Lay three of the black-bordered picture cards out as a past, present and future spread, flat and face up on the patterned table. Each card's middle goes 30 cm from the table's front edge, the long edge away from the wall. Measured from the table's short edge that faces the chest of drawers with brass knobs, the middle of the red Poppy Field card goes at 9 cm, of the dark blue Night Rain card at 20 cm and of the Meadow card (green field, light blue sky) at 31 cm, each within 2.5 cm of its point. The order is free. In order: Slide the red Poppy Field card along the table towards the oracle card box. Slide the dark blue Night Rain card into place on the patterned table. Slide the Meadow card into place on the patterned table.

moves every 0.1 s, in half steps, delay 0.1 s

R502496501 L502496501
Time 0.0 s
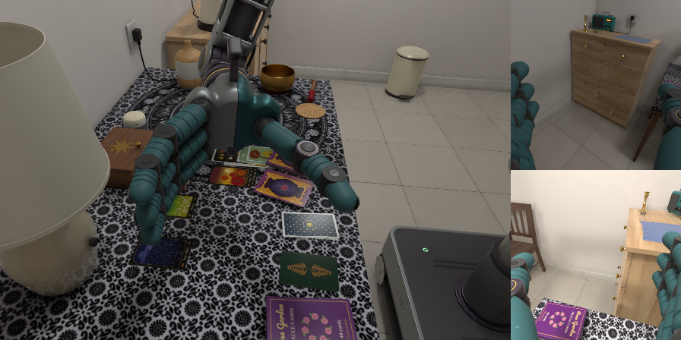C539 R501570321517507402402496483202t500381732i537616735m500616735r463616735e539466414 L690574256412507453452491587202t500620732i537383734m500383734r463383734e809466282

Rt500512505i500494503m500494503r500494503
Rt500550516i500470511m500470511r500470511
R503496503t500603513i500435516m500435516r500435516 L503498503
Rt500642490i500421512m500421512r500421512
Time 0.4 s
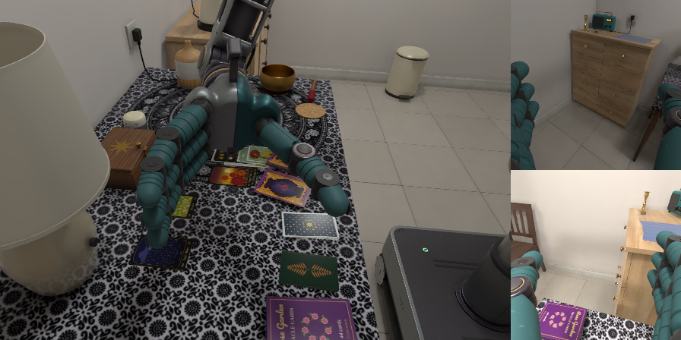C539 R501570320517507402402496482167t500405742i537600742m500600742r463600742e539466414 L690574256412508453452491587202t500620732i537383734m500383734r463383734e809466282

Rt500640462i500429504m500429504r500429504
Ri500458499m500458499r500458499
hold
Rt500533477i500490498m500475498r500490498
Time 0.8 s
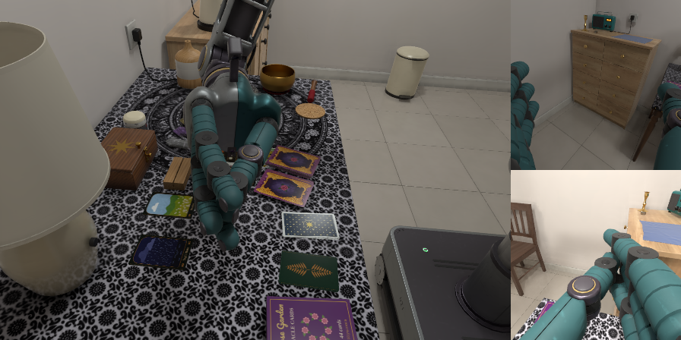C539 R501570321517507402402496483000t500528732i537522750m500547752r463522750e539466414 L690574257412508453452491587202t500620732i537383734m500383734r463383734e809466282

Rt500530478i500494499m500474498r500494499
R503496516503502503500t500526480m500473498
R501496539511504506500t500526479m500470498
R497500571522506510500t500527477
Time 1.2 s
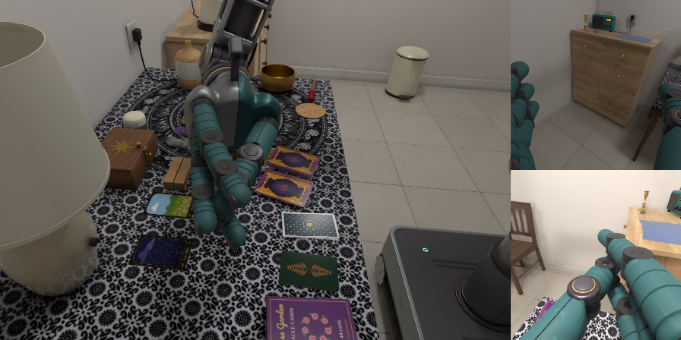C539 R501570322516509402402495483000t500531730i537515749m500552753r463515749e539465414 L690575256412508453452491587202t500620732i537383734m500383734r463383734e809466282

R497504597529510513500t500528476m500468497
R498512610534510517500t500528475m500472499
R498518610536510517500t500527476m500473499
R498522606537510516500t500528474
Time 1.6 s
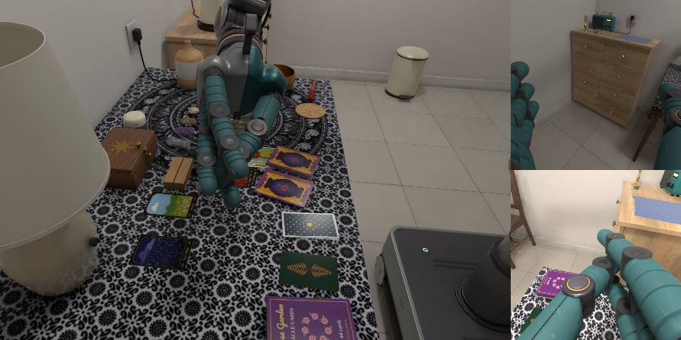C539 R499574341507529405401488489000t500532728i537515749m500553753r463515749e543450419 L690574257412507452452491587202t500620732i537383734m500383734r463383734e810466282

R499526602537510516500t500529471m500473499
R500532600537510516500t500529472m500483500
R501534596537510516500t500528473
R501538592537510516500t500524477
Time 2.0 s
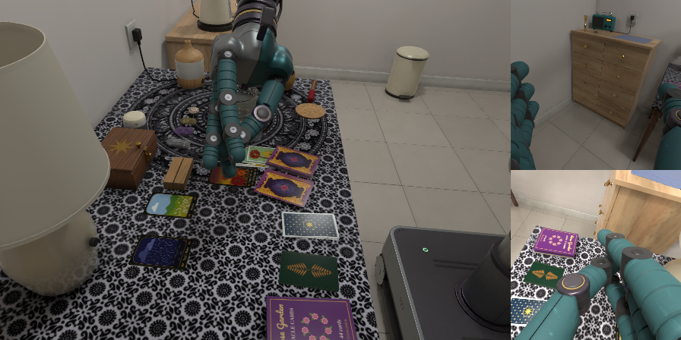C539 R498581362494552415403479494000t500530727i537515749m500553753r463515749e548436421 L690574257412507453452491587202t500620732i537383734m500383734r463383734e809466282

R503540591539510516500t500528475
R502542588539510516500t500525478
R503544586539512516500t500525479m500483500
R503548584539512516500m500484498
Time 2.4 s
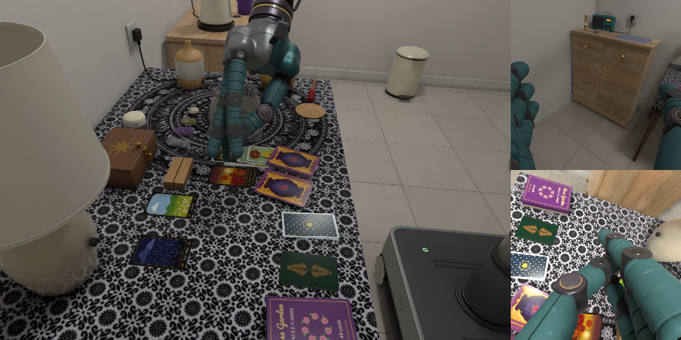C539 R497591381480570431405468495000t500529727i537515749m500552753r463515749e552428421 L690574257412507452452491587202t500620732i537383734m500383734r463383734e809466282

R505548580539512516500t500525480
R504550578539512516500t500524480m500482500
R505552574537512516500t500521482m500475499
R506554570537512516500t500519483m500477500
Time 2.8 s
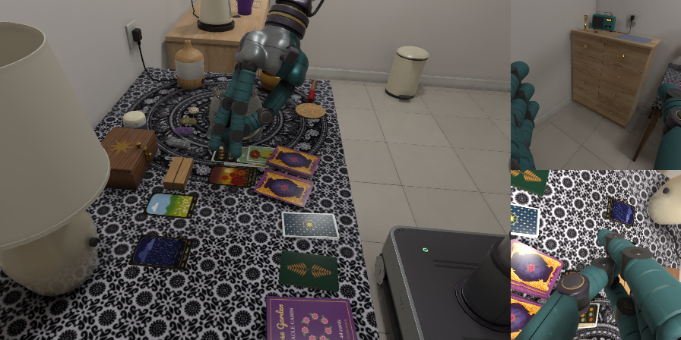C539 R497602398466581453409458494000t500535723i537515749m500554752r463515749e554425422 L690574257412508452452491587202t500620732i537383734m500383734r463383734e809466282

R508556567537512516500m500479500
R507556562535512515500
R505556562535514515500t500520484m500480500
R506556560535514515500m500481500
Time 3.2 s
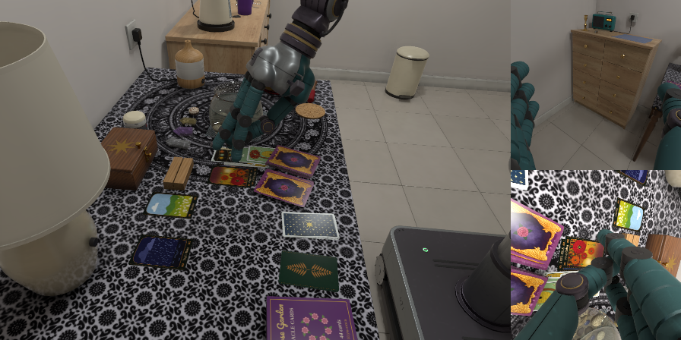C539 R497614413454585475414451490000t500532725i537515749m500556753r463515749e551430418 L690574257412508452452491587202t500620732i537383734m500383734r463383734e809466282

R504552555533512514500t500520485m500481499e456572392
R504546548531510514500m500481499e459582374
R500534536526508511500t500520485m500481498e469576380
R497522525520506509500t500524482m500478498e480562403
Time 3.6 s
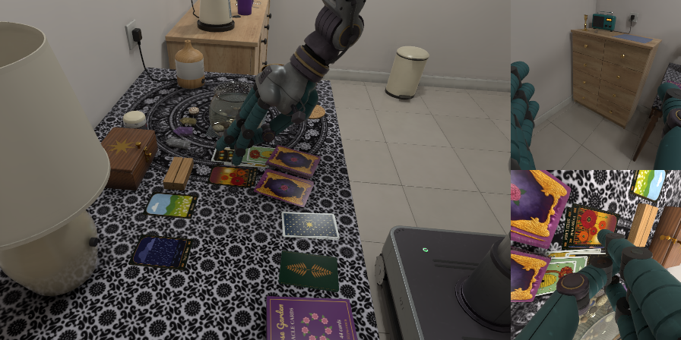C539 R498625424446584495417446486000t500531726i537515749m500557752r463515749e543443402 L690574257412508452452491587202t500620732i537383734m500383734r463383734e809466282

R498508512t500527479m500481498e490536439
Rt500517486m500476497e496518464
R500498500t500517485m500475498
Rt500514487m500473499
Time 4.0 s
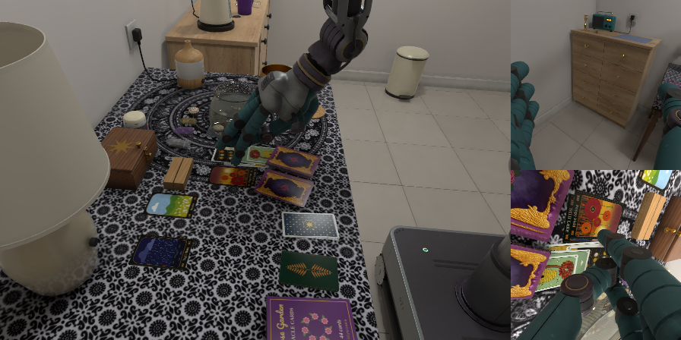C539 R498627426443582500419444484000t500538722i537515749m500555751r463515749e540451390 L690574257412508452452491587202t500620732i537383734m500383734r463383734e809466282

R500498500t500517484m500473499
Rt500521481m500475500
R502494501t500517485
Rt500518483m500475500
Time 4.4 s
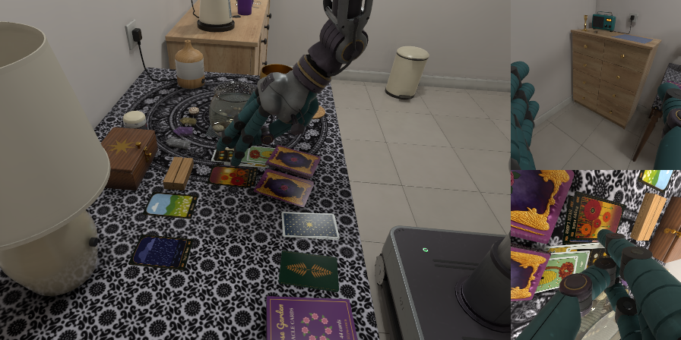C539 R497627426443582501419444484000t500537723i537515749m500556752r463515749e540451389 L690574257412508453452491587202t500620732i537383734m500383734r463383734e809466282

Rt500516486m500474499
Rt500519483m500476499
Rt500520484m500477499
Rt500517486m500478498
R501498504t500518485m500476498
R500502506t500519485m500475497e497512490
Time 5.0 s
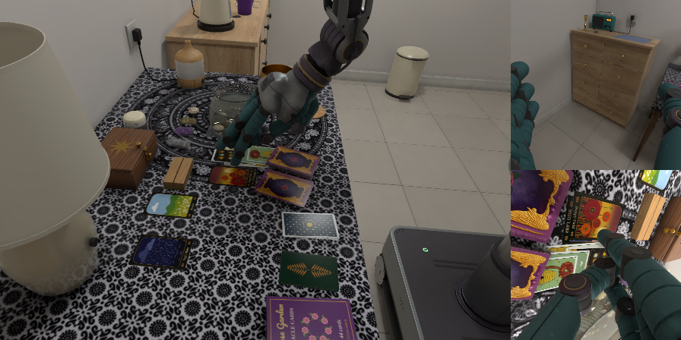C539 R497627426443582501419444484000t500537723i537515749m500556752r463515749e540451389 L690574257412508453452491587202t500620732i537383734m500383734r463383734e809466282

R499506508t500522481m500476498e496518488
R497506508t500516486m500475498e496520482
R497506508t500517485m500475499e496520482
R499506508t500514487m500473499e496520482
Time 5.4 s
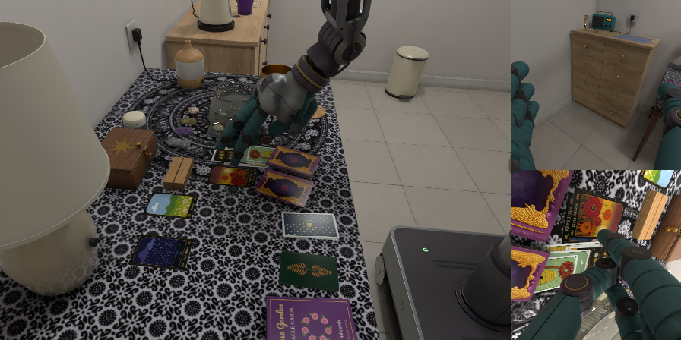C539 R497629427443582501419444484000t500539722i537515749m500556751r463515749e540453387 L690574257412508453452491587202t500620732i537383734m500383734r463383734e809466282

R499506508t500517485m500474500e497520486
R499506508t500514486m500473500e497522484
R499506508t500518484m500475500e497522480
R500506506t500515486e497524478
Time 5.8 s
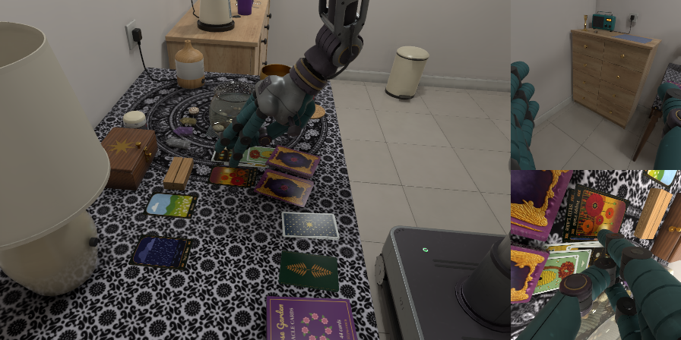C539 R496631429443582501419444484000t500537723i537515749m500557752r463515749e539457385 L690574257412508452452491587202t500620732i537383734m500383734r463383734e809466282

R501508504t500520483m500477499e497524478
R503510503t500523480e498526476
R502508501t500518485m500478498e498526470
R500508500t500519485m500477498e499526468
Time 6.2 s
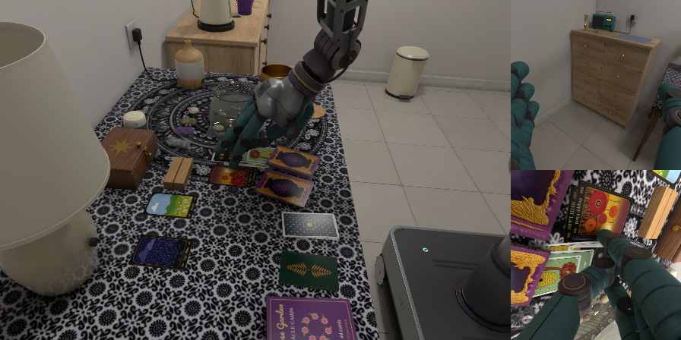C539 R496633429443582501419444484000t500536723i537515749m500557752r463515749e539461381 L690574257412508453452491587202t500620732i537383734m500383734r463383734e809466282

R501508503t500516488m500475497e500526472
R502496501500500500500t500517486m500475498e500498500
Rt500517485m500474498 L501496503
R499494502t500514487i500497499m500473499
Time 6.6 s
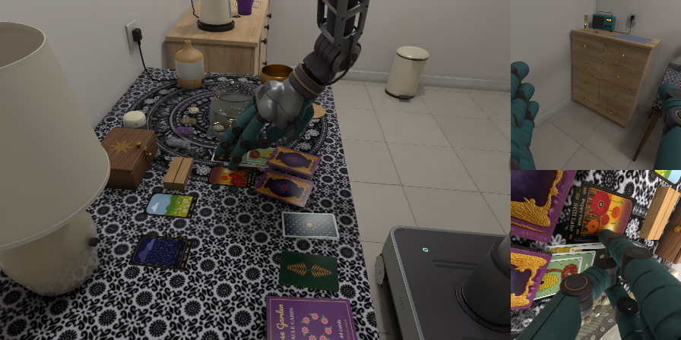C539 R496634429443582500419444484000t500538722i537517749m500555751r463515749e539464378 L690575256412508453452491587202t500620732i537383734m500383734r463383734e809466282

Rt500516485i500499500m500475500
Rm500473499
Rt500515487i500499500m500475499
Rt500515487
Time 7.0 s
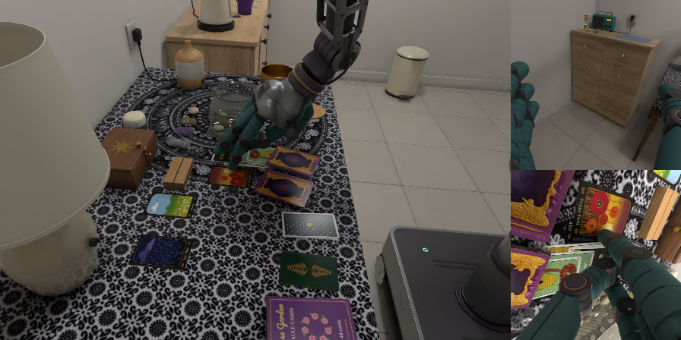C539 R496633429443582501419444484000t500537722i537516749m500556752r463515749e539463379 L690574257412508452452491587202t500620732i537383734m500383734r463383734e809466282

R501498503t500518486i500498499
Rt500515488m500475498
Rt500519485
Rt500522481
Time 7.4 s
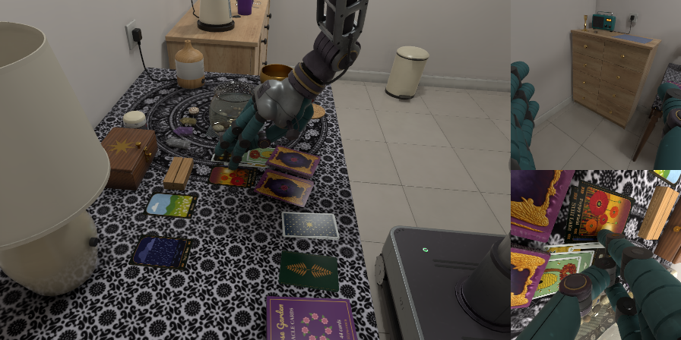C539 R496633429443582501419444484000t500537722i537515749m500556752r463515749e539463379 L690574257412508453452491587202t500620732i537383734m500383734r463383734e809466282

Rt500516486
R501500498t500514488m500474499
R501500492t500513487
R499500485t500517485m500474500
R498500476502502501500t500516485m500475500
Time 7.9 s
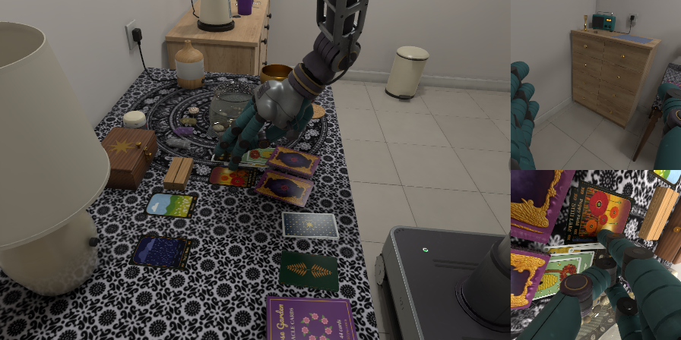C539 R496634429443582501419444484000t500538722i537515748m500556751r463515749e539463378 L690574257412508453452491587202t500620732i537383734m500383734r463383734e809466282

R496500469t500515487m500475499
R497500461t500518485i500498500m500475499
R497500456t500516487m500476499
R496500452t500519485m500476498
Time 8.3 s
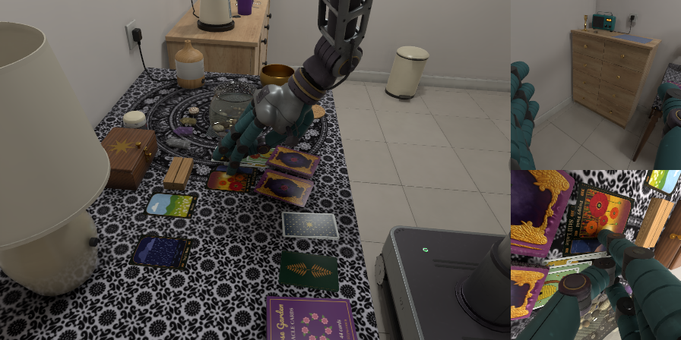C539 R495634423443582501419444485000t500537723i537516749m500556752r463515749e540463373 L690574257412508452452491587202t500620732i537383734m500383734r463383734e809466282

R496500447t500516488i500496499m500475498
R496500445t500518486m500475497
R498500448t500515489i500495499
R498500448t500517486m500474498
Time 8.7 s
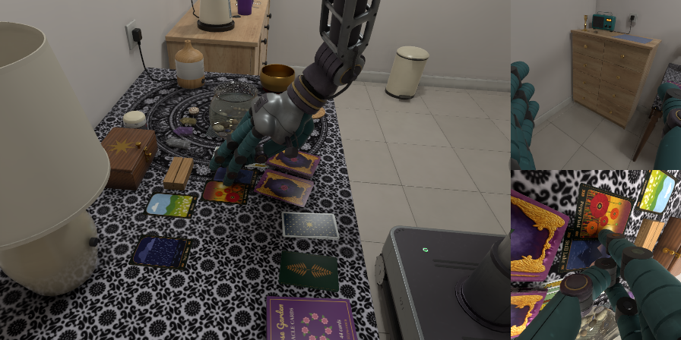C539 R494634412443582501419444485000t500538722i537516749m500556751r463515749e542462365 L690574257412508452452491587202t500620732i537383734m500383734r463383734e809466282

R498500448
R496500445t500515486m500471498
R496500447t500515486m500473499
R496500452i500495499m500471499
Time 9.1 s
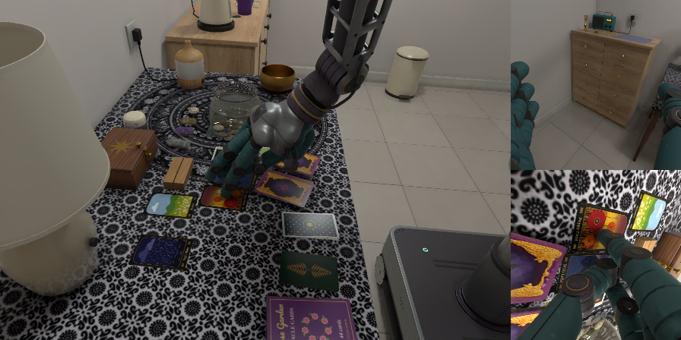C539 R493634402443582501419444485000t500540721i537515749m500556751r463515749e545462353 L690574257412508452452491587202t500620732i537383734m500383734r463383734e809466282

R497500461t500515485m500473500
R498500470t500516485
R499500480i500496499m500474500
Rt500516486i500497499m500474499
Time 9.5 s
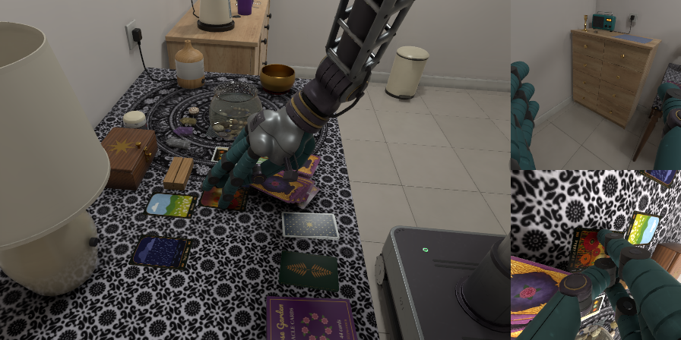C539 R493634394443582501418444485000t500538722i537514749m500557752r463515749e551466339 L690574257412508452452491587202t500620732i537383734m500383734r463383734e809466282

Rt500521481m500475498
R503500499t500517486
Rt500518485m500475498
R502494501500500500500t500515488m500475498
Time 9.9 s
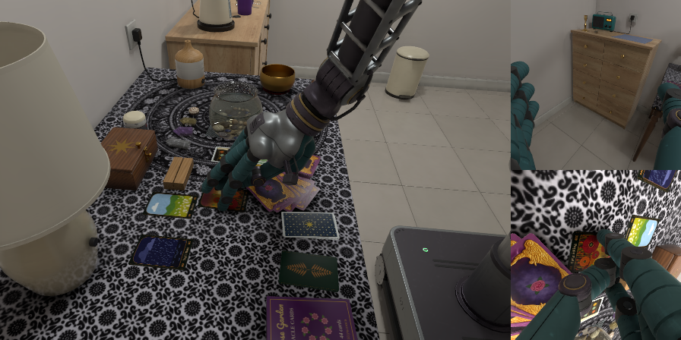C539 R492634393443582501419444485000t500538722i537514749m500556752r463515749e553467336 L690574257412508452452491587202t500620732i537383734m500383734r463383734e809466282

R502488501t500517487m500475498e506500489
R502482507500498500500t500514488m500474498e507494486
R500472517t500516486i500500499m500473498e503488499
R498468542502496501500t500513488i500502500e490482522
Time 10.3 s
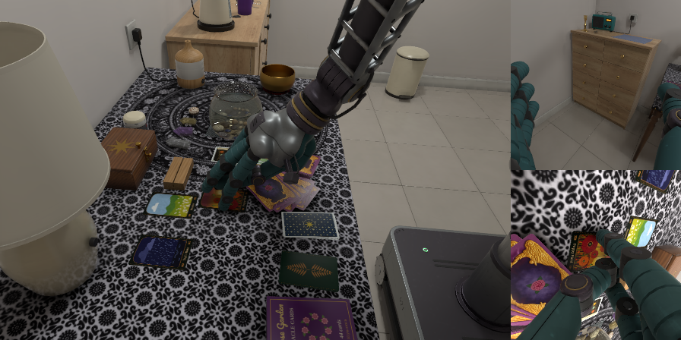C539 R492632392443582501419444485000t500539721i537512748m500556751r463515749e554467335 L690574257412507453452491587202t500620732i537383734m500383734r463383734e809466282

R492472567i500503501m500473499
R491484582500496500500t500514487
R490498579498494499500
R493506561m500475499
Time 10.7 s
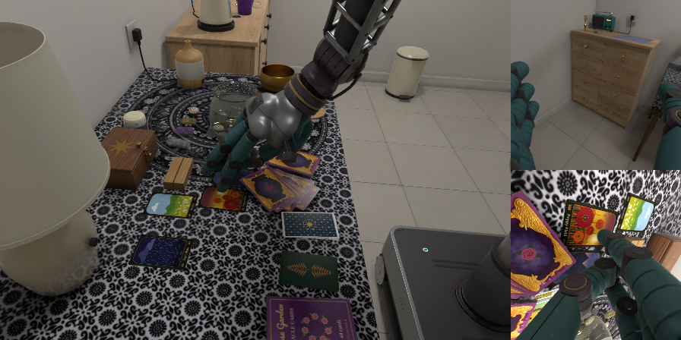C539 R491628404443582501419444482000t500538722i537515749m500556751r463515749e550465342 L690574257412508453452491587202t500620732i537383734m500383734r463383734e809466282

R496512545500498500500t500515488e483524530
R501510526t500516487e491520518
Rm500475498e497510508
Rt500515488
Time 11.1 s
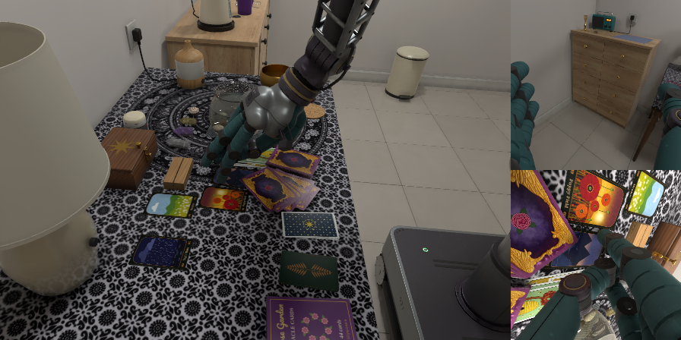C539 R489630413443582499419444480000t500538722i537515749m500556752r463515749e546469349 L690574257412508453452491587202t500620732i537383734m500383734r463383734e809466282

R500492500t500517487
Rt500514488m500474498
R500502500
R501510496m500473499
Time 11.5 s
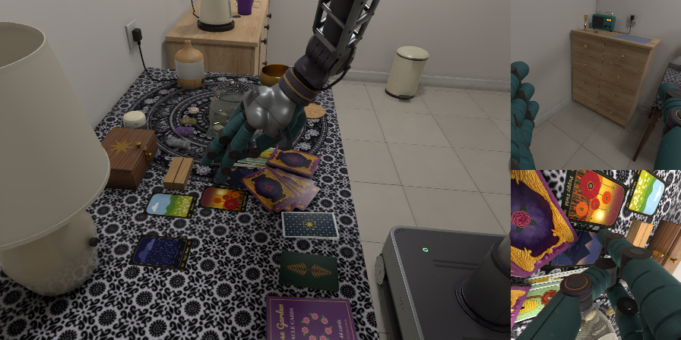C539 R490630414443582499419444480000t500539722i537515749m500556751r463515749e546469350 L690574257412508453452491587202t500620732i537383734m500383734r463383734e809466282

R502516494
R503514497t500514487
R503510499t500514487m500475499
R504506501t500515488
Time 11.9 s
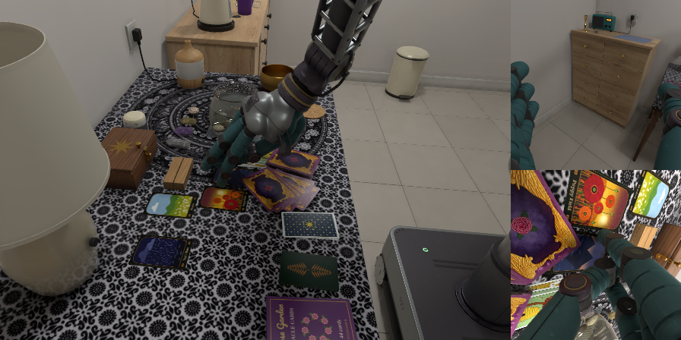C539 R489633413443582499419444480000t500538722i537515749m500556752r463515749e546472349 L690574257412508453452491587202t500620732i537383734m500383734r463383734e809466282

R503504499
R501502496m500475498
R502502490t500516487m500475498
R504500484t500521483i500497499
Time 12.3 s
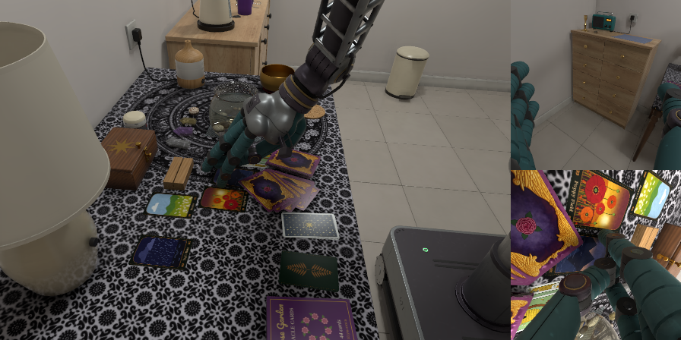C539 R490634412443582499420444481000t500538722i537516749m500556752r463515749e546473349 L690574257412508453452491587202t500620732i537383734m500383734r463383734e809466282

R506500477t500517487m500475498
R508502473t500516486m500473498
R507502469i500496499m500472499
R509500465
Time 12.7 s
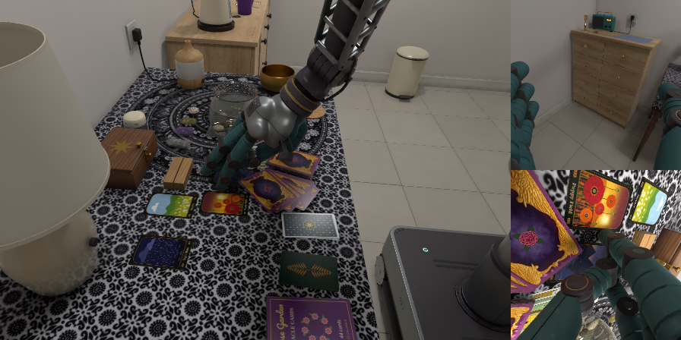C539 R490634408443582499420444481000t500539721i537517749m500557751r463515749e547473345 L690574257412508452452491587202t500620732i537383734m500383734r463383734e809466282

R509500458i500495499
R510502455i500494499m500474499
R510502450
R510502448
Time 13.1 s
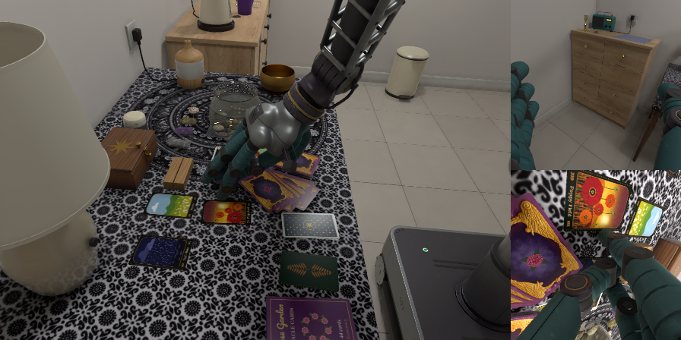C539 R492634401443582499420444481000t500539721i537517749m500557751r463515749e550472339 L690574257412508452452491587202t500620732i537383734m500383734r463383734e809466282

R510502448503498499500t500516487i500493498m500474498
R511502453
R509502463i500493498
R507502470t500514489i500493498m500473498
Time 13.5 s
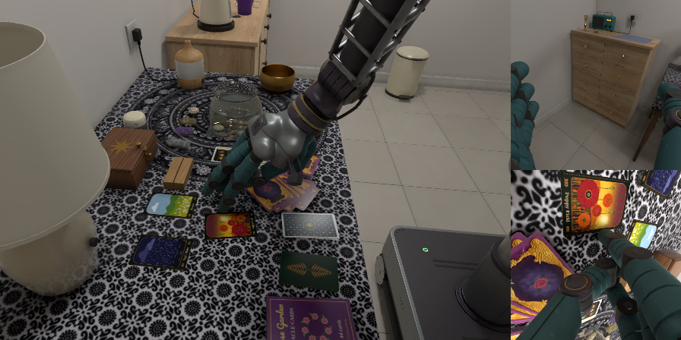C539 R493634391443582499420444481000t500539721i537516749m500556751r463515749e555471332 L690574257412508452452491587202t500620732i537383734m500383734r463383734e809466282

R505502481t500513489m500472498
R503502491t500513488
Rm500473499
hold
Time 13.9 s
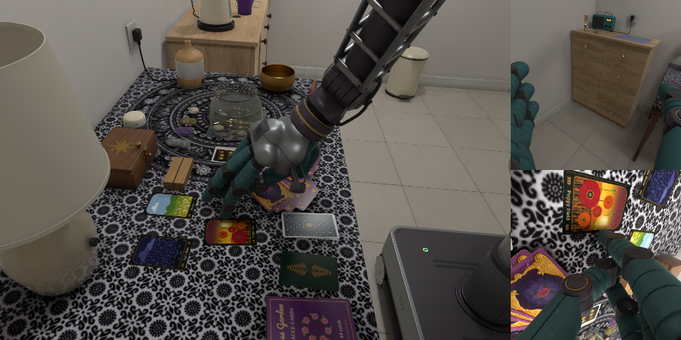C539 R494634387443582499420443481000t500539721i537515748m500556751r463515749e557470328 L690574257412508452452491587202t500620732i537383734m500383734r463383734e809466282

Rt500514487
R501494503500500500500t500514487m500474499
R502490505501500498500t500514488i500494499m500475499
R509484512505502498500t500515488e518500475
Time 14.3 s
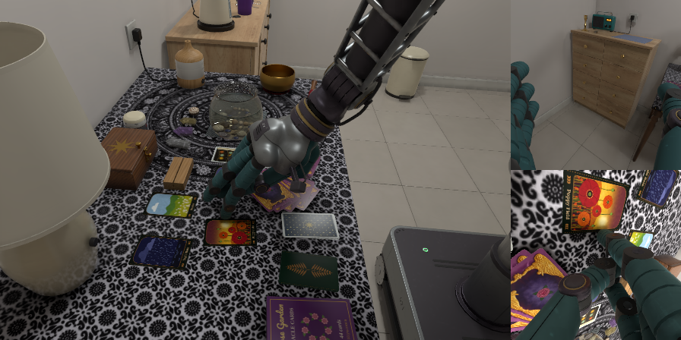C539 R494634387442582499420443481000t500537722i537513748m500556752r463515749e557470329 L690574257412508453452491587202t500620732i537383734m500383734r463383734e809466282

R518474519510508497500m500475498e549518429
R530474524513512498500t500517487i500501500e583554388
R534484529517516500500t500515489i500505501e603584376 Le498504499
R533498533518516502500t500515487m500475498e608602386 L504498501
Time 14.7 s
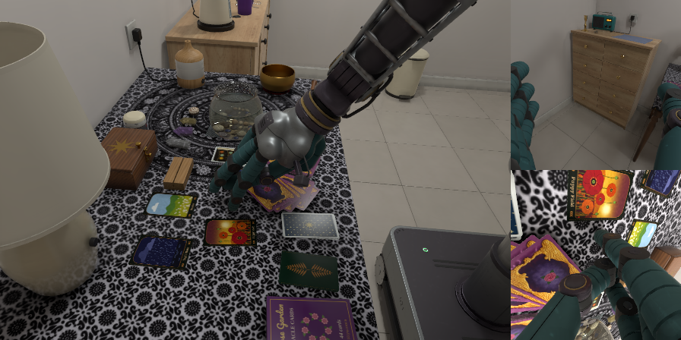C539 R498630391445583506417447482000t500538722i537510748m500556751r463515749e565473318 L690574257412508452452491587202t500620732i537383734m500383734r463383734e809466282

R525504530518514502500t500514488m500473498e596596412
R522510523516512504500m500473499e582580434 L501496503
R519506511509508503500t500514488e561556454
R522500504t500514487e549538465
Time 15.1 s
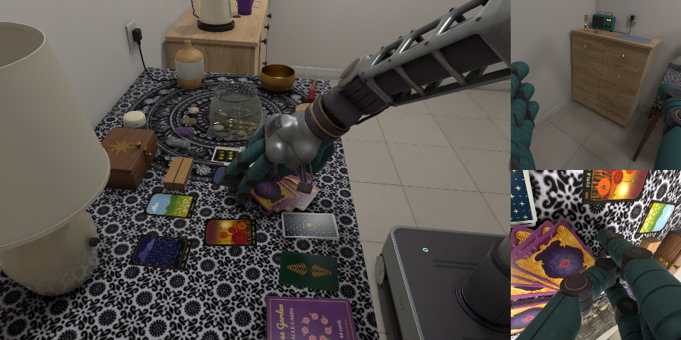C539 R503632396446582520416448484000t500539721i537514748m500556751r463515749e581489302 L690574257412508452452491587202t500620732i537383734m500383734r463383734e809466282

R526496503t500514488m500475499e542534473
R530496500e544534473
R534498500e548538473
R534498500m500475498e550540474
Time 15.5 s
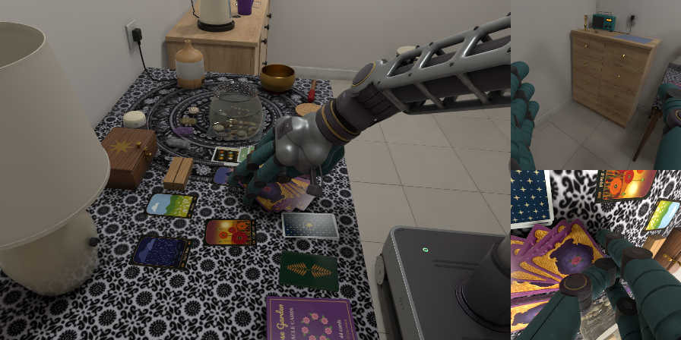C539 R508632396446581521416448485000t500538722i537514748m500556752r463515749e589495296 L690574256412508452452491587202t500620732i537383734m500383734r463383734e810466282

R533498502t500514489e549538475
R533498502e549536477 L503496503
R533496502m500474498e552540479
R533498502t500514488m500473498e552540481
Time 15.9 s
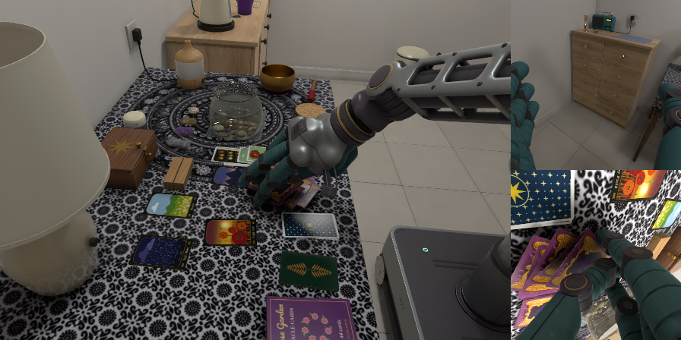C539 R515632396446581521416448485000t500538722i537515749m500556751r463515749e598503292 L690574257412508453452491587202t500620732i537383734m500383734r463383734e809466282

R526496503m500473499e543534486
R518496502e533526491
Rt500514487e519514494
R506498502t500514488m500475499
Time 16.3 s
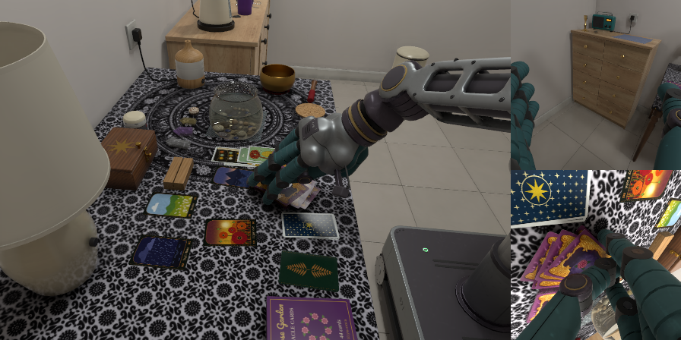C539 R520632397446581521416448484000t500538722i537515749m500556752r463515749e607509289 L690574257412508453452491587202t500620732i537383734m500383734r463383734e810466282

hold
Rm500475498r500497499
hold
Rt500515489
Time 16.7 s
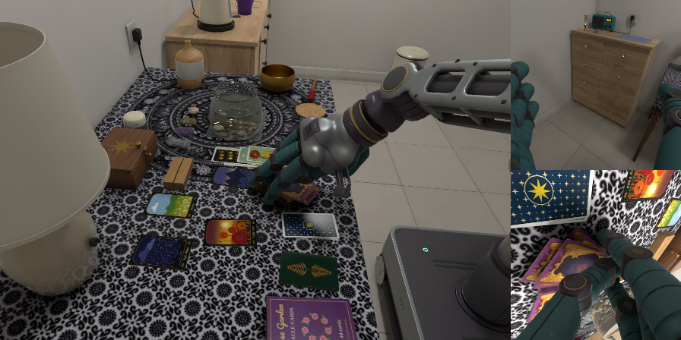C539 R520632396446581521416448484000t500538722i537515749m500555751r463515749e608510289 L690574257412508453452491587202t500620732i537383734m500383734r463383734e810466282

Rt500515488m500474498
Rt500514488
R492496499497498501500m500473499
R477496494496494501500
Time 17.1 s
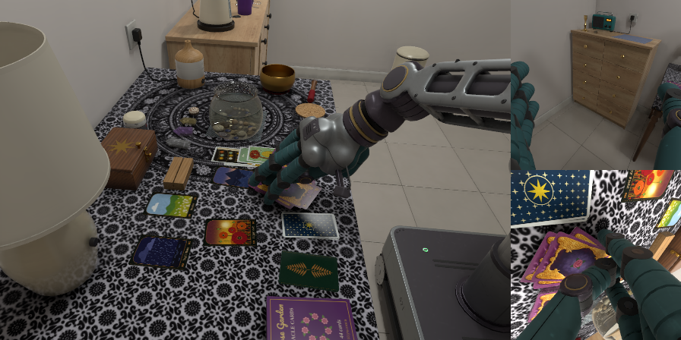C539 R520632396446581521416448484000t500539721i537515749m500556751r463514748e608510289 L690574257412508453452491587202t500620732i537383734m500383734r463383734e810466282

R455494488491488501500t500514487e458500523
R434492482485482501500t500514487m500475499e438498531
R425490483483482500500t500515488
R431490484483482500500t500515488
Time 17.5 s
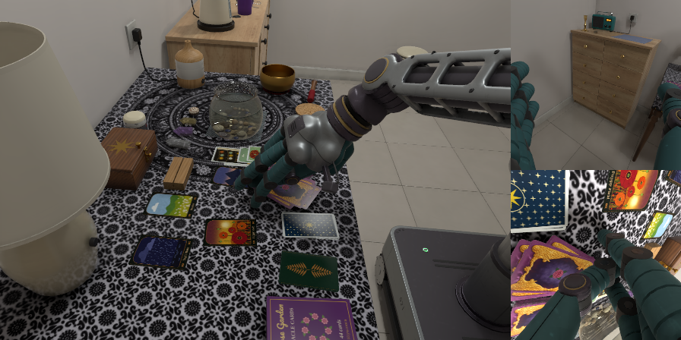C539 R509631393444582510418446480000t500538722i537515749m500556752r463514748e600510293 L690574257412508453452491587202t500620732i537383734m500383734r463383734e809466282

R443490486487486502500m500475498
R461492490489488502500t500516488 L502498501
R475492493t500521483
Rt500517487m500474498
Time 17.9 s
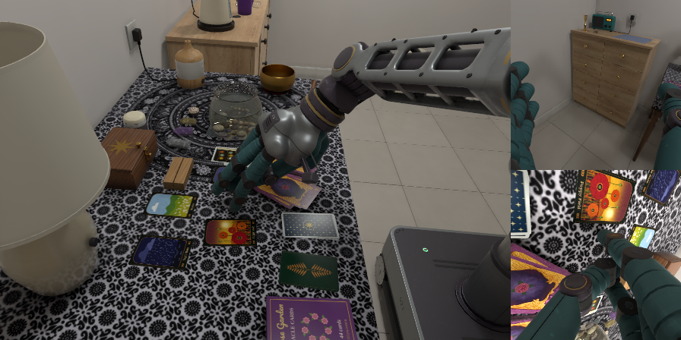C539 R499630389444583498420445477000t500539722i537515749m500556751r463514748e589511299 L690574257412508453452491587202t500620732i537383734m500383734r463383734e810466282

Rt500516487
Rt500515487m500472498
hold
Rt500515486m500472499
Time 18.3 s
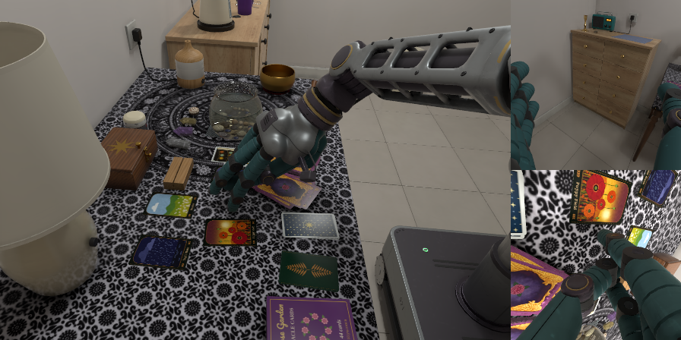C539 R498630389443582498420444478000t500540721i537515749m500557751r463514748e588511300 L690574257412508453452491587202t500620732i537383734m500383734r463383734e809466282

R502498501
R504506499
R507516498m500473499
R506518500m500474499
R504514501t500516487
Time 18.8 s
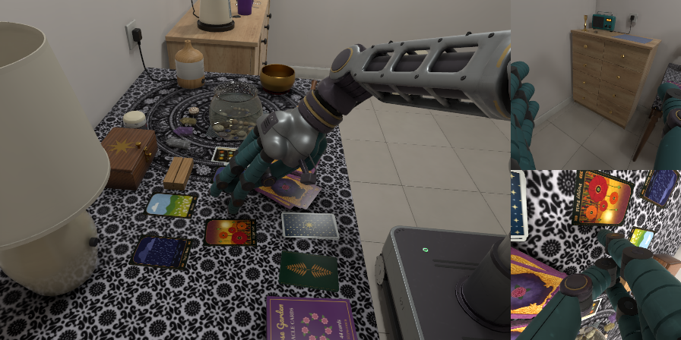C539 R498632389443582497420444478000t500539721i537515749m500557751r463514748e589512300 L690574257412508453452491587202t500620732i537383734m500383734r463383734e810466282

R503508503m500474498
R504504501
R502504494t500514489
R500502487t500513490m500473497
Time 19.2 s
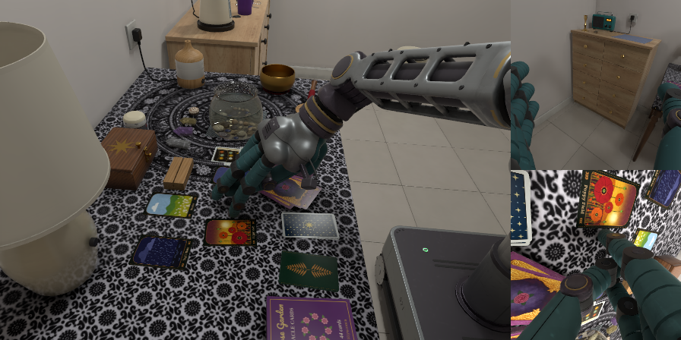C539 R499634389443582497420444478000t500539721i537516749m500557751r463514748e589514301 L690574257412508453452491587202t500620732i537383734m500383734r463383734e810466282

R502502477t500513489m500472498
R503502469501502498500m500472498
R502502460i500497500m500474499
R501500451501504498500t500513488m500471499
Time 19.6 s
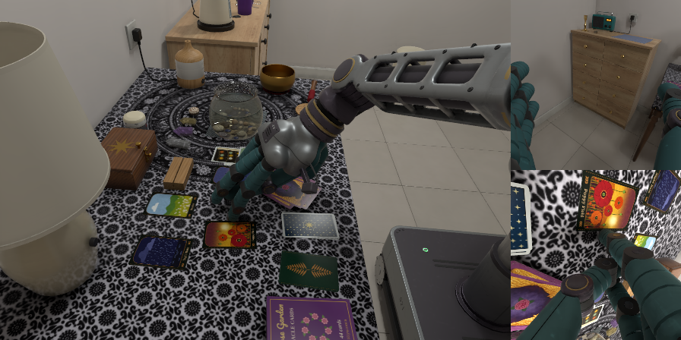C539 R499634385443582497420444479000t500540721i537517749m500556751r463514748e591513299 L690574257412508453452491587202t500620732i537383734m500383734r463383734e809466282

R501500445501506498500i500495499m500473500
R503502439500508500500i500498499m500472499
R503502439502508501500m500474499
R503500439503508499500i500496499
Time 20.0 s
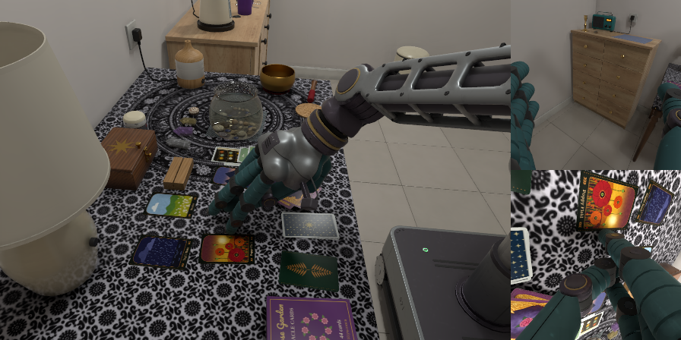C539 R499634375443582499419443482000t500538722i537517749m500557752r463514748e597507294 L690574257412508452452491587202t500620732i537383734m500383734r463383734e809466282

R502500443501506498500t500515488i500494498
R503500450501506498500i500493498m500474498
R504502461501506498500t500515489i500494498
R503502469i500494499m500475497
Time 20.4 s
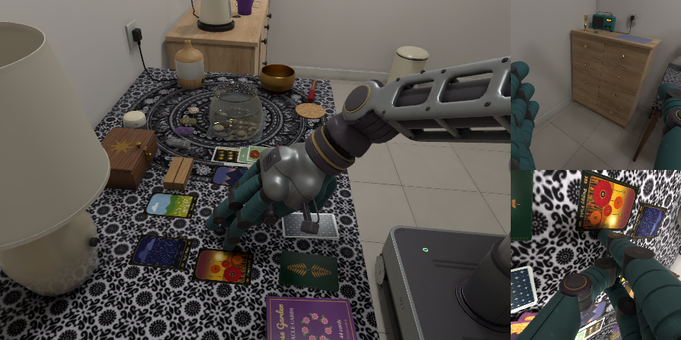C539 R499634364443582503419443487000t500538722i537516749m500556752r463514748e603501289 L690574256412507452452491587202t500620732i537383734m500383734r463383734e809466282

R502502482i500493499m500475498
Rt500513488m500473498
R501502498i500494499m500472499
Ri500494498m500474500
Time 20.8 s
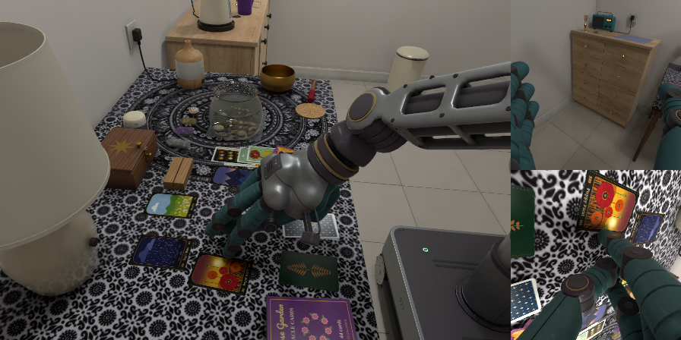C539 R499634360443582504418443488000t500540721i537515749m500556751r463514748e605498287 L690574257412507452452491587202t500620732i537383734m500383734r463383734e810466282

R501496503500500500500t500513488i500494498m500472499
R503492503m500474499
R502490507501498498500m500475499
R500486506501494498500t500515488m500475498
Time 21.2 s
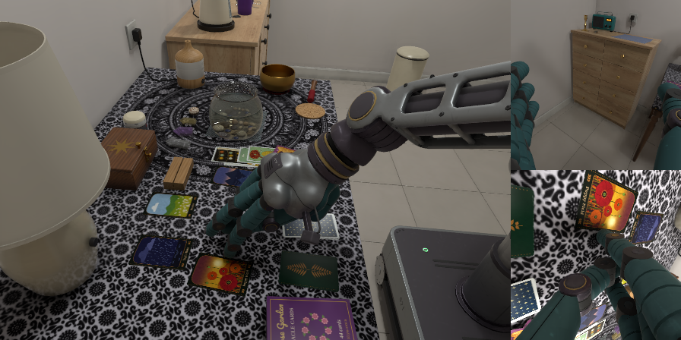C539 R499634361442582504419443489000t500538722i537513748m500556752r463514748e606498287 L690574256412508452452491587202t500620732i537383734m500383734r463383734e810466282

R497484508501490498500
R495482507501488498500t500515489i500503501
R495484509501486498500t500517486i500504501m500475498
R495490509500488500500i500504501m500474498
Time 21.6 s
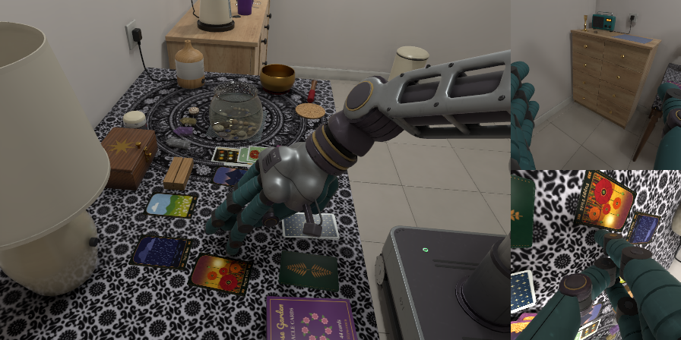C539 R499632362443582501419444483000t500538722i537510747m500556751r463514748e604498288 L690574257412508453452491587202t500620732i537383734m500383734r463383734e810466282

R497498508500490500500t500516486m500473499
Rt500516486
R501498503t500516485
Rt500516486m500474499
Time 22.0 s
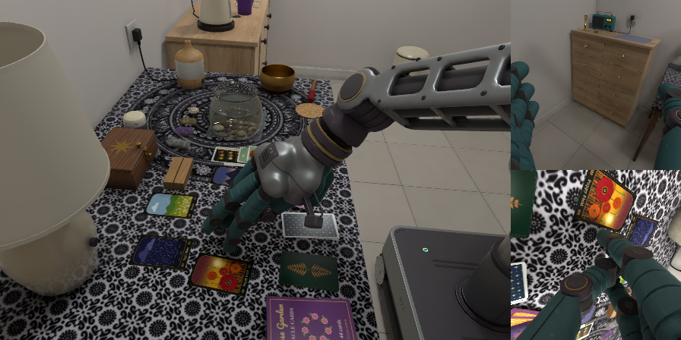C539 R498631362444583497420445478000t500539721i537514748m500557751r463514748e602500290 L690574257412508453452491587202t500620732i537383734m500383734r463383734e810466282

Rt500514488
hold
Rt500517486m500474498
R503496503t500516487
Rt500514489
Rt500513490m500473497
Rt500513489m500472498
hold
Rm500474499
R502500501t500513488m500471499
R502508501m500474500
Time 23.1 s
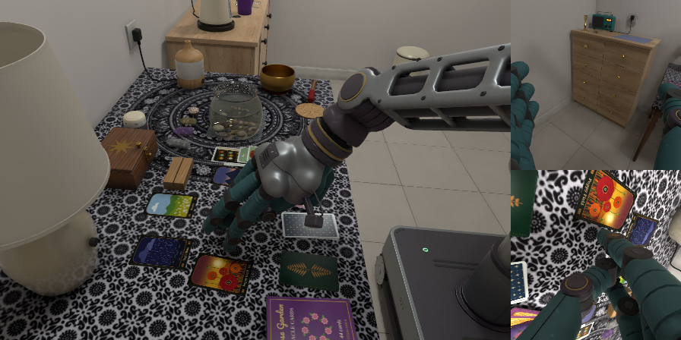C539 R498631363444583497420445478000t500539721i537514748m500556751r463514748e602501290 L690574257412508453452491587202t500620732i537383734m500383734r463383734e810466282

R502514501t500513488m500472499
R502514501t500514488m500475499
R502508501t500515488m500474498
R502506501t500515489
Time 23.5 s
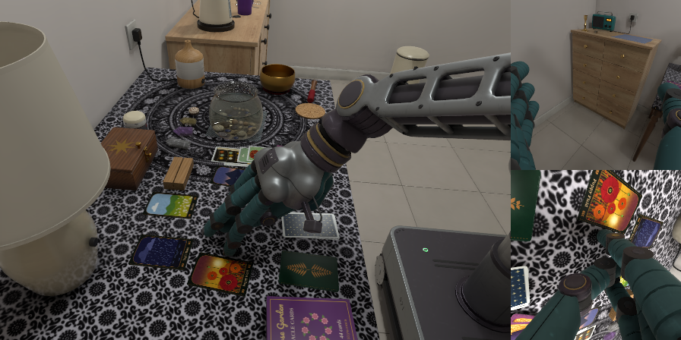C539 R498634363444583497420445478000t500538722i537514748m500556752r463514748e602503290 L690574257412508453452491587202t500620732i537383734m500383734r463383734e810466282

R499504497
R496500492m500475497
R495500483m500474498
R494502476503498499500t500513489m500473498
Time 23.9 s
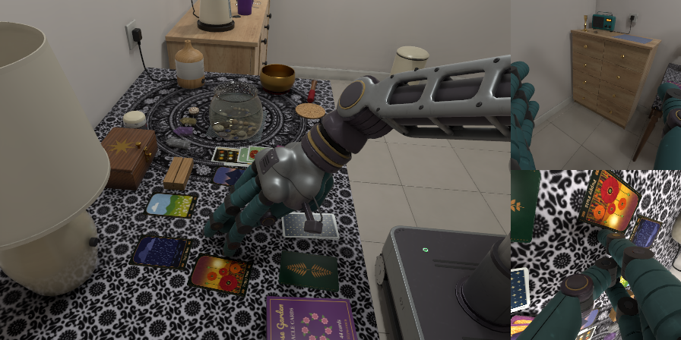C539 R498634362443582497420444478000t500539721i537515749m500556751r463514748e602504290 L690574257412508453452491587202t500620732i537383734m500383734r463383734e810466282

R492502469502496501500t500513489i500499500m500471498
R490500462500496500500t500513488m500474499
R489500455500496500500m500471499
R484500450501494498500i500497500m500473500
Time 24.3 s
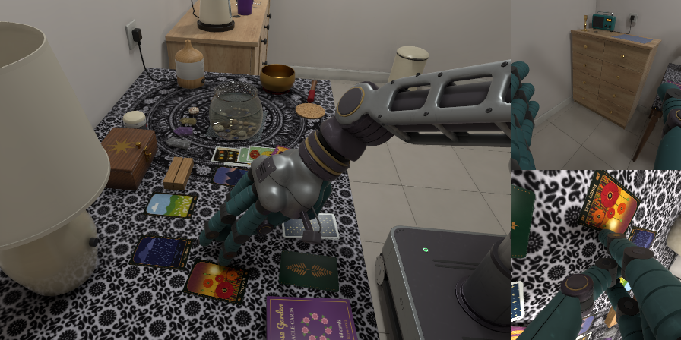C539 R496634356443582496421444477000t500539721i537517749m500557751r463514748e604503289 L690574257412508453452491587202t500620732i537383734m500383734r463383734e809466282

R485500448503494499500i500496500m500472499
R485500448500494500500t500514488i500495499m500474499
R486500450500494500500i500498500m500474498
R487500455500492500500t500514488i500499500
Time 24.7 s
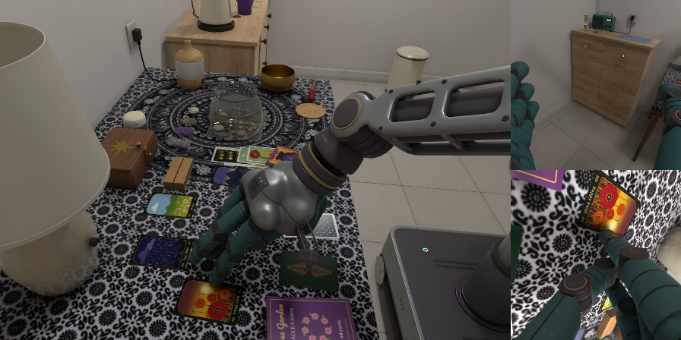C539 R493634346443582494421444474000t500538722i537516750m500557752r463514748e606500287 L690574256412508452452491587202t500620732i537383734m500383734r463383734e810466282

R488502462t500514489i500501500
R493500472502496501500t500514489i500494499m500475498
R496500482500496500500m500474497
Ri500497499m500474498
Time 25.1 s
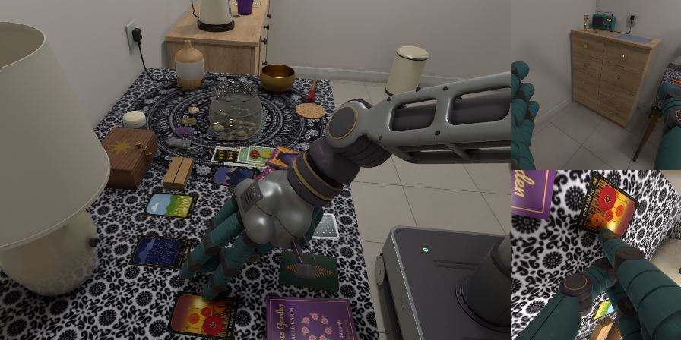C539 R490634339443582492423444471000t500538722i537516750m500556751r463514748e607499287 L690574257412508452452491587202t500620732i537383734m500383734r463383734e810466282

R501502498i500496498m500473498
Rt500513489i500499499m500472498
Rt500513488i500498498m500474499
R503500499i500495498m500472499
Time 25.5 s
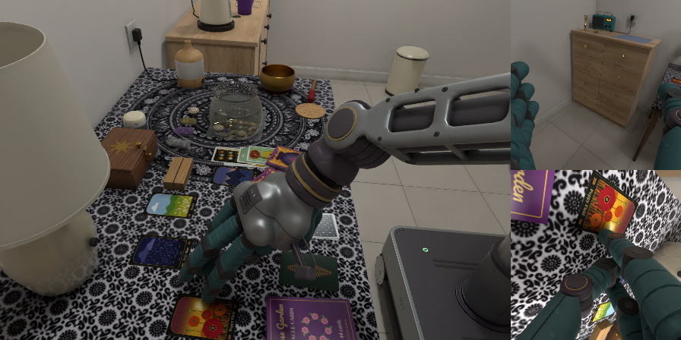C539 R490634338443582491423444471000t500539721i537517749m500556751r463514748e607499287 L690574257412508452452491587202t500620732i537383734m500383734r463383734e810466282

R503494503500500500500m500474500
R504488506i500493498m500473499
R498480512503500499500i500493498m500475499
R482470519503502499500t500515488i500497499
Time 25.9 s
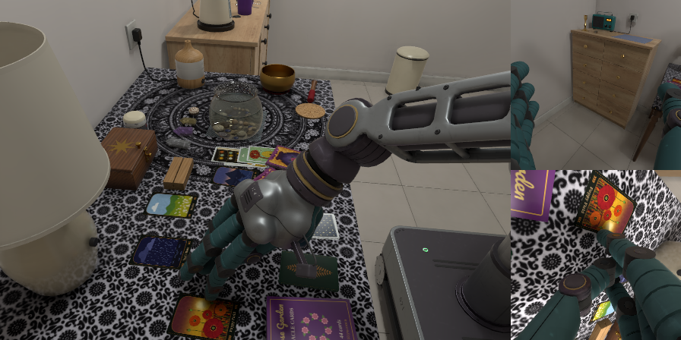C539 R490633339443582491423444471000t500537722i537512747m500556752r463514748e607499287 L690574256412508453452491587202t500620732i537383734m500383734r463383734e810466282

R456464533i500502501m500475498
R430466547500504500500t500515489i500504502
R413476558500506500500i500504502m500475497
R409484563499506502500
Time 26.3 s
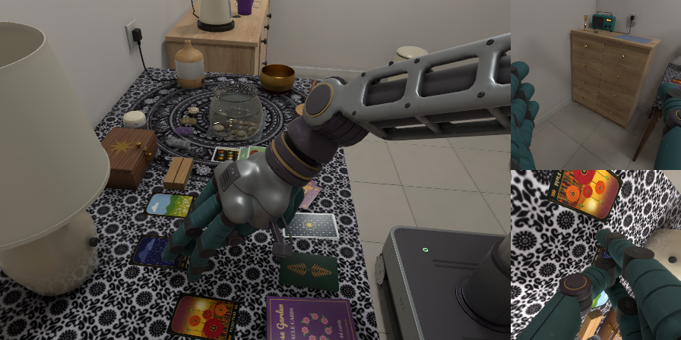C539 R480628346443582494422444472000t500538722i537514748m500556751r463514748e600495290 L690574257412508453452491587202t500620732i537383734m500383734r463383734e810466282

R408492565499506502500m500473498
R408496565499506502500t500513489m500474499
R414502560499506504500m500471498
R426508552499506504500t500513488m500473499
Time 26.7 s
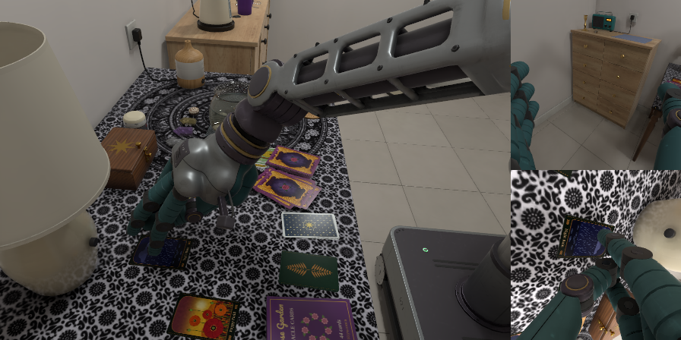C539 R460628358443582496421444475000t500540721i537515749m500557751r463514748e583495301 L690574257412508453452491587202t500620732i537383734m500383734r463383734e810466282

R443510541m500472499
R457508531501504503500m500474500
R476506519m500473499
R491500507t500514488m500474499
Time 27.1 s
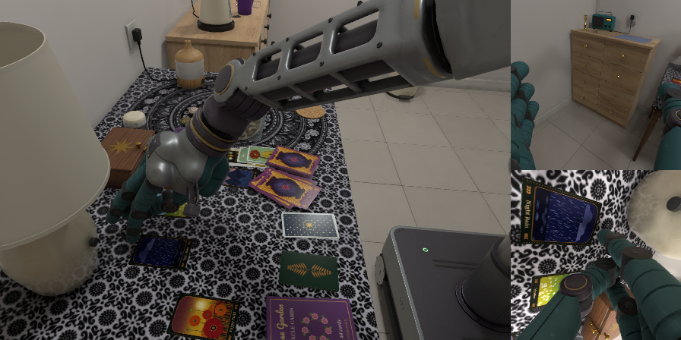C539 R448630366443582497420444478000t500538722i537515749m500557752r463514748e572498311 L690574257412508453452491587202t500620732i537383734m500383734r463383734e810466282

Rt500514488m500474498
hold
R502498501499500502500t500514489
R502498501m500475498
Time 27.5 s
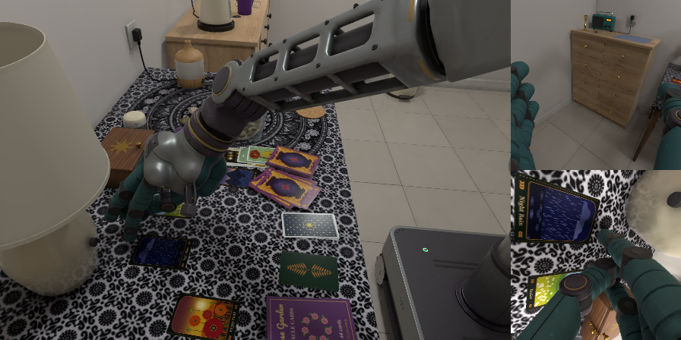C539 R448631367442582498421443478000t500538721i537515749m500556751r463514748e571499312 L690574256412508453452491587202t500620732i537383734m500383734r463383734e810466282

Rm500474497
R502500501t500514489m500474498
R499508502m500473498
R499514502t500513489m500474499
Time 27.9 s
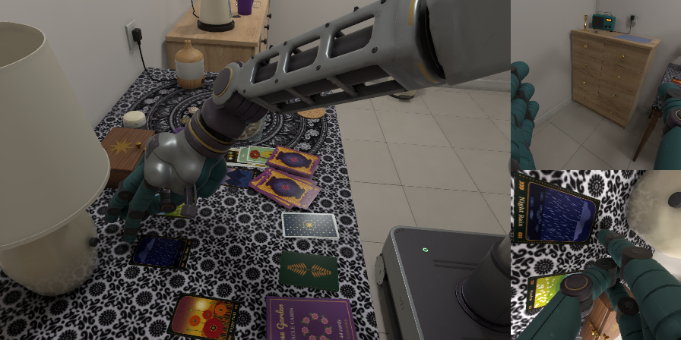C539 R448631367442582497421443478000t500539721i537515749m500556751r463514748e572500312 L690574257412508453452491587202t500620732i537383734m500383734r463383734e810466282

R501516503t500513488m500472499
R502510501m500474500
R502506501m500473499
R504504499t500514488m500475499
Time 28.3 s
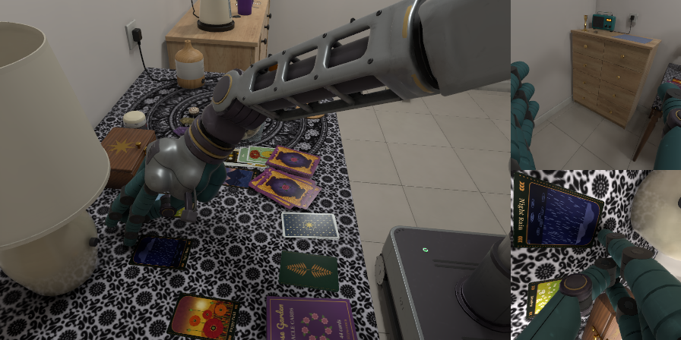C539 R447634367442581497421443478000t500538722i537516749m500557752r463514748e571503312 L690574257412508452452491587202t500620732i537383734m500383734r463383734e810466282

R511502498t500515488m500474498
R519502494t500515489i500498499
R529502491i500496499
R538500490i500494499m500475497
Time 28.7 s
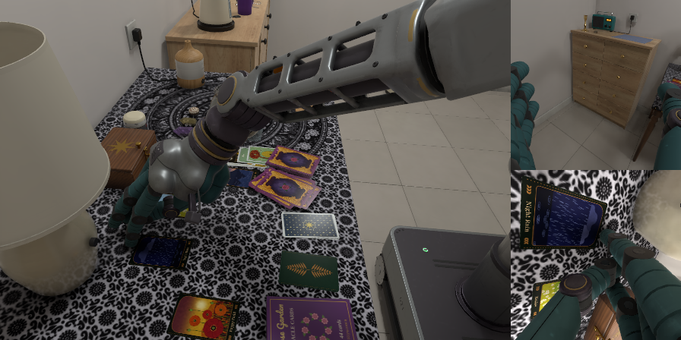C539 R449634366442581497421442479000t500538722i537519750m500556751r463514748e572503312 L690574257412508453452491587202t500620732i537383734m500383734r463383734e810466282

R545500489i500493499m500474498
R551502489t500513489i500492498m500473498
R559502485t500512489i500492498m500473499
R561502484t500512488i500491498m500471499
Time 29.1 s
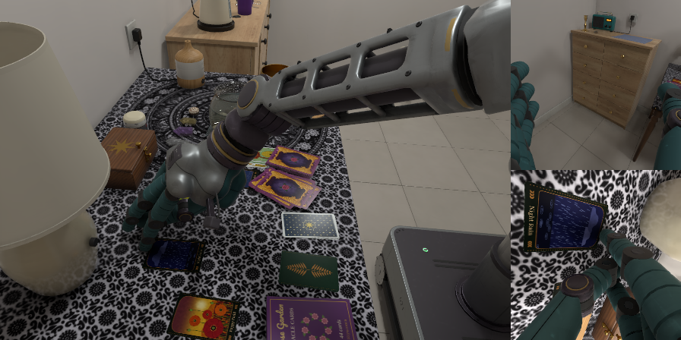C539 R458634364441581497421442479000t500540721i537518750m500556751r463514748e578503306 L690574256412507452452491587202t500620732i537383734m500383734r463383734e810466282

R562502482i500490498m500473500
R559504485501500496500m500473499
R555504488t500514488i500490497m500475499
R546504489t500515488i500491497m500475498
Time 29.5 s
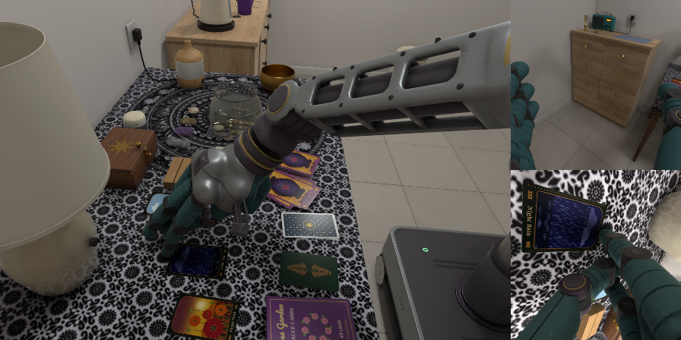C539 R469634361441581497421442479000t500537722i537517750m500556752r463514748e586503300 L690574256412507452452491587202t500620732i537383734m500383734r463383734e810466282

R538504490t500515489i500490497
R525504494
Rm500475497
Ri500490498m500474498
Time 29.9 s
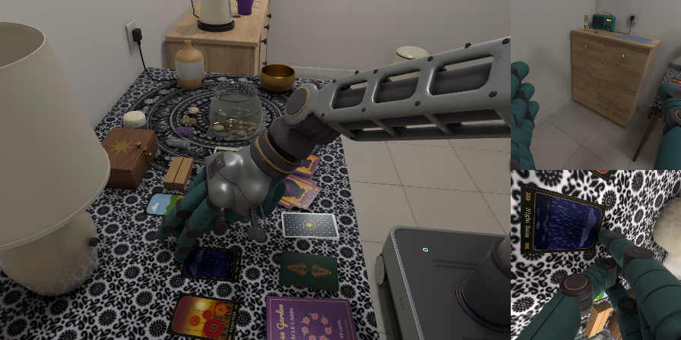C539 R475634359441581497421442479000t500539722i537516749m500556751r463514748e591503296 L690574257412508453452491587202t500620732i537383734m500383734r463383734e810466282

Rm500473498
Rt500513489i500489497m500474499
R499494502500500500500t500513488m500472499
R497492501501498498500i500489497m500474500
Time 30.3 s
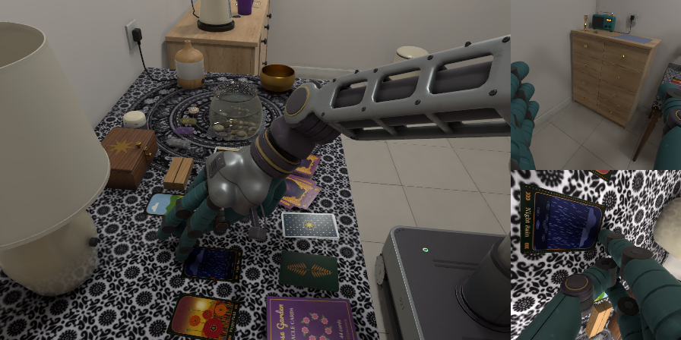C539 R475634359442581497421442479000t500539721i537516749m500556751r463514748e591503296 L690574257412508453452491587202t500620732i537383734m500383734r463383734e810466282

R493484508501498496500m500472499
R486474516498500495500t500514488m500474499
R470466536491500495500t500514488i500498499m500474498
R448466555487500495500t500515489i500506502
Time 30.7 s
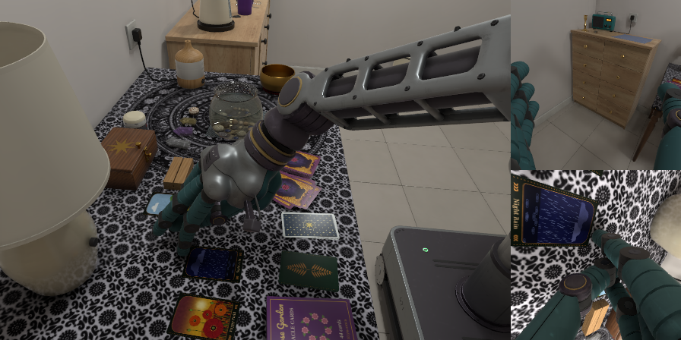C539 R473631361443582496420443480000t500538722i537506746m500557752r463514748e588500298 L690574256412508453452491587202t500620732i537383734m500383734r463383734e810466282

R432474575484500496500i500508502
R426486580482502496500i500508502m500475498
R432498575482502496500t500514490i500504501m500474497
R440504565484500498500t500513489m500473498
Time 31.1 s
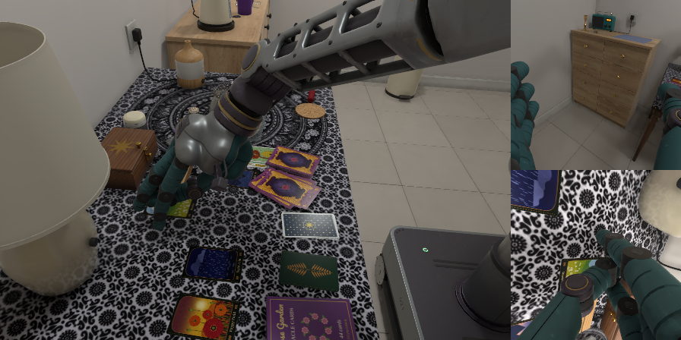C539 R459628374446583488418444486000t500539722i537513748m500557751r463514748e571497312 L690574257412508453452491587202t500620732i537383734m500383734r463383734e810466282

R456508552487500500500m500472498
R469510538491500501500t500512489m500471498
R484508522494500500500m500473499
R494504511497502501500t500512488m500471499
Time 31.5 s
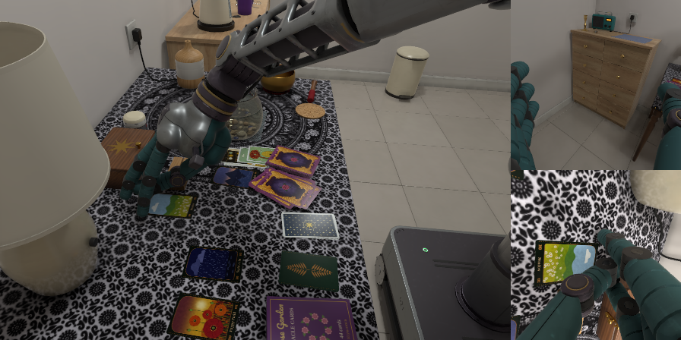C539 R450631383447583481417445490000t500540721i537515749m500556751r463514748e558499328 L690574257412508453452491587202t500620732i537383734m500383734r463383734e810466282

Rm500473500
Rt500513488m500472499
R504494501m500475499
R502500501t500515488m500475498
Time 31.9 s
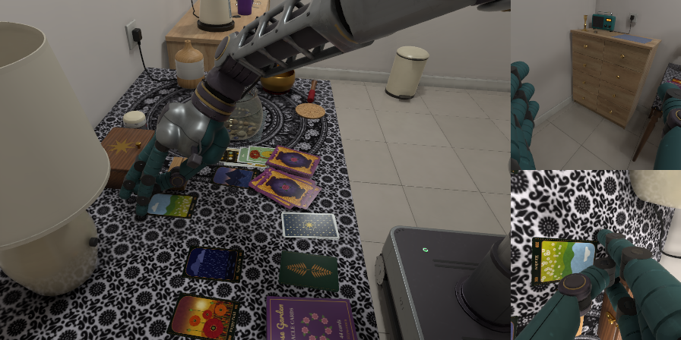C539 R449631384447583481417445491000t500537722i537515749m500556752r463514748e557500330 L690574256412508453452491587202t500620732i537383734m500383734r463383734e810466282

R499506502
R499512502t500515489
R499510504m500475498
R501508503m500474497
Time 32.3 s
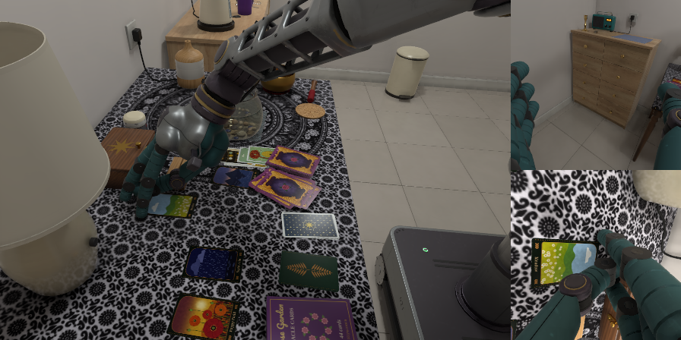C539 R449633384447583481417445491000t500538721i537515749m500556751r463514748e557502330 L690574257412508452452491587202t500620732i537383734m500383734r463383734e810466282

R501504503m500474498
R506504500t500513489m500473498
R511504498t500513489m500471498
R519502494t500513488m500474499
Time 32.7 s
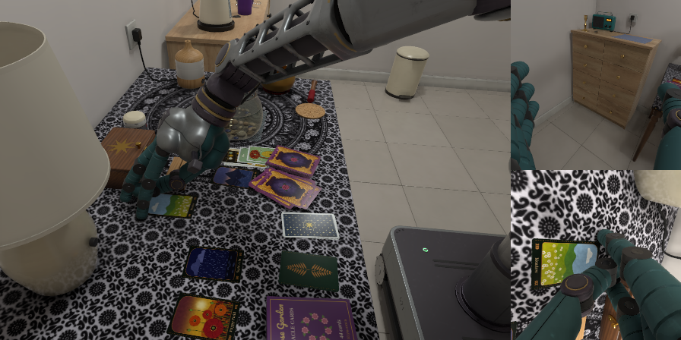C539 R449634384446582481418444491000t500539721i537515749m500556751r463516749e557502330 L690574257412508452452491587202t500620732i537383734m500383734r463383734e810466282

R528502489m500471499
R536502483m500474500r500496500
R543502482m500472499r500495499
R552502481t500514488m500475499r500493499
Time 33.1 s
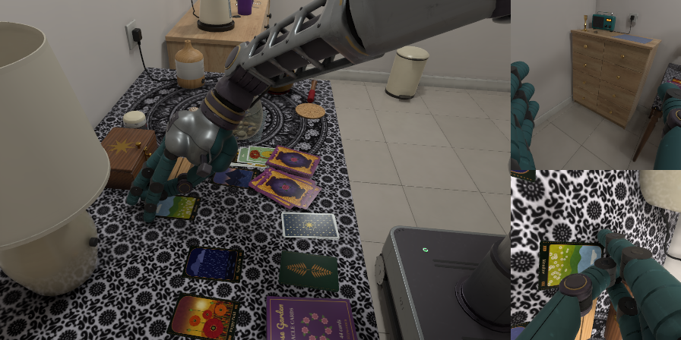C539 R454634382446582482418444491000t500538721i537515749m500557752r463520750e559502327 L690574257412508452452491587202t500620732i537383734m500383734r463383734e810466282

R557502478m500474498r500494499
R559504477t500514489r500492498
R560504475r500491498
R562504476m500475498r500490498
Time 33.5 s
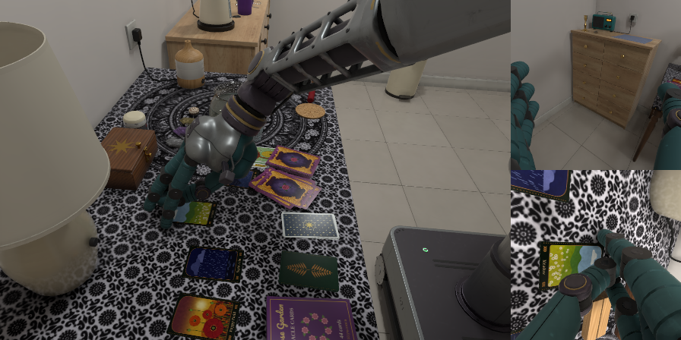C539 R465634378445582482418443491000t500538722i537515749m500556751r463519750e564500320 L690574256412507452452491587202t500620732i537383734m500383734r463383734e810466282

R562504476t500514489m500474498r500492498
R559504477t500514488r500493498
R554504479m500473499r500494498
R545504482r500490497
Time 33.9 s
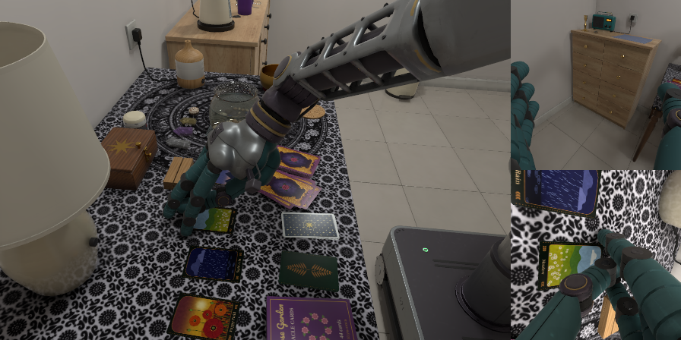C539 R476634373445582482418443491000t500539721i537515749m500556751r463519750e570499313 L690574256412507452452491587202t500620732i537383734m500383734r463383734e810466282

R535504485t500514488r500488497
R524504492t500514488m500474499r500487497
hold
R507504498m500474498r500487497
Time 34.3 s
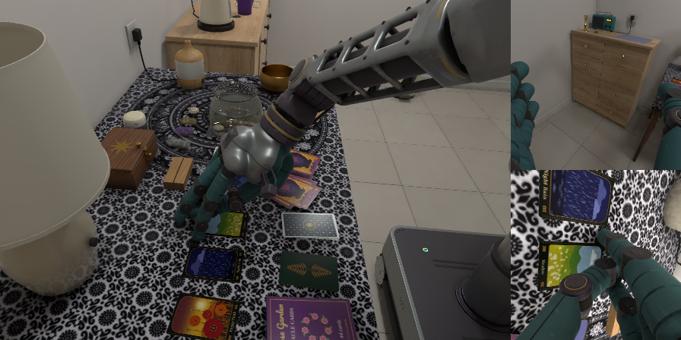C539 R482635371445582482418443491000t500538721i537515749m500557752r463518749e574499309 L690574257412508453452491587202t500620732i537383734m500383734r463383734e810466282

Rt500514489r500486496
Rr500485496
R499494502498500499500m500474497
R499492502499500497500m500473498r500485496
R501482503499500496500r500487496
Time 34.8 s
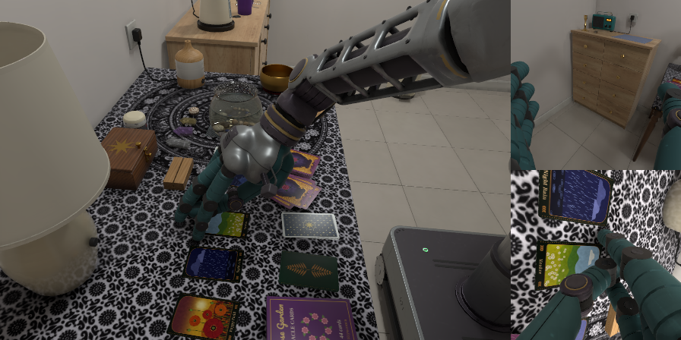C539 R481634371445581482419443490000t500539721i537515749m500556751r463512748e574498309 L690574257412508453452491587202t500620732i537383734m500383734r463383734e810466282

R504464501501502492500t500513489m500471498r500491498
R512438502506504489500t500513488m500474499
R523414502510506489500m500472499r500507502
R539404504514506486500m500474500r500511503
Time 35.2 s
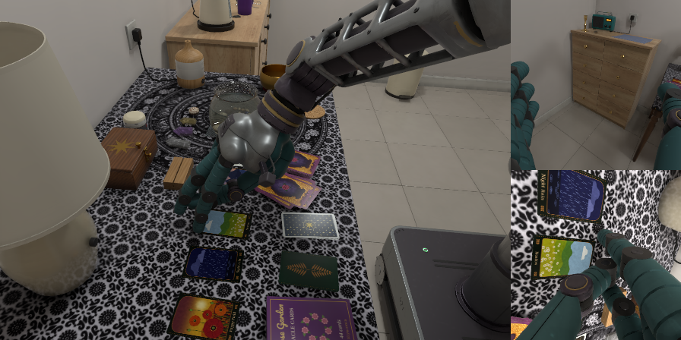C539 R482626371449585485416447490000t500539721i537515749m500556751r463503746e574491308 L690574257412507453452491587202t500620732i537383734m500383734r463383734e810466282

R551402506514506486500m500472499
R560410509514506484500m500475499
R567418509514506484500t500514488r500502500
R567426509514506486500m500474498
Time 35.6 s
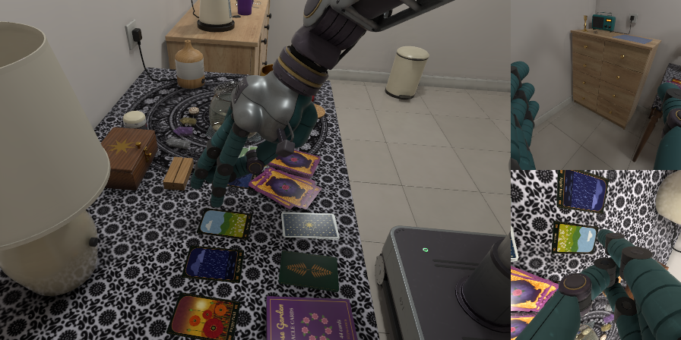C539 R493608373456590496411456489000t500538722i537515749m500557752r463514749e582470302 L690574256412507453452491587202t500620732i537383734m500383734r463383734e810466282

R565436509513506488500t500515489r500501500
R555452507511506487500
R542464507510504491500m500475497e536458488
R526476505506502494500t500514490m500474497e524476492
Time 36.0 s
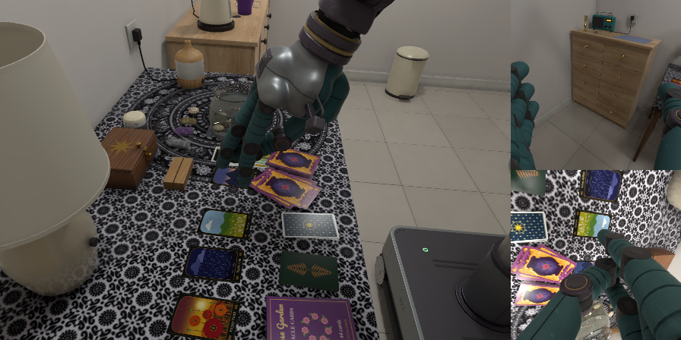C539 R505597375463593505408463490000t500539722i537515749m500556751r463515749e591454299 L690574256412507453452491587202t500620732i537383734m500383734r463383734e810466282

Rt500513489m500473498e512490496
hold
Rt500512489m500470498
Rm500473499
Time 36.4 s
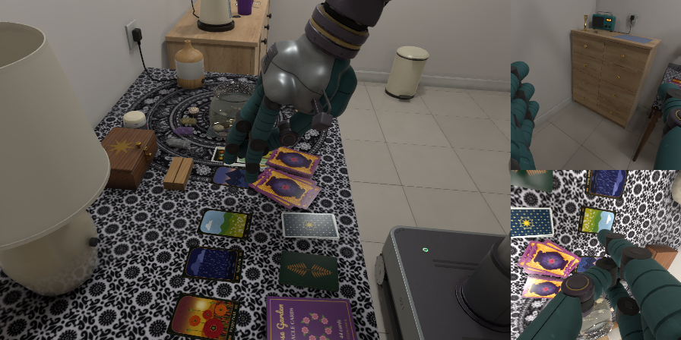C539 R507595375464593507407465489000t500540721i537515749m500557751r463515749e594451298 L690574257412508453452491587202t500620732i537383734m500383734r463383734e810466282

Rt500512488m500471499
Rt500513488m500474500
Rm500473499
Rt500514488m500475499
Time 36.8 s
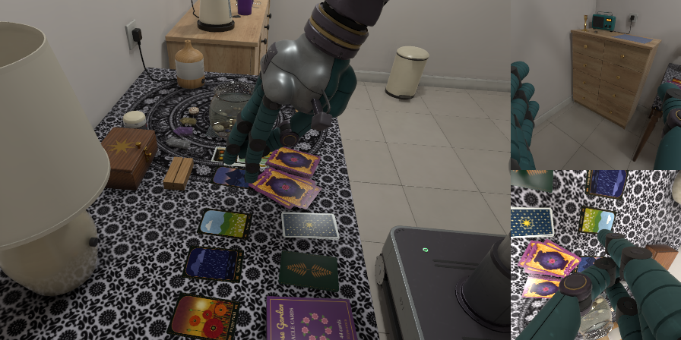C539 R507595375464593507407465489000t500538721i537515749m500557752r463515749e594450298 L690574256412508453452491587202t500620732i537383734m500383734r463383734e810466282

Rt500514488
Rt500514489m500475498
hold
hold
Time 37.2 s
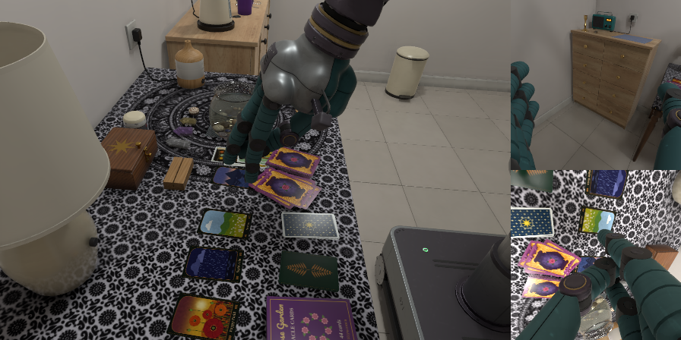C539 R507595375465593507407465489000t500538722i537515749m500556751r463515749e594450298 L690574257412508453452491587202t500620732i537383734m500383734r463383734e810466282

Rm500474497
Rt500514489m500473498
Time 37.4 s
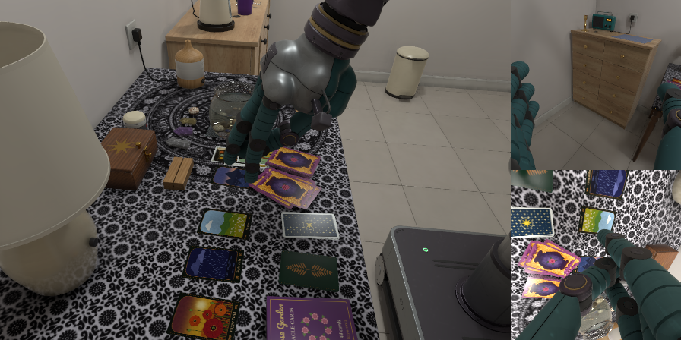C539 R507595375465593507407465489000t500539721i537515749m500556751r463515749e594450298 L690574257412508453452491587202t500620732i537383734m500383734r463383734e810466282

hold
Rt500513489m500472498
Rt500513488m500474499
Rm500472499
Rm500474500
Rm500473499
Rm500475499
Rt500515488
Rm500475498
Rt500515489
Rm500475497
Rm500474497
Rm500473498
hold
Rt500512489m500470498
Rm500473499
Rt500512488m500471499
Rt500513488m500474500
Rm500473499
Rm500475499
done
